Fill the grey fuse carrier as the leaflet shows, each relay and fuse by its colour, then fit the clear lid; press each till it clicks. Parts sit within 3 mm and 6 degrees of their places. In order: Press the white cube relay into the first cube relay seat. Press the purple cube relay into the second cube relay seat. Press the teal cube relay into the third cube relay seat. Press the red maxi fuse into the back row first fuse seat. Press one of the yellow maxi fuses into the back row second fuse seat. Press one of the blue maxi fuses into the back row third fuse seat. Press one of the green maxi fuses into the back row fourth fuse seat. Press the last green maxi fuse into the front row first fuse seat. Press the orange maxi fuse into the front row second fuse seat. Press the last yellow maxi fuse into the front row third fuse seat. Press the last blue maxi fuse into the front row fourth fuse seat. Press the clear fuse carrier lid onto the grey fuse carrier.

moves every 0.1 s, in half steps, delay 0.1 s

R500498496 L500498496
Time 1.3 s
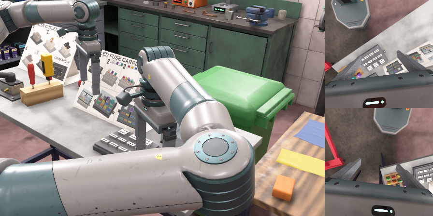C526 R498631433500600500452500588128e521575352 L439627542500600500452500588128e359574567

B502503500
B509510500
B519520500
R501502506 L501502506 B528530500
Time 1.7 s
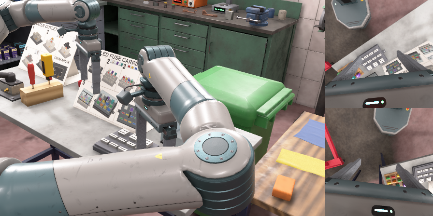C526 R499631436500600500452500588128e522575357 L440626545500600500452500588128e360574572

B536538500
B542544500
B545548500
B545548499
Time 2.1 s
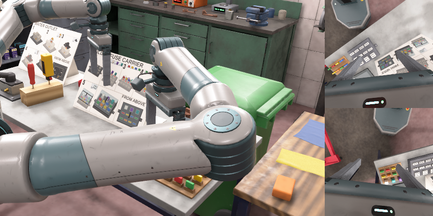C526 R505632458500600500452500588128e526576373 L446627566500600500452500588128e365574588

B543546499
B539542500
B533536500
B525527500
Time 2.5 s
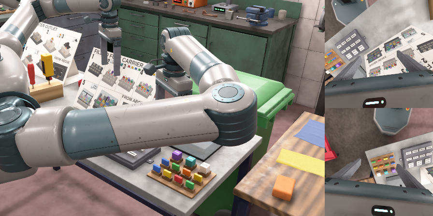C526 R512632484500600499452500588128e534575402 L453627593500600499452500588128e373574618

B516517500
hold
R497496490
hold
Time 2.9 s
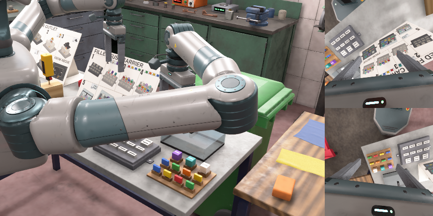C526 R513631490500600500452500588128e535575408 L454627598500600500452500588128e374574623

hold
hold
hold
hold
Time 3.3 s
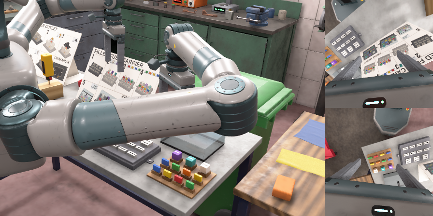C526 R513631489500600500452500588128e535575408 L454627598500600500453500588128e374574623

hold
hold
hold
hold
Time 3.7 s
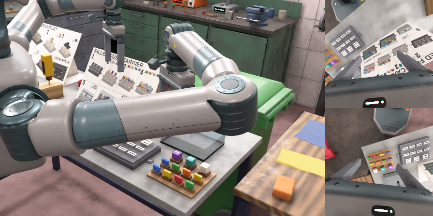C526 R513631489500600500452500588128e535575408 L454627598500600500453500588128e374574623

R502502500500504500486 L498496500
R519522508500520500500 L491480513
R538544518500542500480 L481462528
R562570527500566500500 L471440546
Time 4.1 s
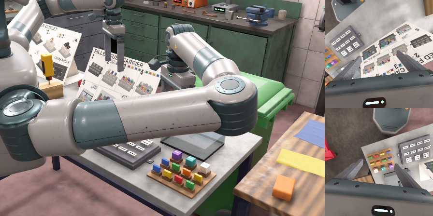C526 R515634491500600500460500592096e536577409 L453625600500600500452500588128e373574623

R577588535500582500481 L464430556
R585596541502592498500 L464430558
R589602542502594498481 L469438550
R591602542502596498500e504548536 L479458531
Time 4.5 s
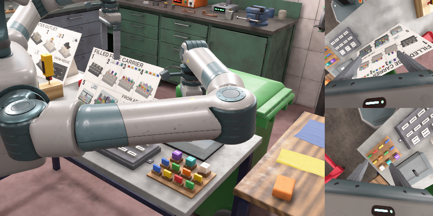C526 R528648497499600499505501600058e537585412 L448615609500600499453501588128e368573623

R591600540502594498488e502550538 Le498492498
R583590537502586498500e502548536
R568576530502572498500e500542534
R544550519502548498500
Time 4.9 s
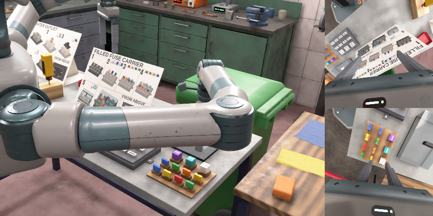C526 R540662502499600499547501588046e538590417 L447612611500600499453500588128e367572623

hold
R508504503
hold
hold
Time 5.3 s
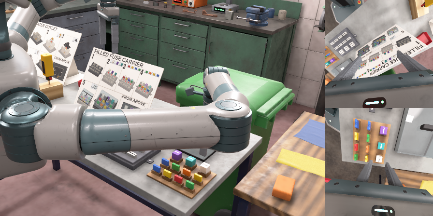C526 R544667504500600500560500580046e537594419 L447612611500600500453500588128e367573622

hold
L500498498
hold
R498498496 L500496496
hold
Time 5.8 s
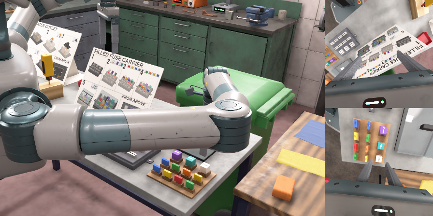C526 R544667504500600500560500580046e537594419 L447612611500600500453500588128e367573622

L500494496
R500498496
hold
hold
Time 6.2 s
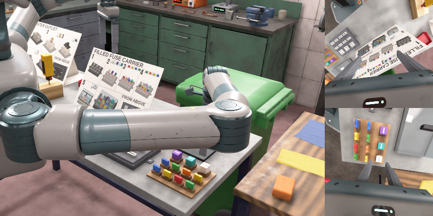C526 R544667504500600500560500580046e537594419 L447612611500600500453500588128e368572622

R500524496
R500550498
R500574498
R500582498 L500498496
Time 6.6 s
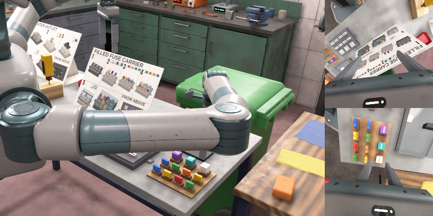C526 R544672504500600500560500580046e538597420 L447612611500600500453500588128e368572622

R498580498
R498570498
R498546498
R498524496
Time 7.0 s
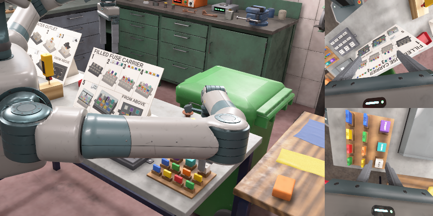C526 R544683504500600500560500580046e537602420 L447612611500600500453500588128e367572622

hold
R500502498500500500468
R500500498
hold
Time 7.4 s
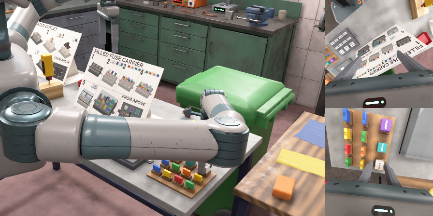C526 R544685504500600500560500580028e537604420 L447612611500600500453500588128e367572622

hold
R500494498
R500472498
R500444498
R498424498
R498422496
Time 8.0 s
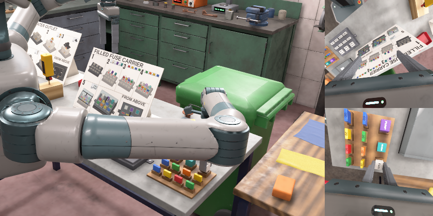C526 R545681504500600500560500580027e538601420 L447612611500600500453500588128e367572622

R498442496
hold
hold
hold
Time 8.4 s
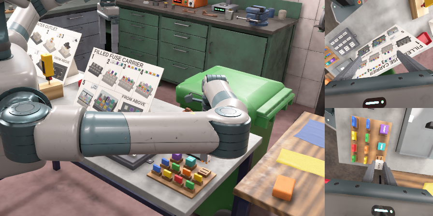C526 R544673504500600500560500580027e538598420 L447612611500600500453500588128e367572622

hold
hold
R475484513
R451472530
R421468551e492476557
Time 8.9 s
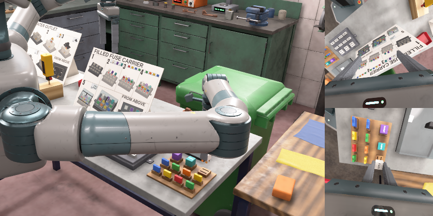C526 R543672505500600500560500580027e537597421 L447612611500600500453500588128e367572622

R401474566e489480576
R388484573
R384490576
R382496576
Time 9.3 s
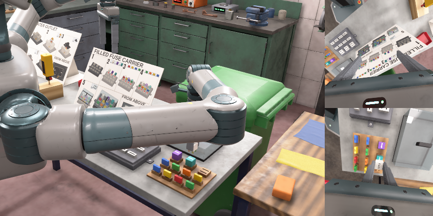C526 R528668516500600499560500580027e536594433 L447612611500600500452500588128e368573622

R382498576
R380500578
R380498578502500500500
R380498578
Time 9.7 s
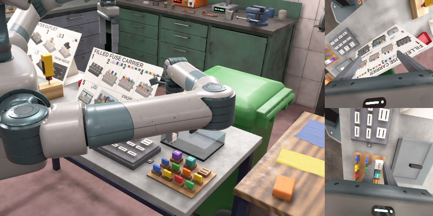C526 R512668527500600499560501580027e533594445 L447612611500600500453500588128e368573622

R382498578
R382498578
R382498578
R382498576
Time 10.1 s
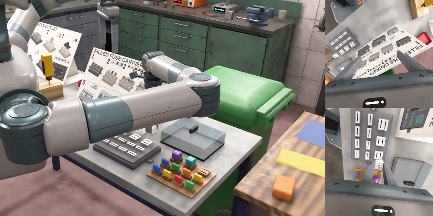C526 R494668540500600500560500580027e526594462 L447612611500600500453500588128e368573622

R382500576
R391504569
R406510561
R436530540
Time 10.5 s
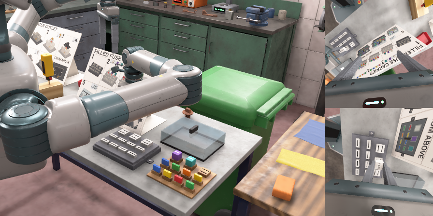C526 R474668554500600499560500580027e513595482 L447612611500600500453500588128e368573622

R464544522
R485542508
R494524501
hold
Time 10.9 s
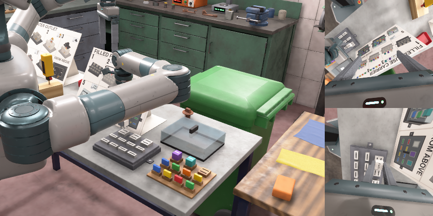C526 R468674559500600500560500580027e510598485 L447612611500600500453500588128e368573622

hold
hold
R500506496 Le498492502
R502514496
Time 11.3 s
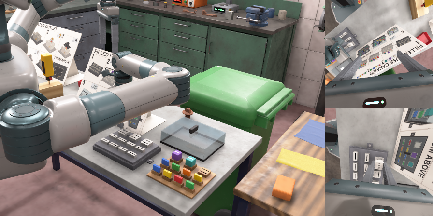C526 R467675559500600500560500580027e510599485 L447612611500600500453500588128e368573622

R502520496
R500524496
R498524498
R500524498
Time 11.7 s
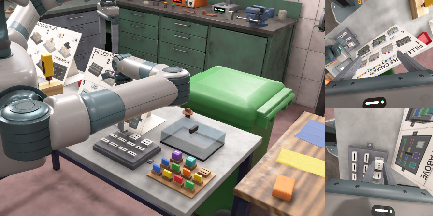C526 R468678559500600500560500580027e510600485 L447612611500600500453500588128e368572622

R500528498
R500530498
R500520498
R500504498
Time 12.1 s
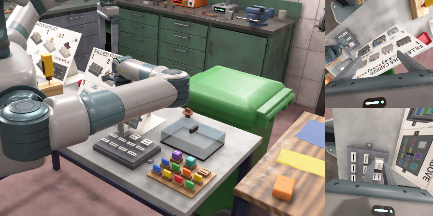C526 R468680559500600500560500580027e510601485 L447612611500600500453500588128e368572622

hold
R500502498
hold
hold
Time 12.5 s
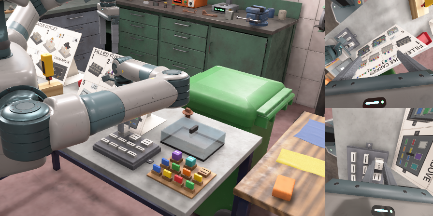C526 R468680559500600500560500580027e510601485 L447612611500600500453500588128e368572622

R500502498500500500519
R500500498
hold
R500494496
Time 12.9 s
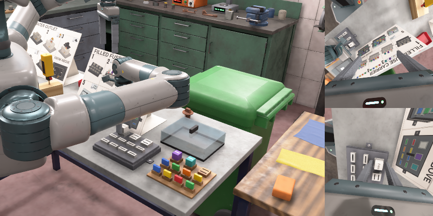C526 R468681559500600500560500580046e510601486 L447612611500600500452500588128e368572622

R500492496
R500488496
R500462496
R505434493
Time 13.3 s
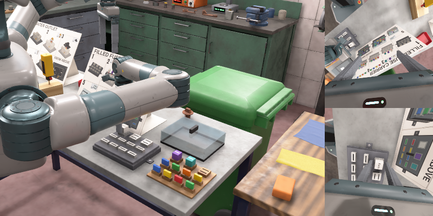C526 R468679559500600500560500580046e510601485 L447612611500600500453500588128e368572622

R533424474
R567434452
R599462430
R617484418
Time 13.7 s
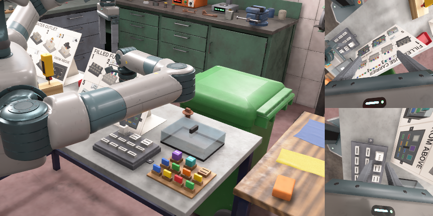C526 R476668553500600500560500580046e516594478 L447612611500600500453500588128e368572622

R623498413
R625504413
R623506413
R623506413
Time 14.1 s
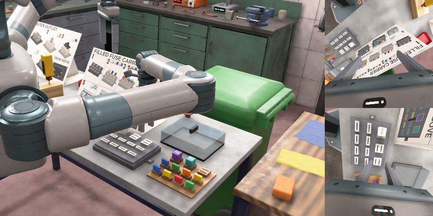C526 R493669542500600500560500580046e524594465 L447612611500600500453500588128e368572622

R623510413
R621516416
R602530428
R580540443
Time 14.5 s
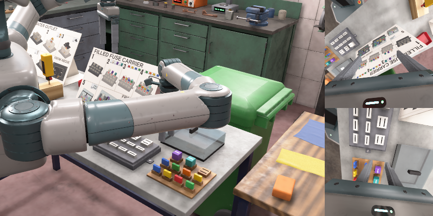C526 R512671528500600500560500580046e532595448 L447612611500600500453500588128e367572622

R548534464
R524520481
hold
R502502496
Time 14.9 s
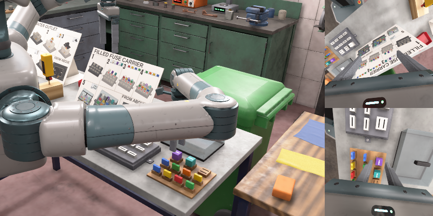C526 R520676523500600500560500580046e535599439 L447612611500600500453500588128e367572622

hold
hold
hold
R500516498
R498536498
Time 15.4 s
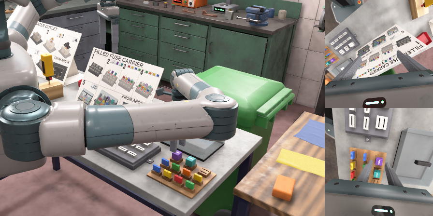C526 R520676522500600500560500580046e535599439 L447612611500600500453500588128e367572622

R498552498
R500552498
R500538498
hold
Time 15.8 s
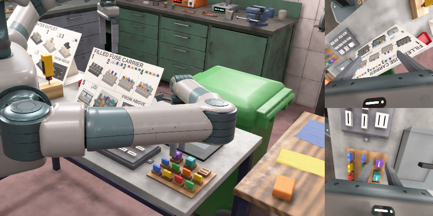C526 R520683523500600500560500580046e534603439 L447612611500600500453500588128e367572622

hold
R498500496502500500468
hold
hold
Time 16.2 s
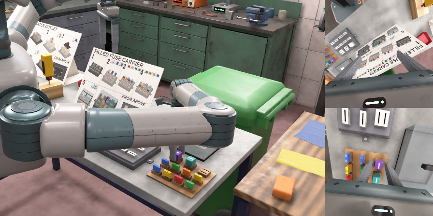C526 R520685523500600500560500580027e534604439 L447612611500600500453500588128e367572622

hold
R500494498
R500472498
R500446498
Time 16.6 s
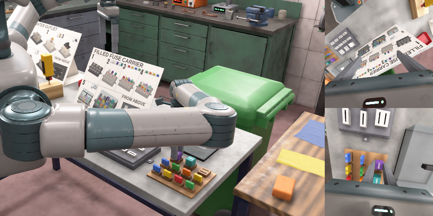C526 R520685523500600500560500580027e534604439 L447612611500600500453500588128e367572622

R500424498e502452500
R498422496
R498442496
R498466496
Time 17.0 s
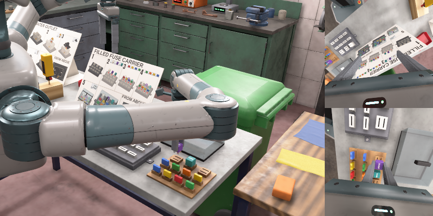C526 R520675523500600501560499580027e535599439 L447612611500600500453500588128e367572622

R500486498
hold
hold
hold
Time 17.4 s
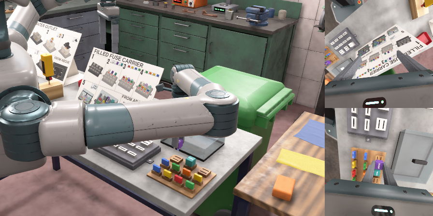C526 R520672523500600500560500580027e535596439 L447612611500600500453500588128e367572622

R475484513
R449472528
R417468550
R396476562
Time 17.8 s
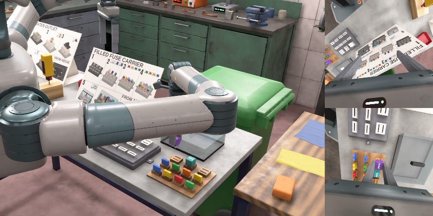C526 R515669526500600500560500580027e533594443 L447612611500600500453500588128e367572622

R383486572
R380492574
R380496574
R383498572
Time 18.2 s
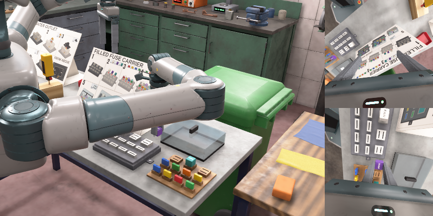C526 R499668537500600500560500580027e529594455 L447612611500600500453500588128e367572622

R398500560
R419504548
R441508533
R460514523
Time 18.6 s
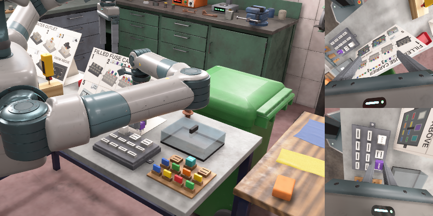C526 R483668548500600500560500580027e520594471 L447612611500600500453500588128e368572622

R475524511
R488532503
R496534500
R498534498
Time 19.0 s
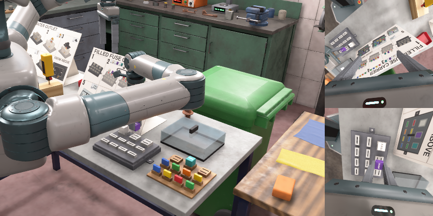C526 R480673550500600500560500580027e519597474 L447612611500600500453500588128e368572622

R498532498
R498532496
R500530498
R500528498
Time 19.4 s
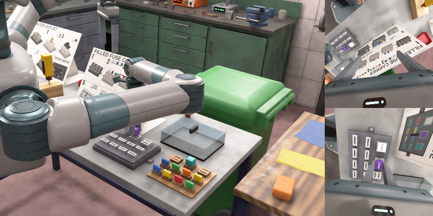C526 R480678550500600500560500580027e519600474 L447612611500600500453500588128e368572622

R500532498
R500532498
R500522498
R500506496
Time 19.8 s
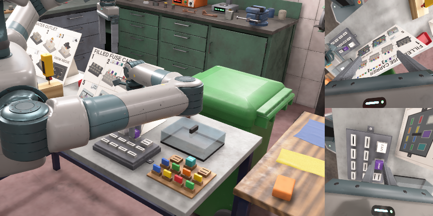C526 R480680550500600500560500580027e518602474 L447612611500600500453500588128e368572622

R500504496
hold
hold
hold
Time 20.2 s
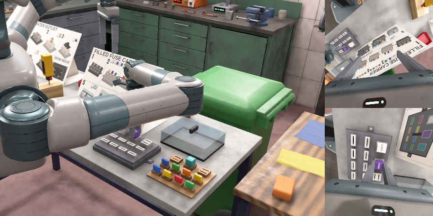C526 R480680550500600500560500580027e518602475 L447612611500600500453500588128e368572622

hold
hold
R500504496500500500519
R500502496
R500498498
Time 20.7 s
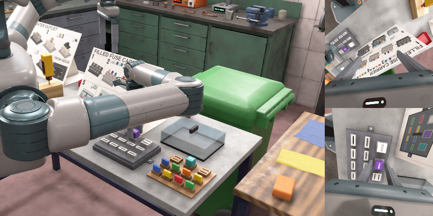C526 R480681550500600500560500580046e518602475 L447612611500600500453500588128e368572622

R500492498
hold
R500488498
R500462496
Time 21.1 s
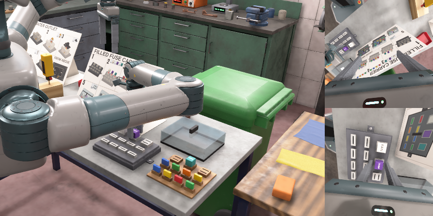C526 R480680550500600500560500580046e518602474 L447612611500600500453500588128e368572622

R505434493
R533424474
R569436452
R598462428
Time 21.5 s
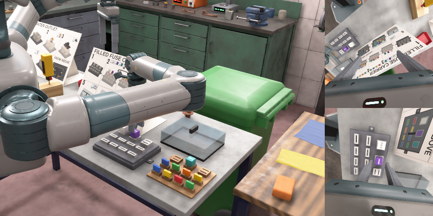C526 R483670547500600500560500580046e521596470 L447612611500600500453500588128e368572622

R617482418e557486399
R623498413e553496397
R625504413e548498394
R623506413
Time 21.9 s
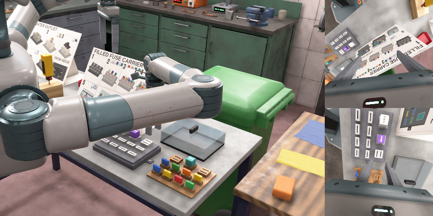C526 R500668536500600501560500580046e528594458 L447612611500600500453500588128e368571622

R623506413
R625510413
R621516416
R604530428
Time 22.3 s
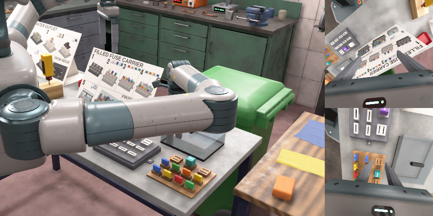C526 R522670521500600500560500580046e535595436 L447612611500600500453500588128e367571622

R580540443
R548534464
hold
R507508493
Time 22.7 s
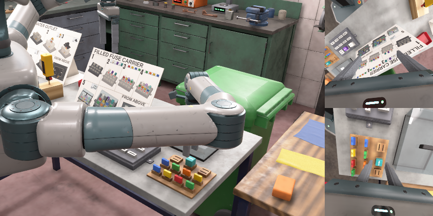C526 R532675514499600500560500580046e537598429 L447612611500600500453500588128e367571622

R502500496500502498500
hold
hold
hold
R500518498
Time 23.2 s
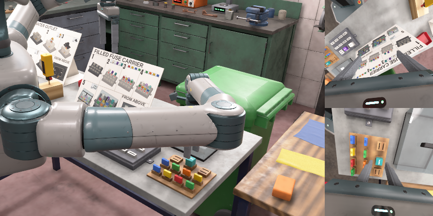C526 R532676513500600500561500579046e537598429 L447612611500600500453500588128e367571623

R500536498
R498554498
R500554498
R498540498
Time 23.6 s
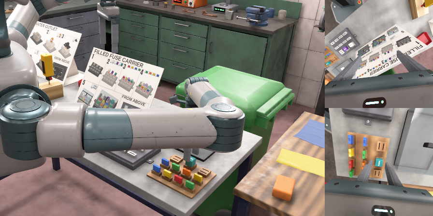C526 R532681514500600500561500579046e536602429 L447612611500600500453500588128e367571622

hold
hold
R498500496502500500468
hold
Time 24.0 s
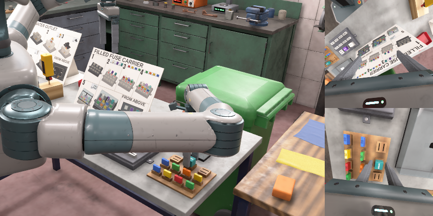C526 R532685514500600500561500579046e536604429 L447612611500600500453500588128e367571622

R500498496
hold
R500494498
R500472498
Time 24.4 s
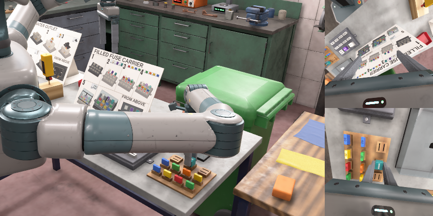C526 R532685514500600501561499579027e536604429 L447612611500600500453500588128e367571622

R500444498
R500424498
R500422496
R498442496
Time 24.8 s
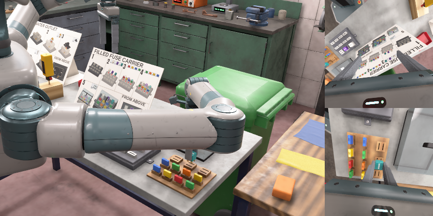C526 R532676514501600501561499579027e537599428 L447612611500600500453500588128e367571622

hold
hold
hold
hold
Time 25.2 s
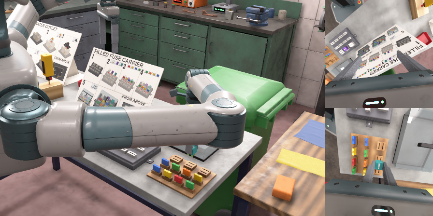C526 R532672513500600501561499579027e537597428 L447612611500600500453500588128e367571622

hold
R475484513
R451472530e492482539
R417468552e486478568
R397474564e480478585
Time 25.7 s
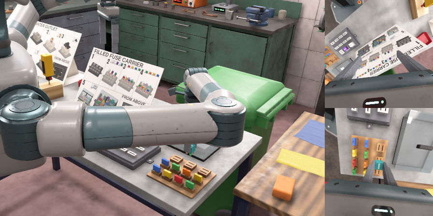C526 R528670516500600501561499579027e536595433 L447612611500600500453500588128e367572622

R383484572e475492596
R379492572e469496600
R379496572500498502500
R383500570
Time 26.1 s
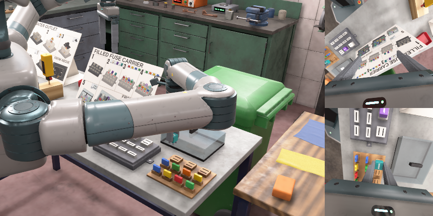C526 R511668528501600500561499579027e532593448 L447612611500600500453500588128e367572622

R400500560
R419502550
R441508533
R460514523
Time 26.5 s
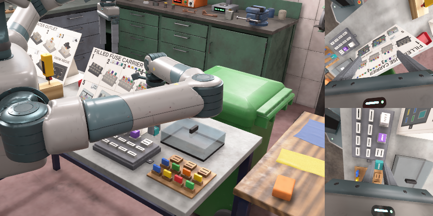C526 R497668537500600500560500580027e528593458 L447612611500600500453500588128e368572622

R477524511
R489530505
R494534501
R498534498
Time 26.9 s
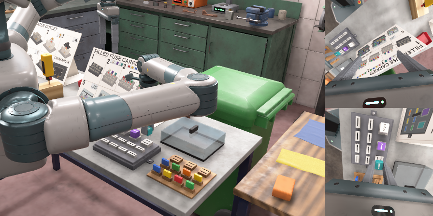C526 R492671541500600500560500580027e526595462 L447612611500600500453500588128e368572622

R500534496
R500532496
R500530496
R500528498
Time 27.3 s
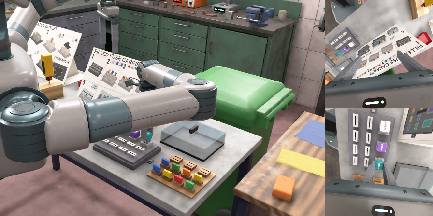C526 R492677541500600500560500580027e526599463 L447612611500600500453500588128e368572622

R500532496
R500532496
R500522496
R500506496
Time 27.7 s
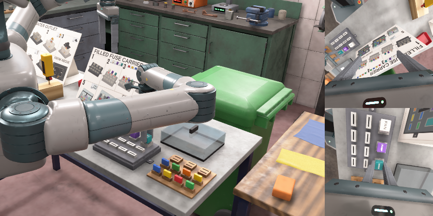C526 R491680541500600501560499580027e525601463 L447612611500600500453500588128e368572622

R500504496
R500504496500500500500
hold
hold
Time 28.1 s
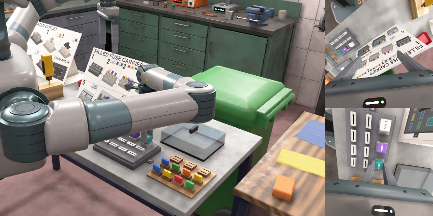C526 R491680541500600500560500580027e525601463 L447612611500600500453500588128e368572622

hold
R500502496500500500519
hold
R500500496
R500494498
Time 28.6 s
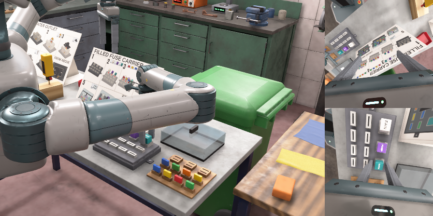C526 R492681541500600500560500580046e525601463 L447612611500600500453500588128e368572622

hold
R500488496
R500462496
R503436492500500500497
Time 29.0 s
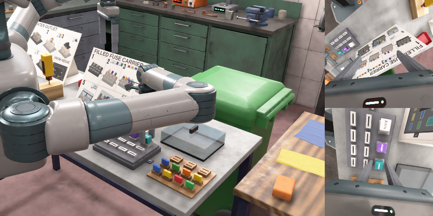C526 R492680541500600500560500580046e525600463 L447612611500600500453500588128e368572622

R518426466
R536436431500500500496
R555460399
R565482380500500500496
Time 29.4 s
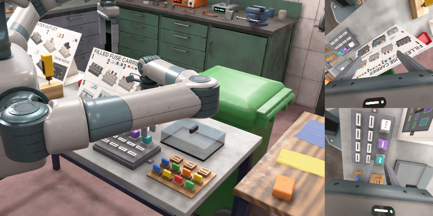C526 R495669535500600500560500580039e529594454 L447612611500600500453500588128e368572622

R568496373
R570502371498500500496e538498371
R570506371e531498368
R570508371498500500495
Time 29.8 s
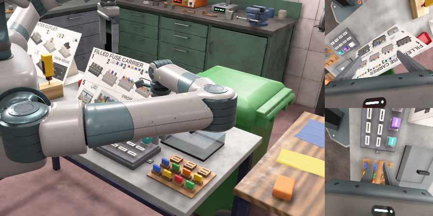C526 R505668515500600501560499580031e536593433 L447612611500600500453500588128e368572622

R570514371
R568520375
R557534397
R541544423
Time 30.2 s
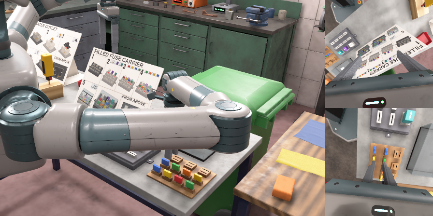C526 R515670498500600500560499580026e538594416 L447612611500600500453500588128e367572622

R523538453
hold
hold
hold
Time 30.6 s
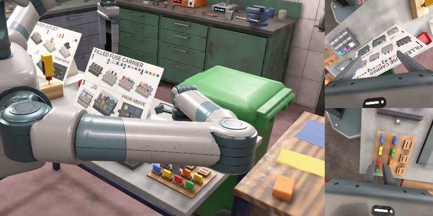C526 R520676488500600500560500580026e538598406 L447612611500600500453500588128e367572622

hold
hold
R500516498
R500534498
R498548498
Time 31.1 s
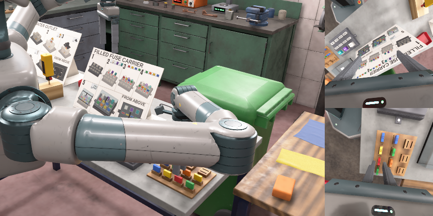C526 R520678488500600500560500580026e538599406 L447612611500600500453500588128e367572622

R498550498
R498536498e500518502
R498520498e500508502
hold
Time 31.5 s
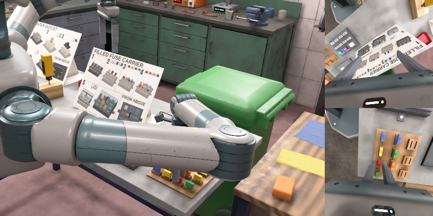C526 R520684488500600500561500580026e537603406 L447612611500600500453500588128e367572622

R500500498502500500474
hold
hold
R500498498500500500500
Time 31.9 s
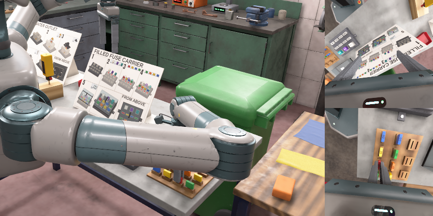C526 R520685488500600500561500580008e537603406 L447612611500600500453500588128e367572622

R500494498
R500472498
R498444498
R498424496
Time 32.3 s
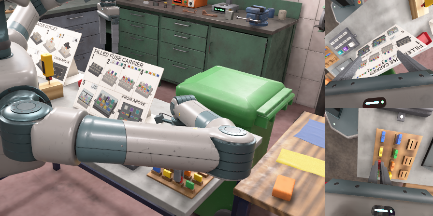C526 R520682488500600500561500580008e538601406 L447612611500600500453500588128e367572622

R498422496
R500444496
R500468498
R500488498
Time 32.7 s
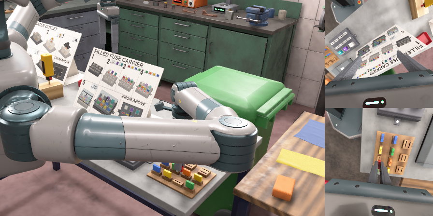C526 R520673488500600500560500580008e538596405 L447612611500600500453500588128e367572622

hold
hold
hold
R478484517
R454472539
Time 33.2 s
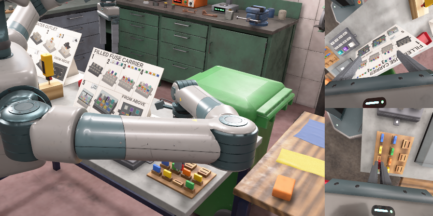C526 R520672489500600500561500580008e538595406 L447612611500600500453500588128e367572622

R427468569e499480595
R407476587e495480617
R396486596
R393494599
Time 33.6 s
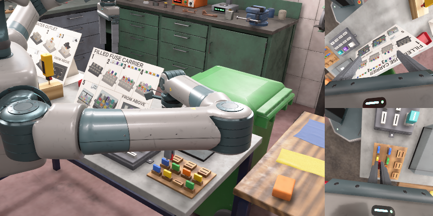C526 R508668501500600500561500580008e537592422 L447612611500600500453500588128e367572622

R393496599
R393498599
R391498599
R391498601
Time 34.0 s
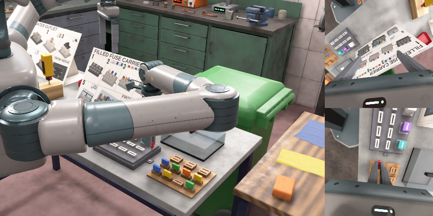C526 R491668517500600499561500580008e533592444 L447612611500600500453500588128e367572622

R391498601e441500638
R393498601e438498628
R393498601
R394498597
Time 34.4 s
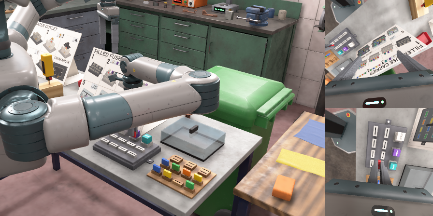C526 R475668534500600499561500580008e524592466 L447612611500600500453500588128e368572622

R405500585
R422502571
R442506553
R460512537
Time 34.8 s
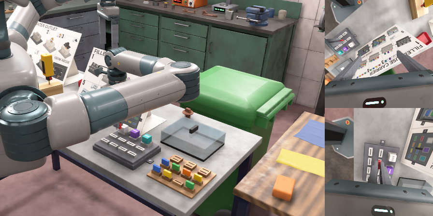C526 R462668546500600499561500580008e515593478 L447612611500600500453500588128e368572622

R476522519
R487530508
R496534500
R498536498
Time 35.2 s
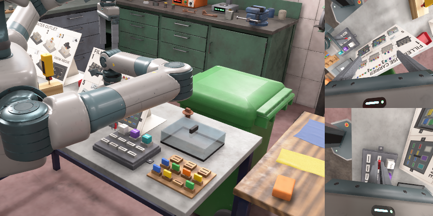C526 R458672550500600500561500580008e511595484 L447612611500600500453500588128e368572622

R500534498
R498532498
R500530498
R498530496
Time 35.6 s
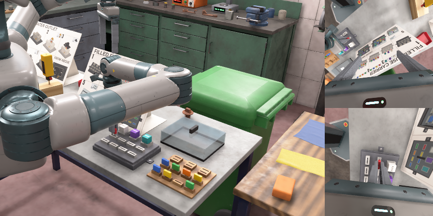C526 R458678550500600500561500580008e511599484 L447612611500600500453500588128e368572622

R500532496
R500532496
R500522496
R500506496
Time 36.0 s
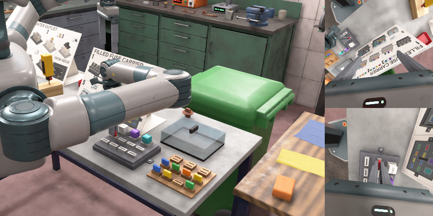C526 R458680550500600501561499580008e511601484 L447612611500600500453500588128e368572622

R500504496
hold
hold
hold
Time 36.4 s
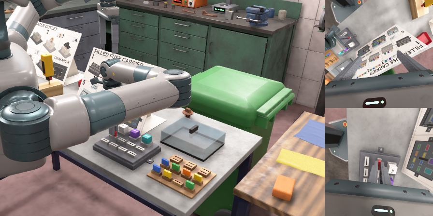C526 R458680550500600500561500580008e511601484 L447612611500600500453500588128e368572622

R500502496500500500518
R500500496
hold
R500494496
R500492496
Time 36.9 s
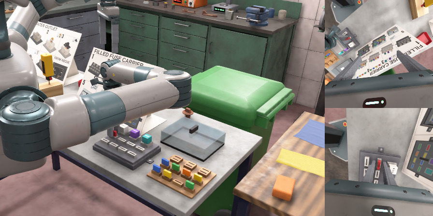C526 R458680550500600500561500580026e511601484 L447612611500600500453500588128e368572622

R500488496
R500460498
R505432491
R530424466
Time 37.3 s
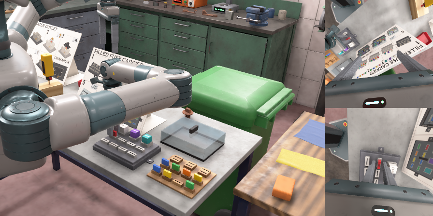C526 R458677550500600500560500580026e511598484 L447612611500600500453500588128e368572622

R559436437
R586462410
R601484396
R604498389
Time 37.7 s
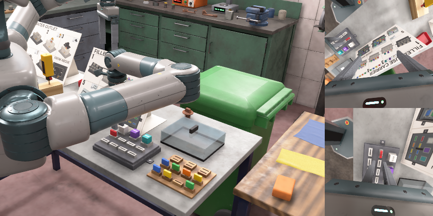C526 R465668543500600501561499580026e518593476 L447612611500600500453500588128e368572622

R606504389
R606504389
R606504389
R606504387e548498360
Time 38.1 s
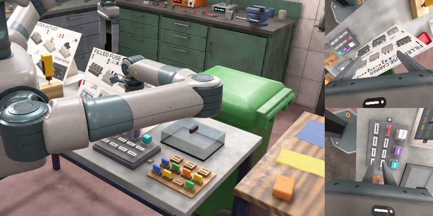C526 R484669524500600501560499580026e531594449 L447612611500600500453500588128e368572622

R606506387
R606510387
R602518392
R586534410
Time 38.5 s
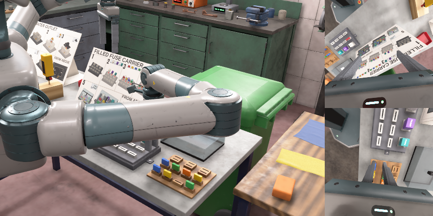C526 R501670506500600501560499580026e537594426 L447612611500600500453500588128e367572622

R564544430
R537538457
R518524478
hold
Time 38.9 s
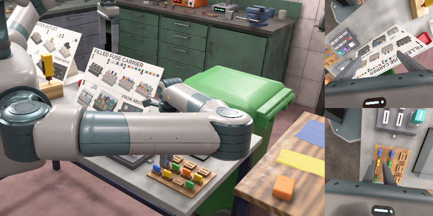C526 R511676495500600500560500580026e538598415 L447612611500600500453500588128e367572622

hold
hold
hold
R500516498
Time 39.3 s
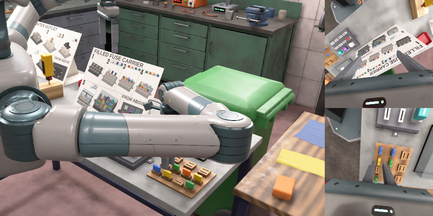C526 R511677495500600500560500580026e538598415 L447612611500600500453500588128e367572622

R498534498
R498548498
R498548498e499528506
R500534498e499518506
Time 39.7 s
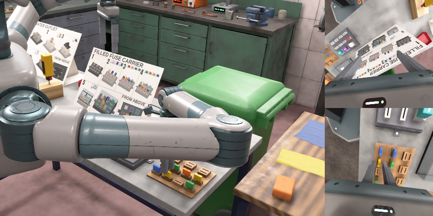C526 R511683495500600500561500580026e538602415 L447612611500600500453500588128e367572622

Re499508506
hold
R500500498500500500474
hold
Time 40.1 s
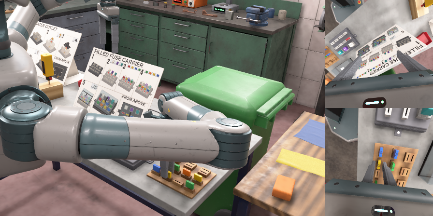C526 R511685495500600500560500580014e538603416 L447612611500600500453500588128e367572622

hold
hold
R498494496
R498472496
R500446498
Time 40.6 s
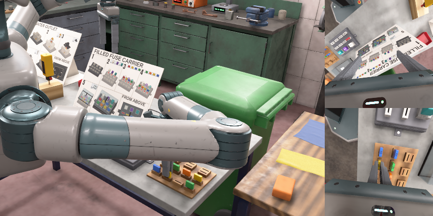C526 R511685495500600500560500580008e538603416 L447612611500600500453500588128e367572622

R500426498
R498422498
R498442496
hold
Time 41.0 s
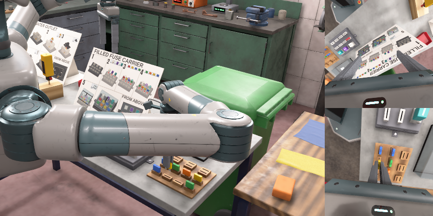C526 R511673495500600500560500580008e538596415 L447612611500600500453500588128e367572622

R500488496500500500500
hold
hold
hold
R478484521
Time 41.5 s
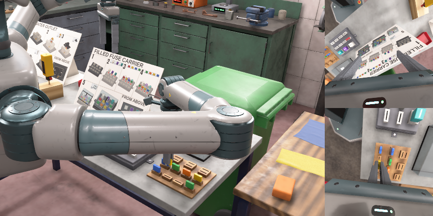C526 R511672495500600500560500580008e538595415 L447612611500600500453500588128e367572622

R457472543
R430468572e489478600
R414474590e482480623
R401486602
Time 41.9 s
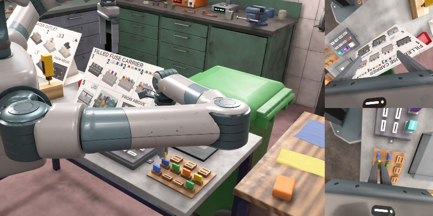C526 R505669502500600500560500580008e537593422 L447612611500600500453500588128e367572622

R397494604
R397496604
R397498604
R397498604
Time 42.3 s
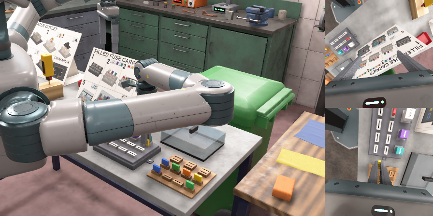C526 R489668519500600499561501580008e533592444 L447612611500600500453500588128e368572622

R397498604
R408500593
R422502577
R442506557
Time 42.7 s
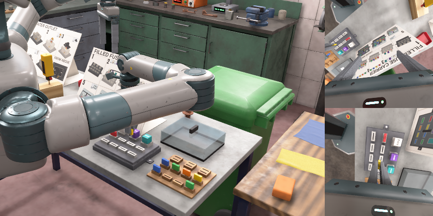C526 R473668538500600499560501580008e522593469 L447612611500600500453500588128e368572622

R460512539
R476520523
R489530509
R494534503
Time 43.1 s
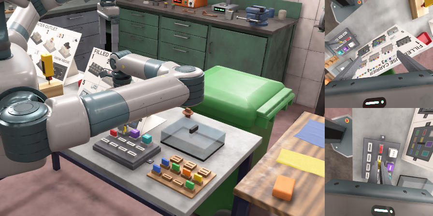C526 R468670543500600500560500580008e518594475 L447612611500600500453500588128e368572622

R498536498502500500500
R500536498
R500534496
R500530498
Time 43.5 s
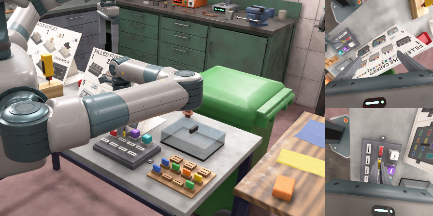C526 R467676543500600500560500580008e518598475 L447612611500600500453500588128e368572622

R500530498
R500532496
R500532496
R500522496
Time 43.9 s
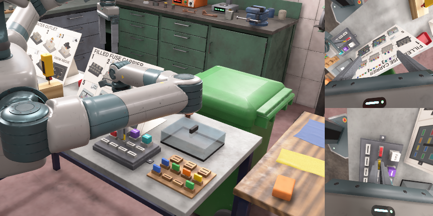C526 R467680543500600501560499580008e518601475 L447612611500600500453500588128e368572622

R500506496
R500504496
hold
hold
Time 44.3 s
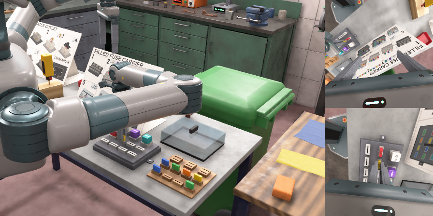C526 R467680543500600500560500580008e518601475 L447612611500600500453500588128e368572622

hold
hold
hold
R500502496500500500518
R500500496
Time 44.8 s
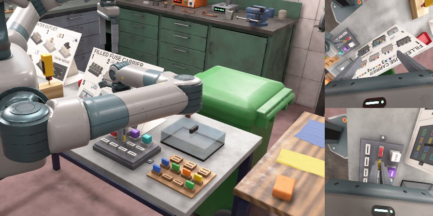C526 R467680543500600501560499580009e518601475 L447612611500600500453500588128e368572622

hold
R500494498
R500494498
R500488498
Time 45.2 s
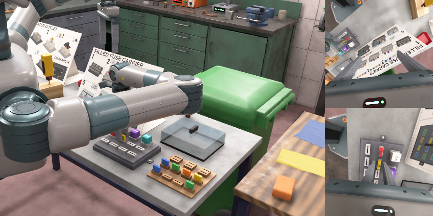C526 R467680543500600500560500580026e518601475 L447612611500600500453500588128e368572622

R500460496e500472502
R505432491e502452496
R535424472 Le504500502
R568438446
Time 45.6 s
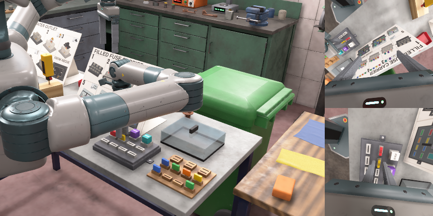C526 R468676543500600501560499580026e518597475 L447612611500600500453500588128e368572622

R600462424
R617488412
R622502407
R622508407498500500500
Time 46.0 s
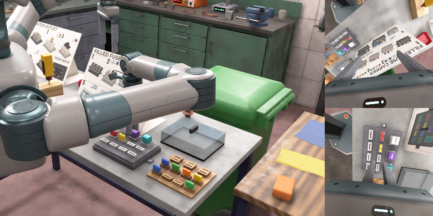C526 R480668534500600501560499580026e526592462 L447612611500600500453500588128e368572622

R622512409
R617520412
R600534424
R576546441
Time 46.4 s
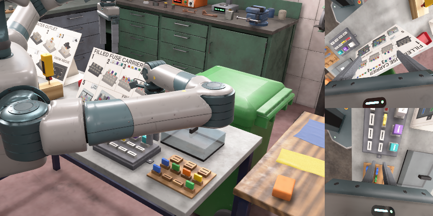C526 R502671518500600500560500580026e535594437 L447612611500600500453500588128e367572622

R544540465
hold
R507508493
hold
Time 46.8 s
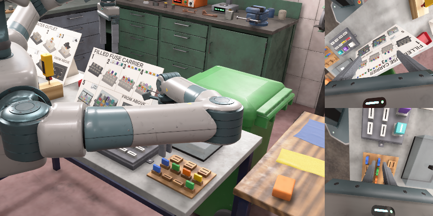C526 R509676512500600500560500580026e536597432 L447612611500600500453500588128e367572623

hold
hold
hold
R500516498
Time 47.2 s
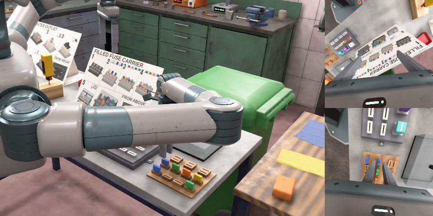C526 R510677512500600500560500580026e536597432 L447612611500600500453500588128e368572623

R498534498
R498548496
R498550496
R500536498
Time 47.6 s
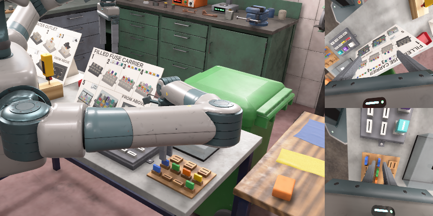C526 R509681512500600500560500580026e536600432 L447612611500600500453500588128e368572623

hold
R500506498
R498500496500500500474
hold
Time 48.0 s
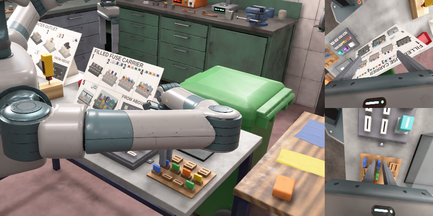C526 R510685512500600500560500580026e536603432 L447612611500600500453500588128e368572622

hold
R500498498
R500494498
R500470498
R500444498
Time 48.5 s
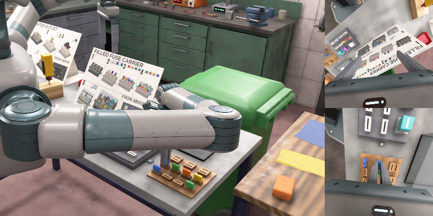C526 R509685512500600500560500580008e536603432 L447612611500600500453500588128e368572622

R500424498
R498424496
R498442496
hold
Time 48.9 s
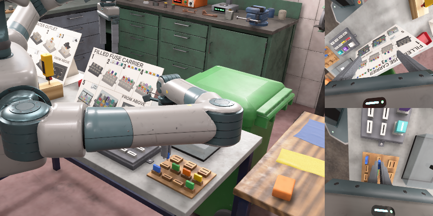C526 R509676512500600500560500580008e536598432 L447612611500600500453500588128e368572622

R500486498
hold
hold
hold
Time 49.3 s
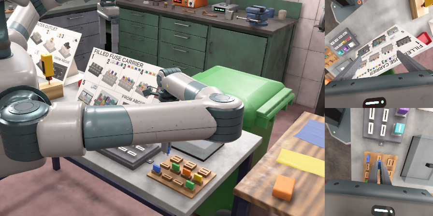C526 R509672512500600500560500580008e536595432 L447612611500600500453500588128e368572622

R476484515
R450472534
R418468556e478478585
R395476570
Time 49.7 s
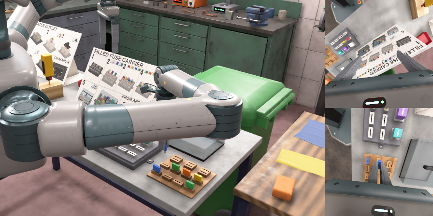C526 R505670515500600500560500580008e536594434 L447612611500600500453500588128e368572622

R384486580
R382494580
R393498571
R410502559
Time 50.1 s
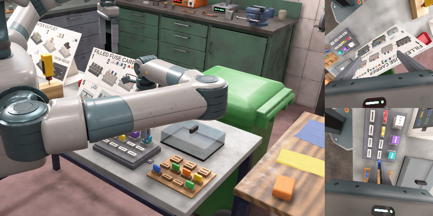C526 R486668529500600499560500580008e528592456 L447612611500600500453500588128e368572622

R433506544
R453512530
R472520517
R487530508502500500500
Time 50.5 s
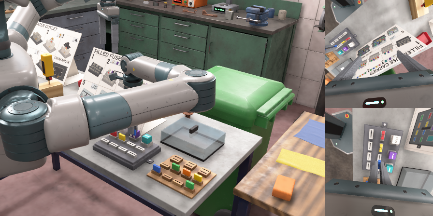C526 R478669535500600499560500580008e525593464 L447612611500600500453500588128e368572622

R494536501
R498538498
R498534496
R500532498
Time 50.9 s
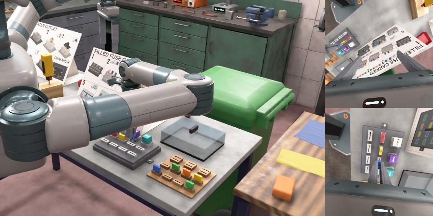C526 R477675536500600500560500580008e524597466 L447612611500600500453500588128e368572622

R500530498
R500530496
R500532496
R500532496
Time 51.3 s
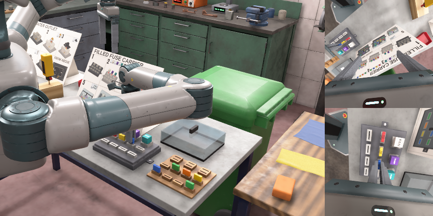C526 R477679536500600501560499580008e524600466 L447612611500600500453500588128e368572622

R500522496
R500504496
R500502496
hold
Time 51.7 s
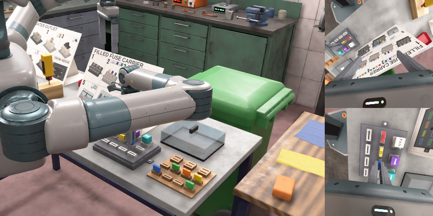C526 R477680536500600500560500580008e524601466 L447612611500600500453500588128e368572622

hold
hold
hold
hold
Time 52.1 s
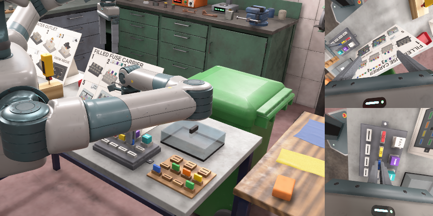C526 R477680536500600500560500580008e524601466 L447612611500600500453500588128e368572622

R500500496500500500518
hold
R500498498
R500494498
hold
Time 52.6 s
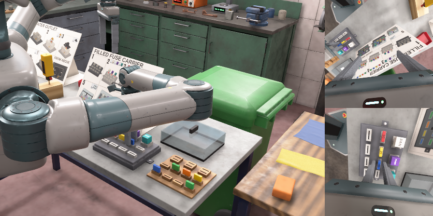C526 R477680536500600500560500580026e524601466 L447612611500600500453500588128e368572622

R500488496
R500460496
R505432491
R535424472
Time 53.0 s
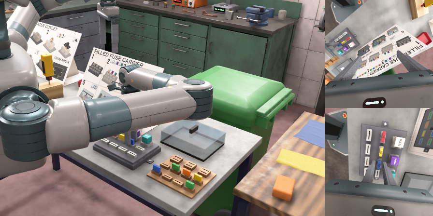C526 R477677536500600500560500580026e524598466 L447612611500600500453500588128e368572622

R568438448e534458432
R600466424e549472398
R617486412
R622500407
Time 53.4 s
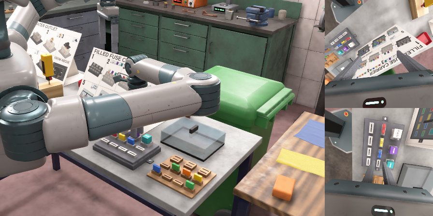C526 R485668530500600501560499580026e528593457 L447612611500600500453500588128e368572622

R622508407
R622514409
R619520412
R600534424
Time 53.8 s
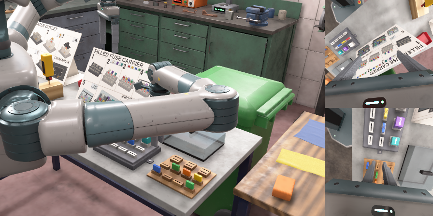C526 R506670514500600501560500580026e536594432 L447612611500600500453500588128e367572622

R576546441
R544540465
hold
hold
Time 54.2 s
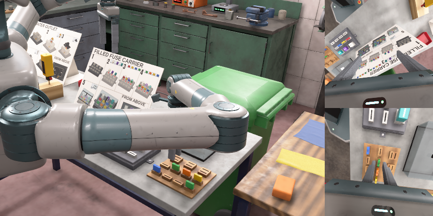C526 R518675506500600501560500580026e537597423 L447612611500600500453500588128e367572623

hold
hold
hold
R500516496
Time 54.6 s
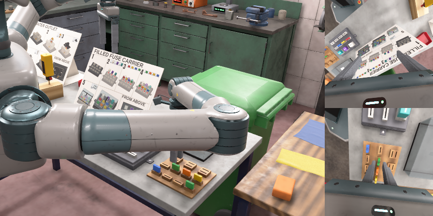C526 R519676505500600500560500580026e537598423 L447612611500600500452500588128e367572623

R500534496
R500550496
R500550498
R498536498
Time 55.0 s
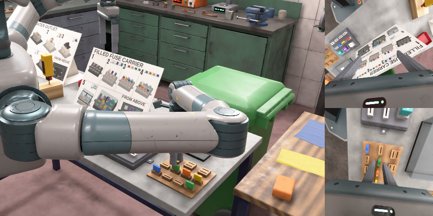C526 R519681505500600500560500580026e537600423 L447612611500600500453500588128e367572623

hold
hold
R500500496500500500474
hold
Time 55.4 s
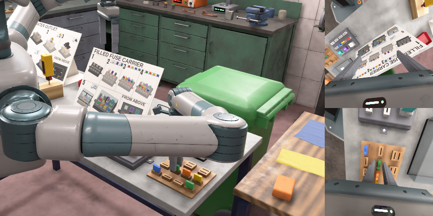C526 R518685505500600500560500580026e537603423 L447612611500600500453500588128e367572623

hold
R500498498
R500494498
R498470498
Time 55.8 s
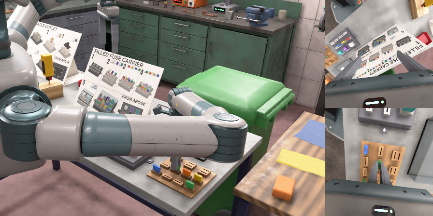C526 R519685505500600500560500580008e537603423 L447612611500600500453500588128e367572623

R498444498e502462500
R498424498
R500422498
R500442498
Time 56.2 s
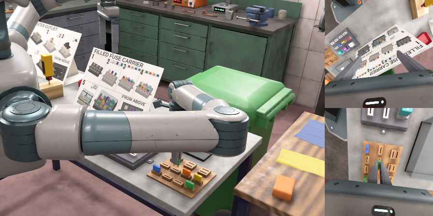C526 R519676505500600500560500580008e537597423 L447612611500600500453500588128e368573622

R500468496
hold
hold
hold
R476484515
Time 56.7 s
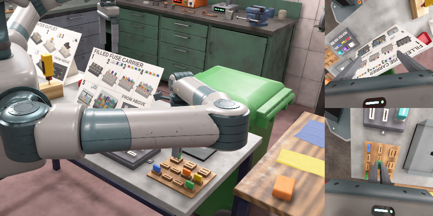C526 R519672505500600500560500580008e537595422 L447612611500600500453500588128e368572622

R450470534
R416468558
R396474572
R384486580
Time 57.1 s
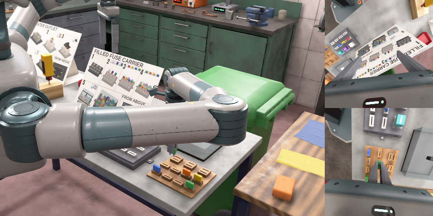C526 R513669509500600500560500580008e537593428 L447612611500600500453500588128e368572622

R382494580
R393500571
R410502559
R432506542e474502567
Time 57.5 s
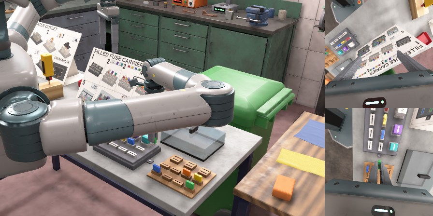C526 R493668524500600499560500580008e531593450 L447612611500600500453500588128e368572622

R453510530
R472520515
R487530508
R494536501
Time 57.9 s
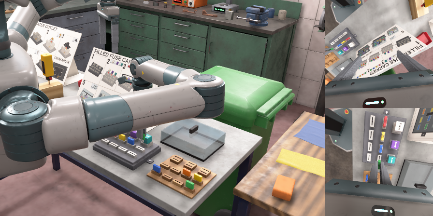C526 R486670529500600500560500580008e529594456 L447612611500600500453500588128e368572622

R498538498
R498534498
R500532498
R500530498
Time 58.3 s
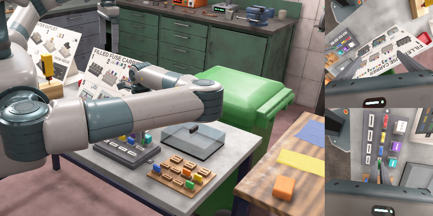C526 R486675529500600500560500580008e529597457 L447612611500600500453500588128e368572622

R500530496
R500532496
R500532496
R500522496
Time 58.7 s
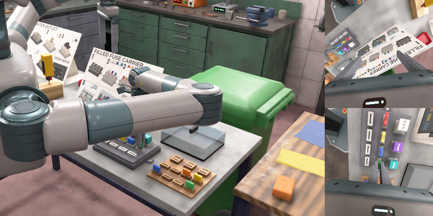C526 R486679529500600500560499580008e529599457 L447612611500600500453500588128e368572622

R500504496
R500502496
hold
hold
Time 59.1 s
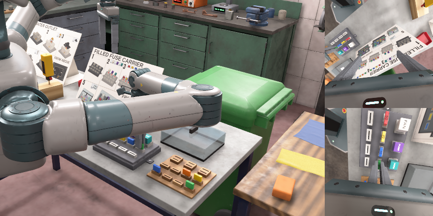C526 R486680529500600500560500580008e528600457 L447612611500600500453500588128e368572622

hold
hold
hold
R500502496500500500518
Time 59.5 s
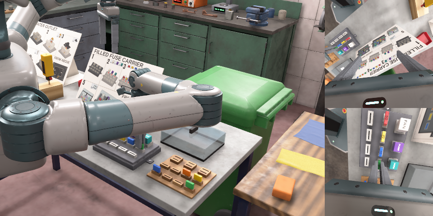C526 R486680529500600500560500580008e529600457 L447612611500600500453500588128e368572622

R500500496
hold
R498492498
hold
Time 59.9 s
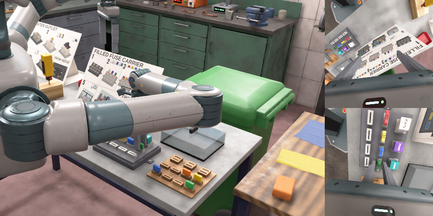C526 R486680529500600500560500580026e529600457 L447612611500600500453500588128e368572622

R498488498
R500462496
R505432491
R530424464
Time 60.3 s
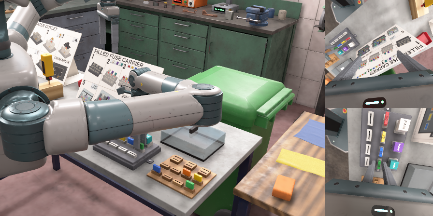C526 R486679529500600500560500580026e529599457 L447612611500600500453500588128e368572622

R559436433
R584464406
R598486390e541488366
R604500385
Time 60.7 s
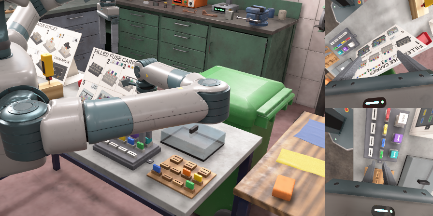C526 R493668522500600501560499580026e532593446 L447612611500600500453500588128e368572622

R606504385
R604506385
R604506385
R603512383
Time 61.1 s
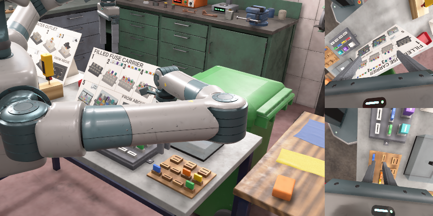C526 R509669504500600501560499580026e537593424 L447612611500600500453500588128e367572622

R600518388e499512371
R584534406e494516398
R564544428
R537540455
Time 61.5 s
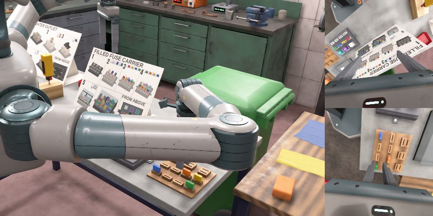C526 R525671487500600501560500580026e537594402 L447612611500600500453500588128e367572623

R520522478
hold
hold
hold
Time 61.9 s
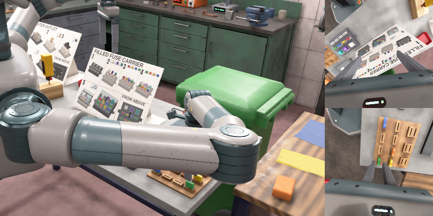C526 R530677481500600500560500580026e537597397 L447612611500600500453500588128e368573622

R498516498
R498534498
R498548498
R500550498e499522510
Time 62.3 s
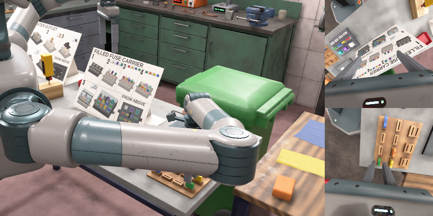C526 R529680481500600500560500580026e537598397 L447612611500600500453500588128e368573622

R500534498e501512506
Re500504504
hold
R498500498500500500474
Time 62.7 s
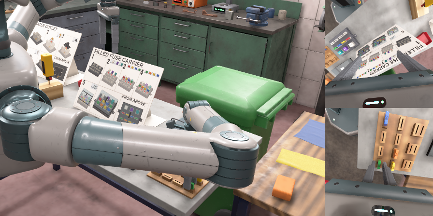C526 R529685481500600500560500580026e537601398 L447612611500600500452500588128e367572623

hold
hold
hold
R500494498
R500472498
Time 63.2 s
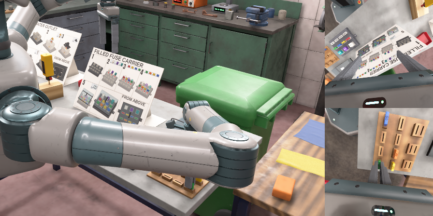C526 R529685481500600500560500580008e537601398 L447612611500600500453500588128e367572622

R500444498
R500426498
R498424498
R498442498
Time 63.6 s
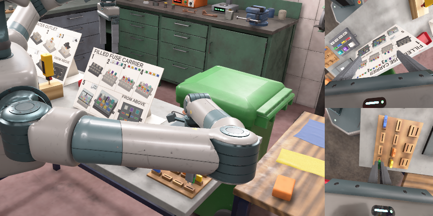C526 R529676481500600500560500580008e537596397 L447612611500600500453500588128e368572622

hold
hold
hold
hold
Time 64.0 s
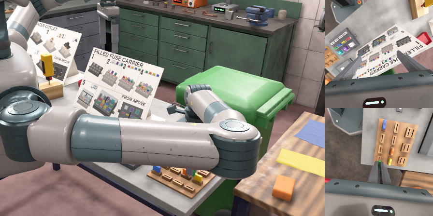C526 R529672481500600500560500580008e537594397 L447612611500600500453500588128e368572622

R476484515
R450472534
R418470558
R398476572
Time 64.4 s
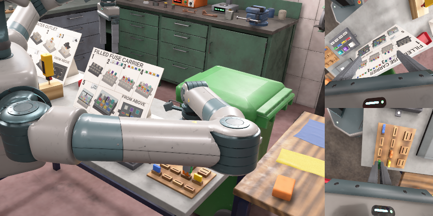C526 R524669486500600500560500580008e537592402 L447612611500600500453500588128e368572622

R386486579e501488617
R383492584e496488625
R381496584
R379500584
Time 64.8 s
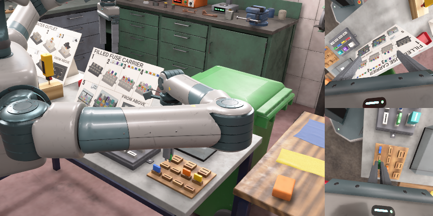C526 R506668499500600499560500580008e537590421 L447612611500600500453500588128e367572623

R379498584
R379498584
R379498584
R381498584
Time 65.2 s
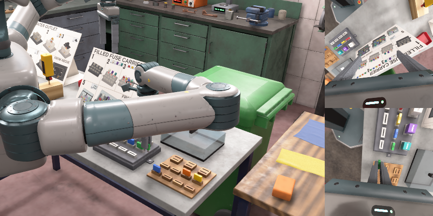C526 R487668513500600499560500580008e533591443 L447612611500600500453500588128e368572623

R381500584
R381500584
R381500584e428498631
R383498582e427498621
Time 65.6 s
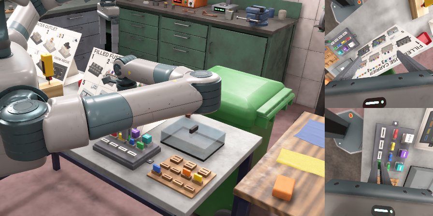C526 R471668526500600499560501580008e527591459 L447612611500600500453500588128e368572622

R396500572
R414502558
R436508542
R455512529
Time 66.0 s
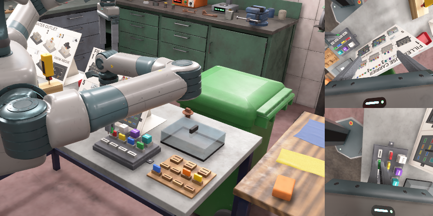C526 R454668538500600499560500580008e515591479 L447612611500600500452500588128e368571623

R474522515
R487530508
R496536500
R498536498
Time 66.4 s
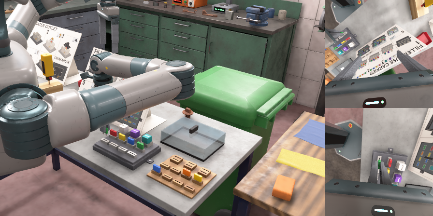C526 R451672541500600500560500580008e512593482 L447612611500600500453500588128e368571623

R500534496
R500530498
R500530498
R500530498
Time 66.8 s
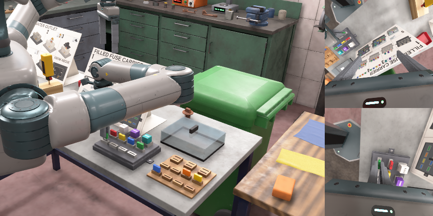C526 R451678541500600500560500580008e512598483 L447612611500600500453500588128e368571623

R498532496
R500532496
R500520496
R500506496
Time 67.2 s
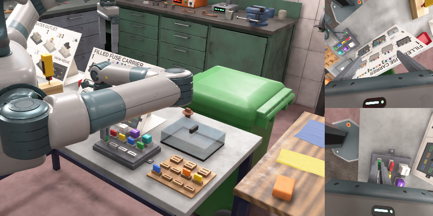C526 R451680541500600501560499580008e512599483 L447612611500600500453500588128e368571623

R500504496
hold
hold
hold
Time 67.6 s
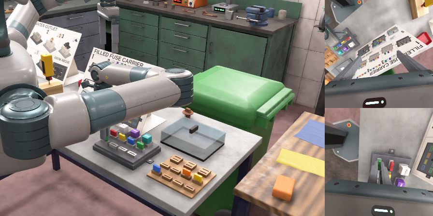C526 R451680541500600500560500580008e512599483 L447612611500600500452500588128e368572623

hold
hold
R500504496500500500518
R500502496
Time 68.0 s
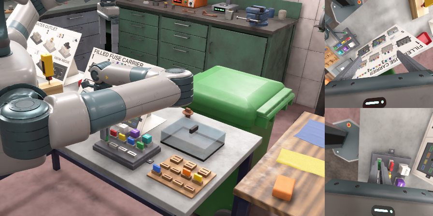C526 R451680541500600500560500580025e512599483 L447612611500600500453500588128e368571623

R500498496
R500494496
R498492496
R498488498
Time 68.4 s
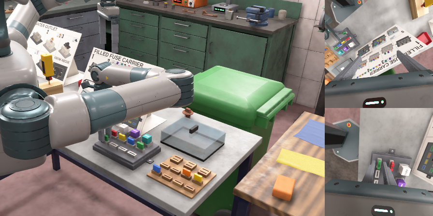C526 R451680541500600500560500580026e512599483 L447612611500600500453500588128e368571623

R500460498
R506434495
R538424478
R571436456
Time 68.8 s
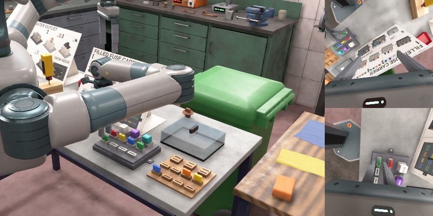C526 R452674541500600500560500580026e512596482 L447612611500600500453500588128e368571623

R606460440
R625482429
R632496426
R632502426
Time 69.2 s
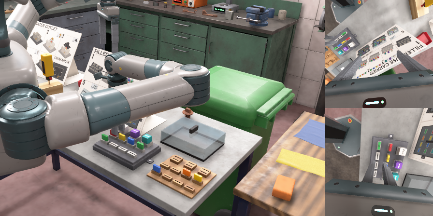C526 R468668532500600501560500580026e521591470 L447612611500600500453500588128e368571623

R632504424
R632504424
R632504424
R634504424
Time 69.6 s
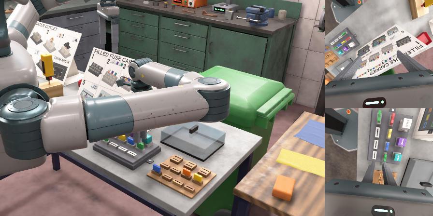C526 R491669519499600501560500580026e533592445 L447612611500600500452500588128e367572623

R634504424e527498388
R634504424
R632508426
R627516429500500498500
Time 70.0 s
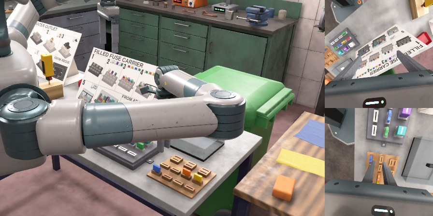C526 R510669508499600500560500580026e536592430 L447612611500600500453500588128e367571623

R608532439
R581544452
R547538470
R522524483
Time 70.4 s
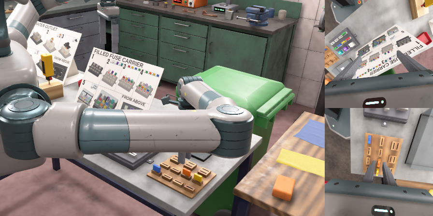C526 R527675499500600500560500580026e538596415 L447612611500600500453500588128e367571623

hold
hold
hold
hold
R500516498
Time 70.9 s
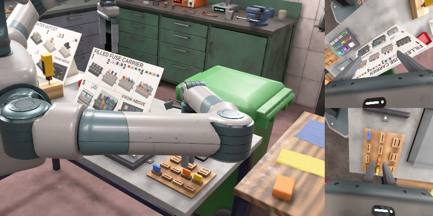C526 R528677498500600500560500580026e538597414 L447612611500600500453500588128e367571623

R498532498
R498548498
R498548498
R500536498
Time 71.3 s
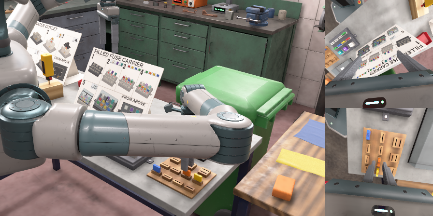C526 R528681498500600500560500580026e538599415 L447612611500600500453500588128e367571623

hold
hold
R500500498500500500474
hold
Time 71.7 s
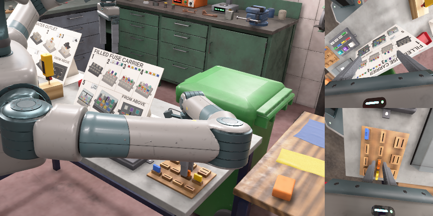C526 R528685498500600500560500580025e538602415 L447612611500600500453500588128e367571623

hold
hold
R498494496
R498470496
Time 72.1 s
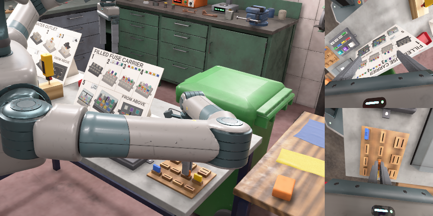C526 R528685498500600500560500580008e538602415 L447612611500600500453500588128e367571623

R500444498
R500424498
R500424496e500454500 Le508500499
R498442498
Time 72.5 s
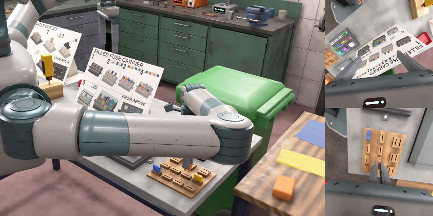C526 R528676498500600500560500580008e538597414 L447612611500600500453500588128e367571623

hold
hold
hold
hold
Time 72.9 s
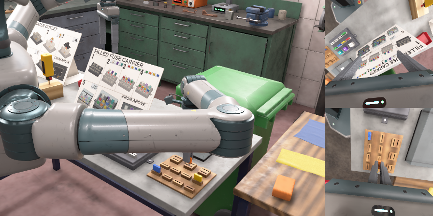C526 R528672498500600500560500580008e538594414 L447612611500600500453500588128e367572622

R473484509
R444472525
R408468543
R388476555
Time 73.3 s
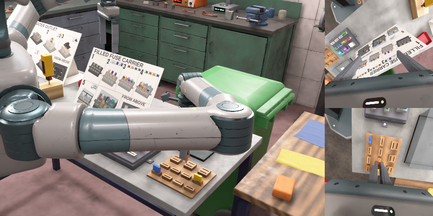C526 R523670501500600500560500580008e538593416 L447612611500600500453500588128e367572622

R372488563
R368494563
R366496564e475496616
R366498564e469498618
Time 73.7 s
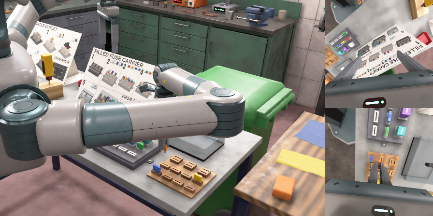C526 R504668511501600499560500580008e536591431 L447612611500600500453500588128e367572622

R366498564e463494619
R366498564
R366498564
R368498563
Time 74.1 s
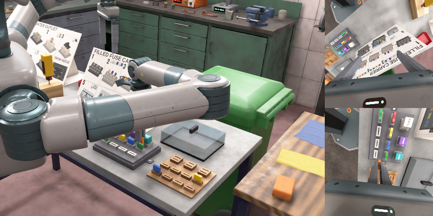C526 R483668522501600499560500580008e531590450 L447612611500600500453500588128e367572622

R384500556
R403504545
R427508533
R448512522
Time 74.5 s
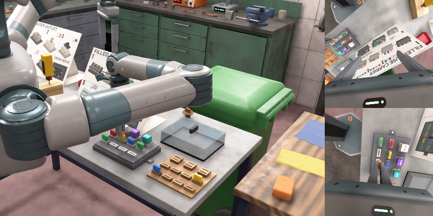C526 R464668532500600499560500580008e521591470 L447612611500600500453500588128e368572622

R469522512
R483530506
R494536501
R498536498
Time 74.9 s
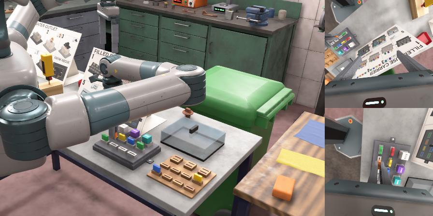C526 R460672534500600500560500580008e519594474 L447612611500600500453500588128e368572622

R500534498
R500532498
R500530498
R498530496
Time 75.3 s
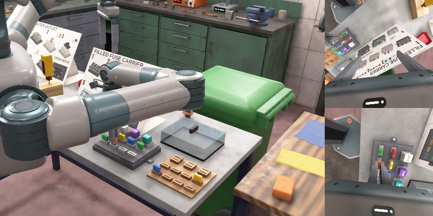C526 R461678534500600500560500580008e519598474 L447612611500600500453500588128e368572622

R498532496
R498532496
R500520496
R500506496
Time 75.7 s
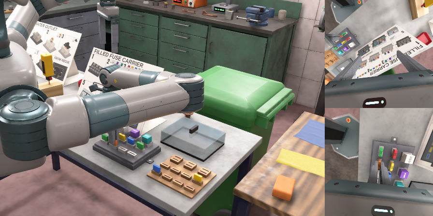C526 R460680534500600500560500580008e519599474 L447612611500600500453500588128e368572622

R500504496
hold
hold
hold
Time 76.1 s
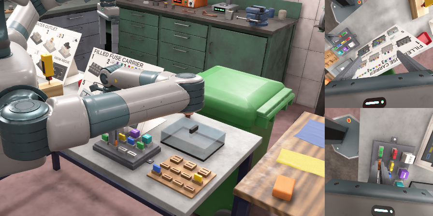C526 R460680534500600500560500580008e519599474 L447612611500600500453500588128e368572622

R500502496500500500518
hold
R498498496
hold
R498492496
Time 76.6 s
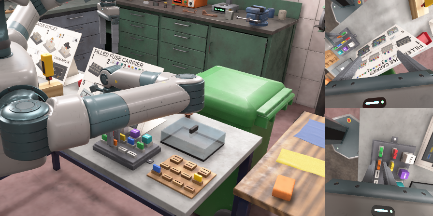C526 R461681534500600500560500580026e519599474 L447612611500600500453500588128e368572622

R500488498
R500462498
R507434495
R536424478
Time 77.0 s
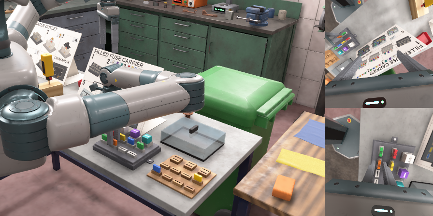C526 R460677534500600500560500580026e519597474 L447612611500600500453500588128e368572622

R574434457
R606460440
R625482429
R632496424e558496377
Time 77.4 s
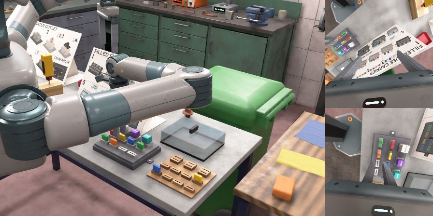C526 R469668529500600500560500580026e524592465 L447612611500600500453500588128e368572622

R632502424e554498371
R632504424e546498372
R632504424
R632504424
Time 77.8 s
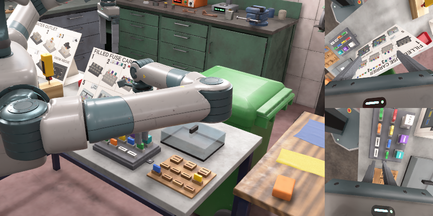C526 R490668518500600500560500580026e533591445 L447612611500600500453500588128e367572622

R632504424
R632504424
R634504424
R632508426
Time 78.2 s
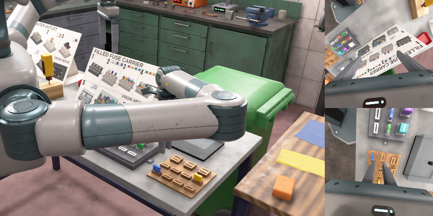C526 R511669506499600500560500580026e537592425 L447612611500600500453500588128e367572622

R628516427
R608532439e501514436
R581544452e501520454 Le506502501
R549538470
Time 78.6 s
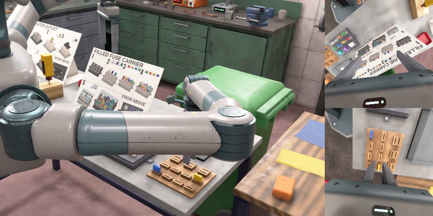C526 R531671495499600500560500580026e538594410 L447612611500600500453500588128e367572622

hold
hold
hold
hold
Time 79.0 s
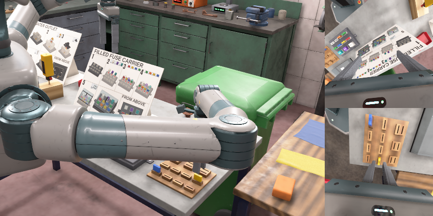C526 R537676491500600500560500580026e538596407 L447612611500600500453500588128e367572623

hold
R498516498
R498534500
R498550498
R500550498
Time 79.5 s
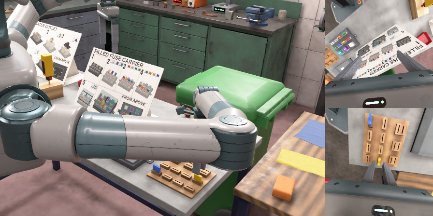C526 R537678491500600500560500580026e538597407 L447612611500600500453500588128e367572623

R500536498
hold
hold
R498500498502500500474
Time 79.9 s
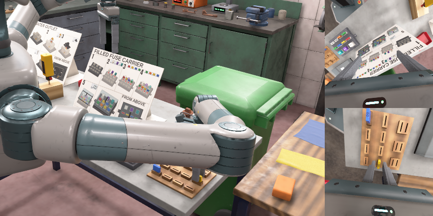C526 R537685491500600500560500580026e538601408 L447612611500600500453500588128e367572623

hold
hold
hold
R500494496
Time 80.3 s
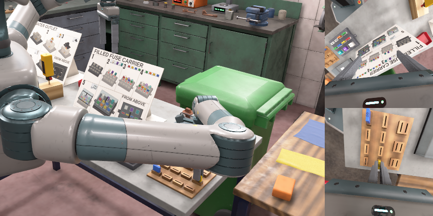C526 R537685491500600500560500580008e538601407 L447612611500600500453500588128e367572623

R500472496
R500446496
R498426498
R498422498
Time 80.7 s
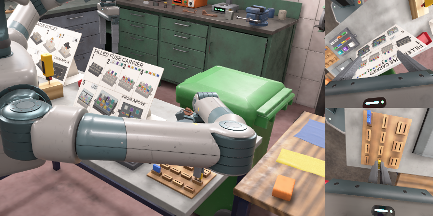C526 R537681491500600501560500580008e538600407 L447612611500600500453500588128e367572623

R498442498
hold
hold
hold
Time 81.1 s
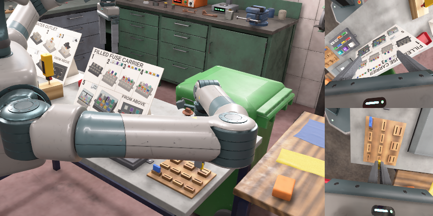C526 R537672491500600500560500580008e538594406 L447612611500600500453500588128e367572623

hold
R473484511
R444472525
R408468543e499476561
R388476555
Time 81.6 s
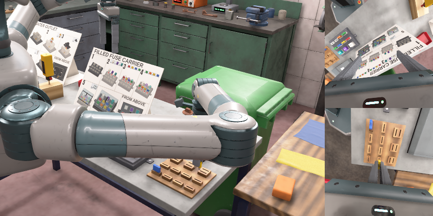C526 R534671493500600501560500580008e538594408 L447612611500600500453500588128e367572623

R372486563
R368494563
R366496564
R366498564
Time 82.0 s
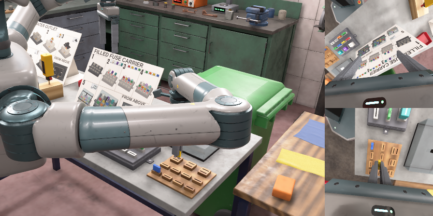C526 R513668504501600500560500580008e537591425 L447612611500600500453500588128e368572623

R366498564
R365498566
R367498566500500500500e462496627
R368500563
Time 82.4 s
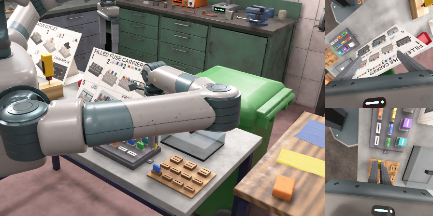C526 R493668515500600500560500580008e533591444 L447612611500600500453500588128e368572623

R384500556
R403504545
R427506533
R448512522
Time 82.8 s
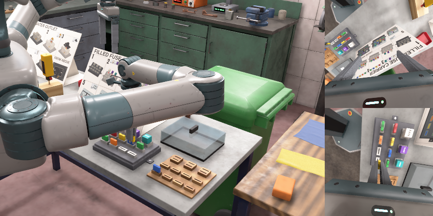C526 R476668524501600499560500580008e528590458 L447612611500600500452500588128e368572623

R469520512
R485530506
R492536501
R498536498
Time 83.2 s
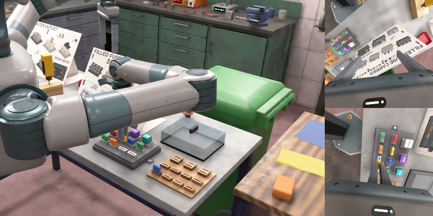C526 R470672527500600500560500580008e525594464 L447612611500600500453500588128e368572623

R500534496
R500532496
R500530496
R500530498
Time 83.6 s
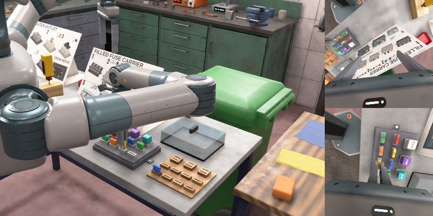C526 R470677527500600500560500580008e525597464 L447612611500600500453500588128e368572623

R498532496
R498534496
R500522496
R500506496
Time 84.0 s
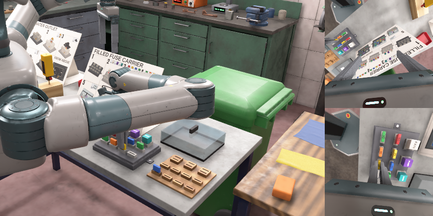C526 R470680527501600500560499580008e525599464 L447612611500600500453500588128e368572623

R500504496
hold
hold
hold
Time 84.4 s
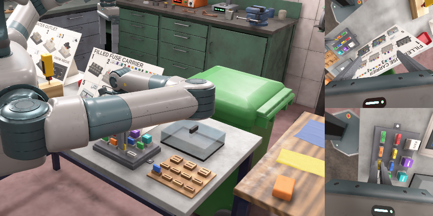C526 R470680527500600500560500580008e525599464 L447612611500600500453500588128e368572623

hold
hold
R500504496500500500518
R500502496
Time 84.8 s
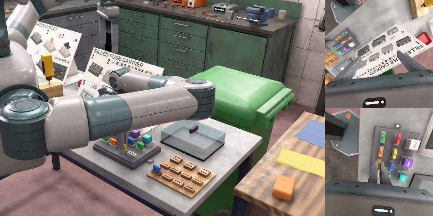C526 R470680527500600500560500580017e525599464 L447612611500600500453500588128e368572623

R500500496
R500494498
R498492496
R498490498
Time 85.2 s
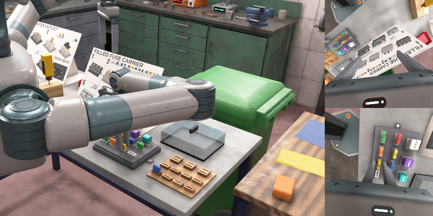C526 R470680527500600500560500580026e525599464 L447612611500600500453500588128e368572623

R498468498
R504444496
R522430479
R546434461
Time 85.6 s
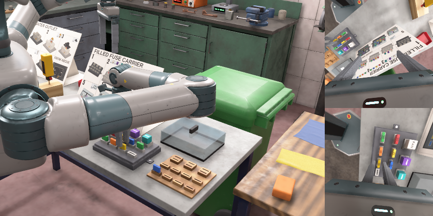C526 R470674527500600500560499580026e525595463 L447612611500600500453500588128e368572623

R572456441e539468417
R591480429e543482398
R600498422
R602508420
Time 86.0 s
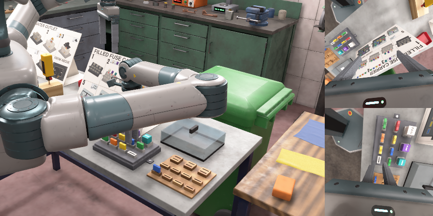C526 R483669517500600501560499580026e532591448 L447612611500600500453500588128e368572623

R600514422
R596522425
R577536437
R555544453
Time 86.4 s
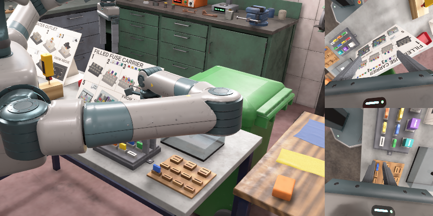C526 R496671506500600501560500580026e536592434 L447612611500600500453500588128e367572623

R531536472
R515522486
hold
hold
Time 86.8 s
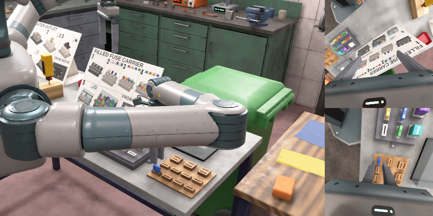C526 R502676502500600500560500580026e537596426 L447612611500600500453500588128e367572623

hold
hold
R500516498
R500532498
R498548498
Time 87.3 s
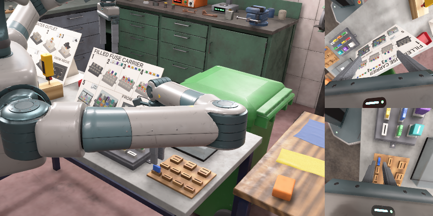C526 R502677502500600500560500580026e537596425 L447612611500600500453500588128e367572623

R500548498
R498536498
hold
hold
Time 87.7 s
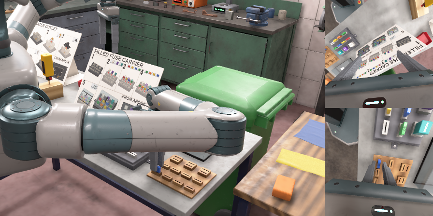C526 R502684502500600500560500580026e537601426 L447612611500600500453500588128e367572623

R498500496500500500474
hold
hold
hold
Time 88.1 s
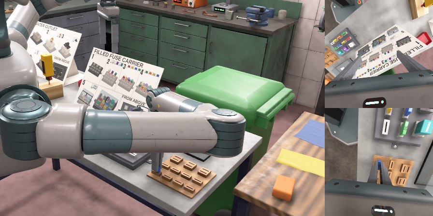C526 R502685502500600500560500580008e537602426 L447612611500600500453500588128e367572623

R500494498
R500472498e500476502 Le504498500
R500446498
R500426498
R500422498
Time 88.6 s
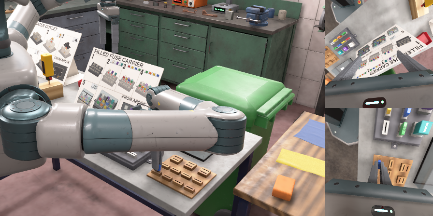C526 R502681502500600500560500580008e537597426 L447612611500600500453500588128e367572623

R500442496
hold
hold
hold
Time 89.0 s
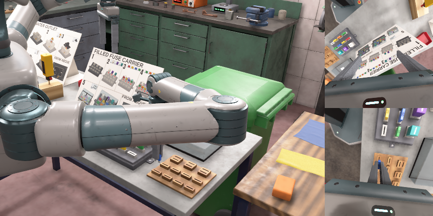C526 R502672502500600500560500580008e537593425 L447612611500600500453500588128e367572622

hold
R476484517
R450470536
R418468560
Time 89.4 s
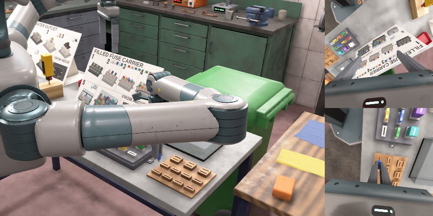C526 R500671504500600500560500580008e537592428 L447612611500600500453500588128e367572623

R402476572
R401490570e467492617
R413498562
R433504546
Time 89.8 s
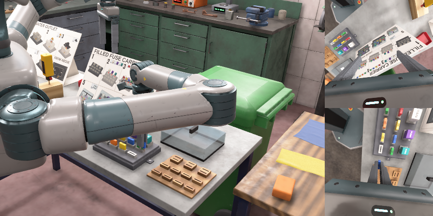C526 R485668516501600499560500580008e532590446 L447612611500600500452500588128e367571623

R451510532
R472520517
R485530508
R494536501
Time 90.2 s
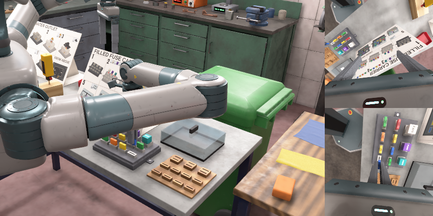C526 R479671520500600500560500580008e530592453 L447612611500600500453500588128e367571623

R498538498
R500536498
R500532496
R500530498
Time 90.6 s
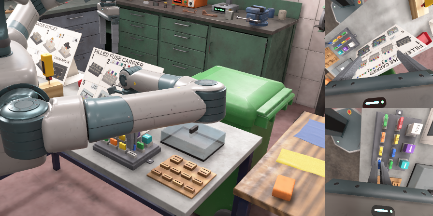C526 R479676520500600500560500580008e530595454 L447612611500600500453500588128e367571623

R500530498
R500532496
R500532496
R500522496
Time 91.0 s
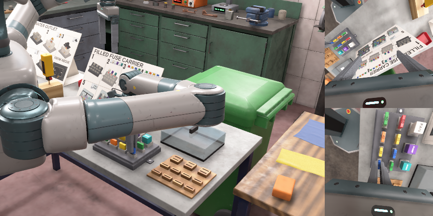C526 R479680520500600500560500580008e530598454 L447612611500600500453500588128e367571623

R500506496
R500504496
hold
hold
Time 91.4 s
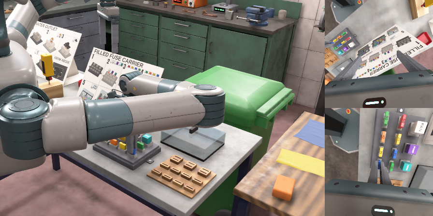C526 R479680520500600500560500580008e530599454 L447612611500600500453500588128e367571623

hold
hold
hold
R500502496500500500518
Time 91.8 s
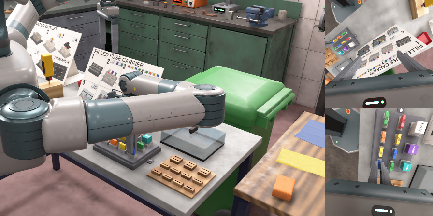C526 R479680520500600500560500580008e530599454 L447612611500600500453500588128e367571623

R500500496
hold
hold
R498494496
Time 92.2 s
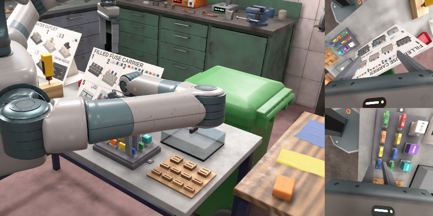C526 R479680520500600500560500580026e530599454 L447612611500600500453500588128e367571623

R500488498
R500464498
R502438500500498500500
R515416508500492500500
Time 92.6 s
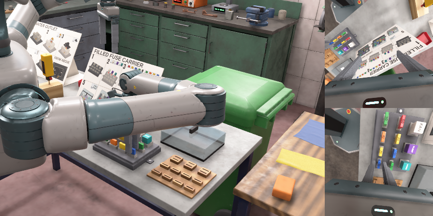C526 R479676520500600500560500580026e530596453 L447612611500600500453500588128e367571623

R532410518500482500503
R558428536500460500500
R580452549500436500500
R598476561500420500500
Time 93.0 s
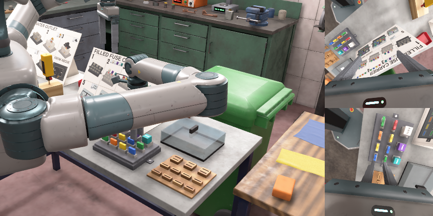C526 R486664525500600500545500589029e530589452 L447612611500600500453500588128e367571623

R608486568500414500504
R613492572500412500500
R615492571500412498500
R615494571502412498500
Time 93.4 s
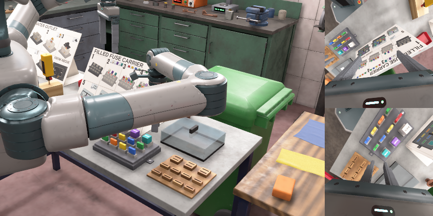C526 R504662536499600499500501600033e529590455 L447612611500600500453500588128e367571623

R617494571502412498505
R617494571502412498500
R615496571502412498500
R608498568502410498500
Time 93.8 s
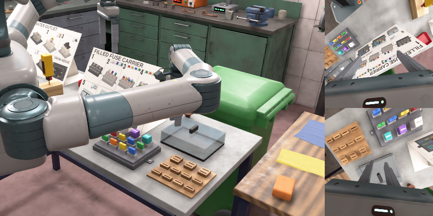C526 R523662547499600499454500589038e526592462 L447612611500600500453500588128e367571623

R598504561502412498500
R580516549502432498500
R563528537502456498503
R539526522
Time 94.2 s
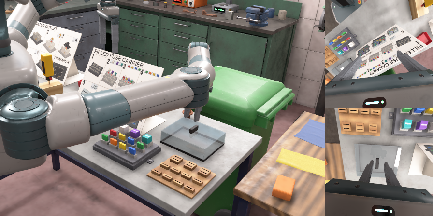C526 R537663556499600499423499563041e520594473 L447612611500600500453500588128e367571623

hold
hold
R502500498
hold
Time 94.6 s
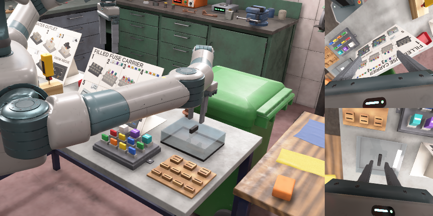C526 R539666558499600500420500561041e518596475 L447612611500600500453500588128e367571623

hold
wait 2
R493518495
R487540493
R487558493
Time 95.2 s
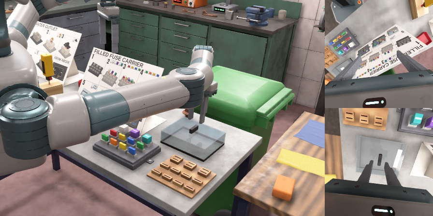C526 R539666558500600500420500561041e518596475 L447612611500600500453500588128e367571623

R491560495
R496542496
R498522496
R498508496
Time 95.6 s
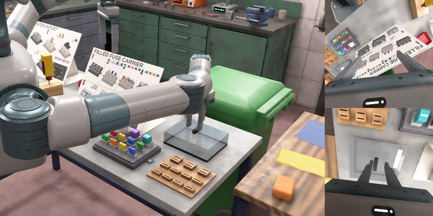C526 R538675558500600500421500561041e518601474 L447612611500600500453500588128e367571623

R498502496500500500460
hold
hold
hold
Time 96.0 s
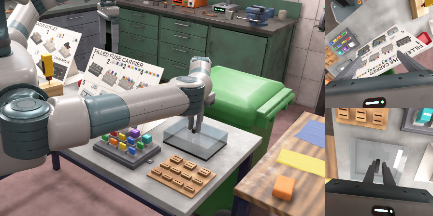C526 R538676557500600500421500561013e518601474 L447612611500600500453500588128e367571623

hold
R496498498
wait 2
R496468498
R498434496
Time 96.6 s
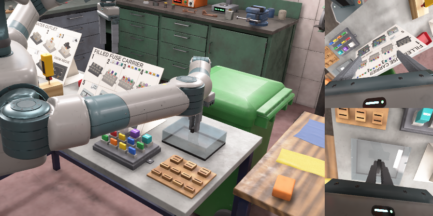C526 R538676557500600500421500561013e518601475 L447612611500600500453500588128e367571623

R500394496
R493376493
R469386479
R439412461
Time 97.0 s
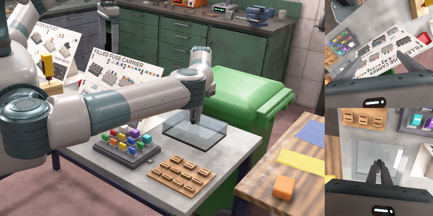C526 R538662557500600500421500561013e519592473 L447612611500600500453500588128e367571623

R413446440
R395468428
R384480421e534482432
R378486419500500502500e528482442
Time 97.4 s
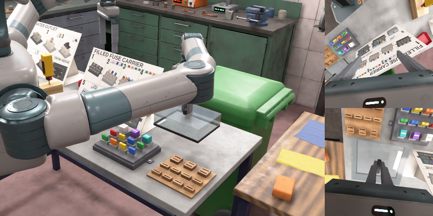C526 R527653551501600500421501561013e524587465 L447612611500600500453500588128e367571623

R373490428
R366492441
R362496457
R358502474
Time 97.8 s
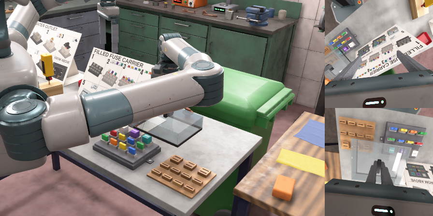C526 R507651540501600501421500561013e528584457 L447612611500600500453500588128e367572622

R358506490
R359510502
R376514510
R399522512500498502500
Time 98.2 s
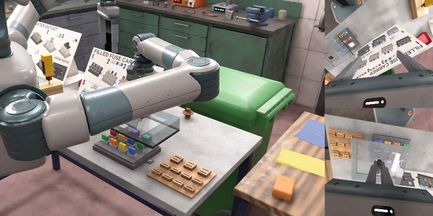C526 R483652538501600500421501561013e523584465 L447612611500600500453500588128e367572622

R434534508
R466548502
R488560497
R496564496
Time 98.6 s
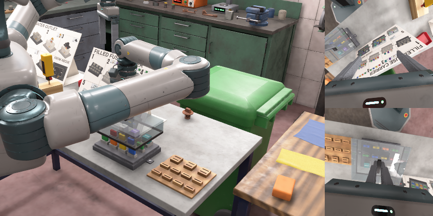C526 R473657540500600500420500560013e521586470 L447612611500600500453500588128e368572622

R498550498
hold
hold
hold
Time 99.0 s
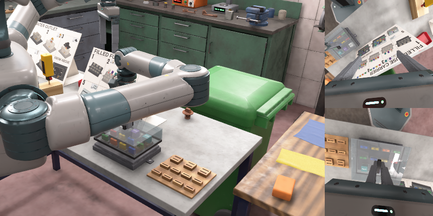C526 R472666540500600500420500560013e521592471 L447612611500600500453500588128e368572622

hold
R500504496
R500512496
R500520496
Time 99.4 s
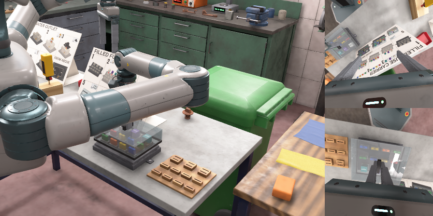C526 R472667540500600500420500560013e521592471 L447612611500600500453500588128e367572622

R498524496
R498526496
R498526496
R498534496502500498500
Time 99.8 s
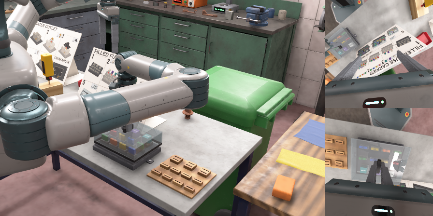C526 R472669540499600499420500560013e521594471 L447612611500600500453500588128e368572622

R498534496
R500522498
R502512500
R504504504
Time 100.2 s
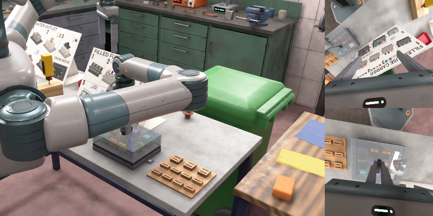C526 R471671539501600501420500560013e521596471 L447611610500600500453500588128e368572622

hold
R505502506
hold
hold
hold
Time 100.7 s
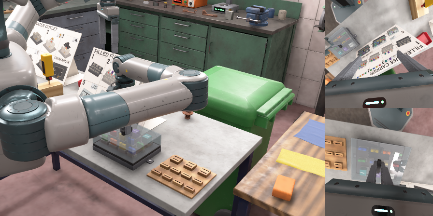C526 R471671539501600500420500560013e521596471 L447612611500600500453500588128e368572622

R505502506500500500521
R505500507
hold
R498494496
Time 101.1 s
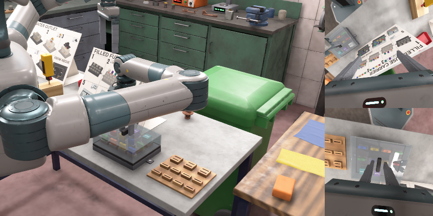C526 R472672541501600500420500560034e521596471 L447612612500600500452500588128e368572623

R497492492
R497488494
R500464496
R498432496500500500514e498452498
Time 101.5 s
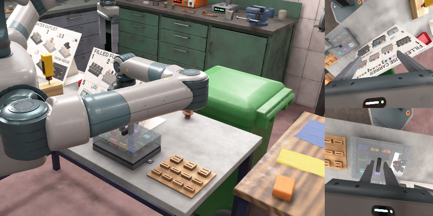C526 R472670540501600500420500560034e521595471 L447612611500600500453500588128e368572622

R490398487
R483378478500500500512
R478380468
R478396468
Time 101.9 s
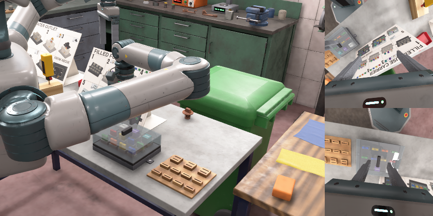C526 R471656538501600500420500560060e521586470 L447612611500600500453500588128e368572622

R485432476
R490464485
hold
hold
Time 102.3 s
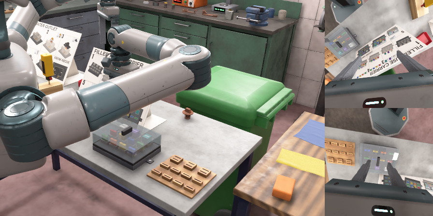C526 R468645535501600500420500560060e520578468 L447612611500600500453500588128e368572622

hold
hold
hold
R500498498
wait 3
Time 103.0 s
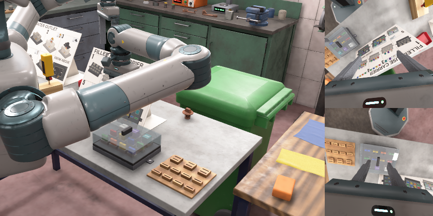C526 R468645535501600500420500560060e520578468 L447612611500600500453500588128e368572622

hold
hold
hold
hold
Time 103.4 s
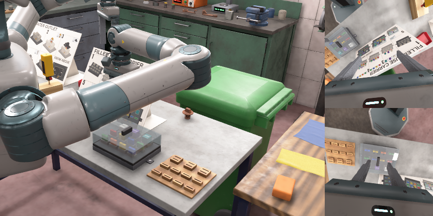C526 R468645535501600500420500560060e520578468 L447612611500600500453500588128e368572622

hold
hold
hold
hold
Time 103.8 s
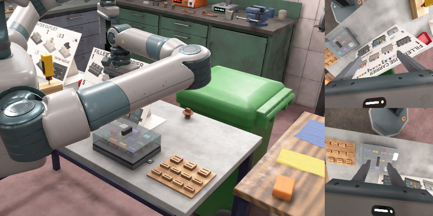C526 R468645535501600500420500560060e520578468 L447612611500600500453500588128e368572622

done
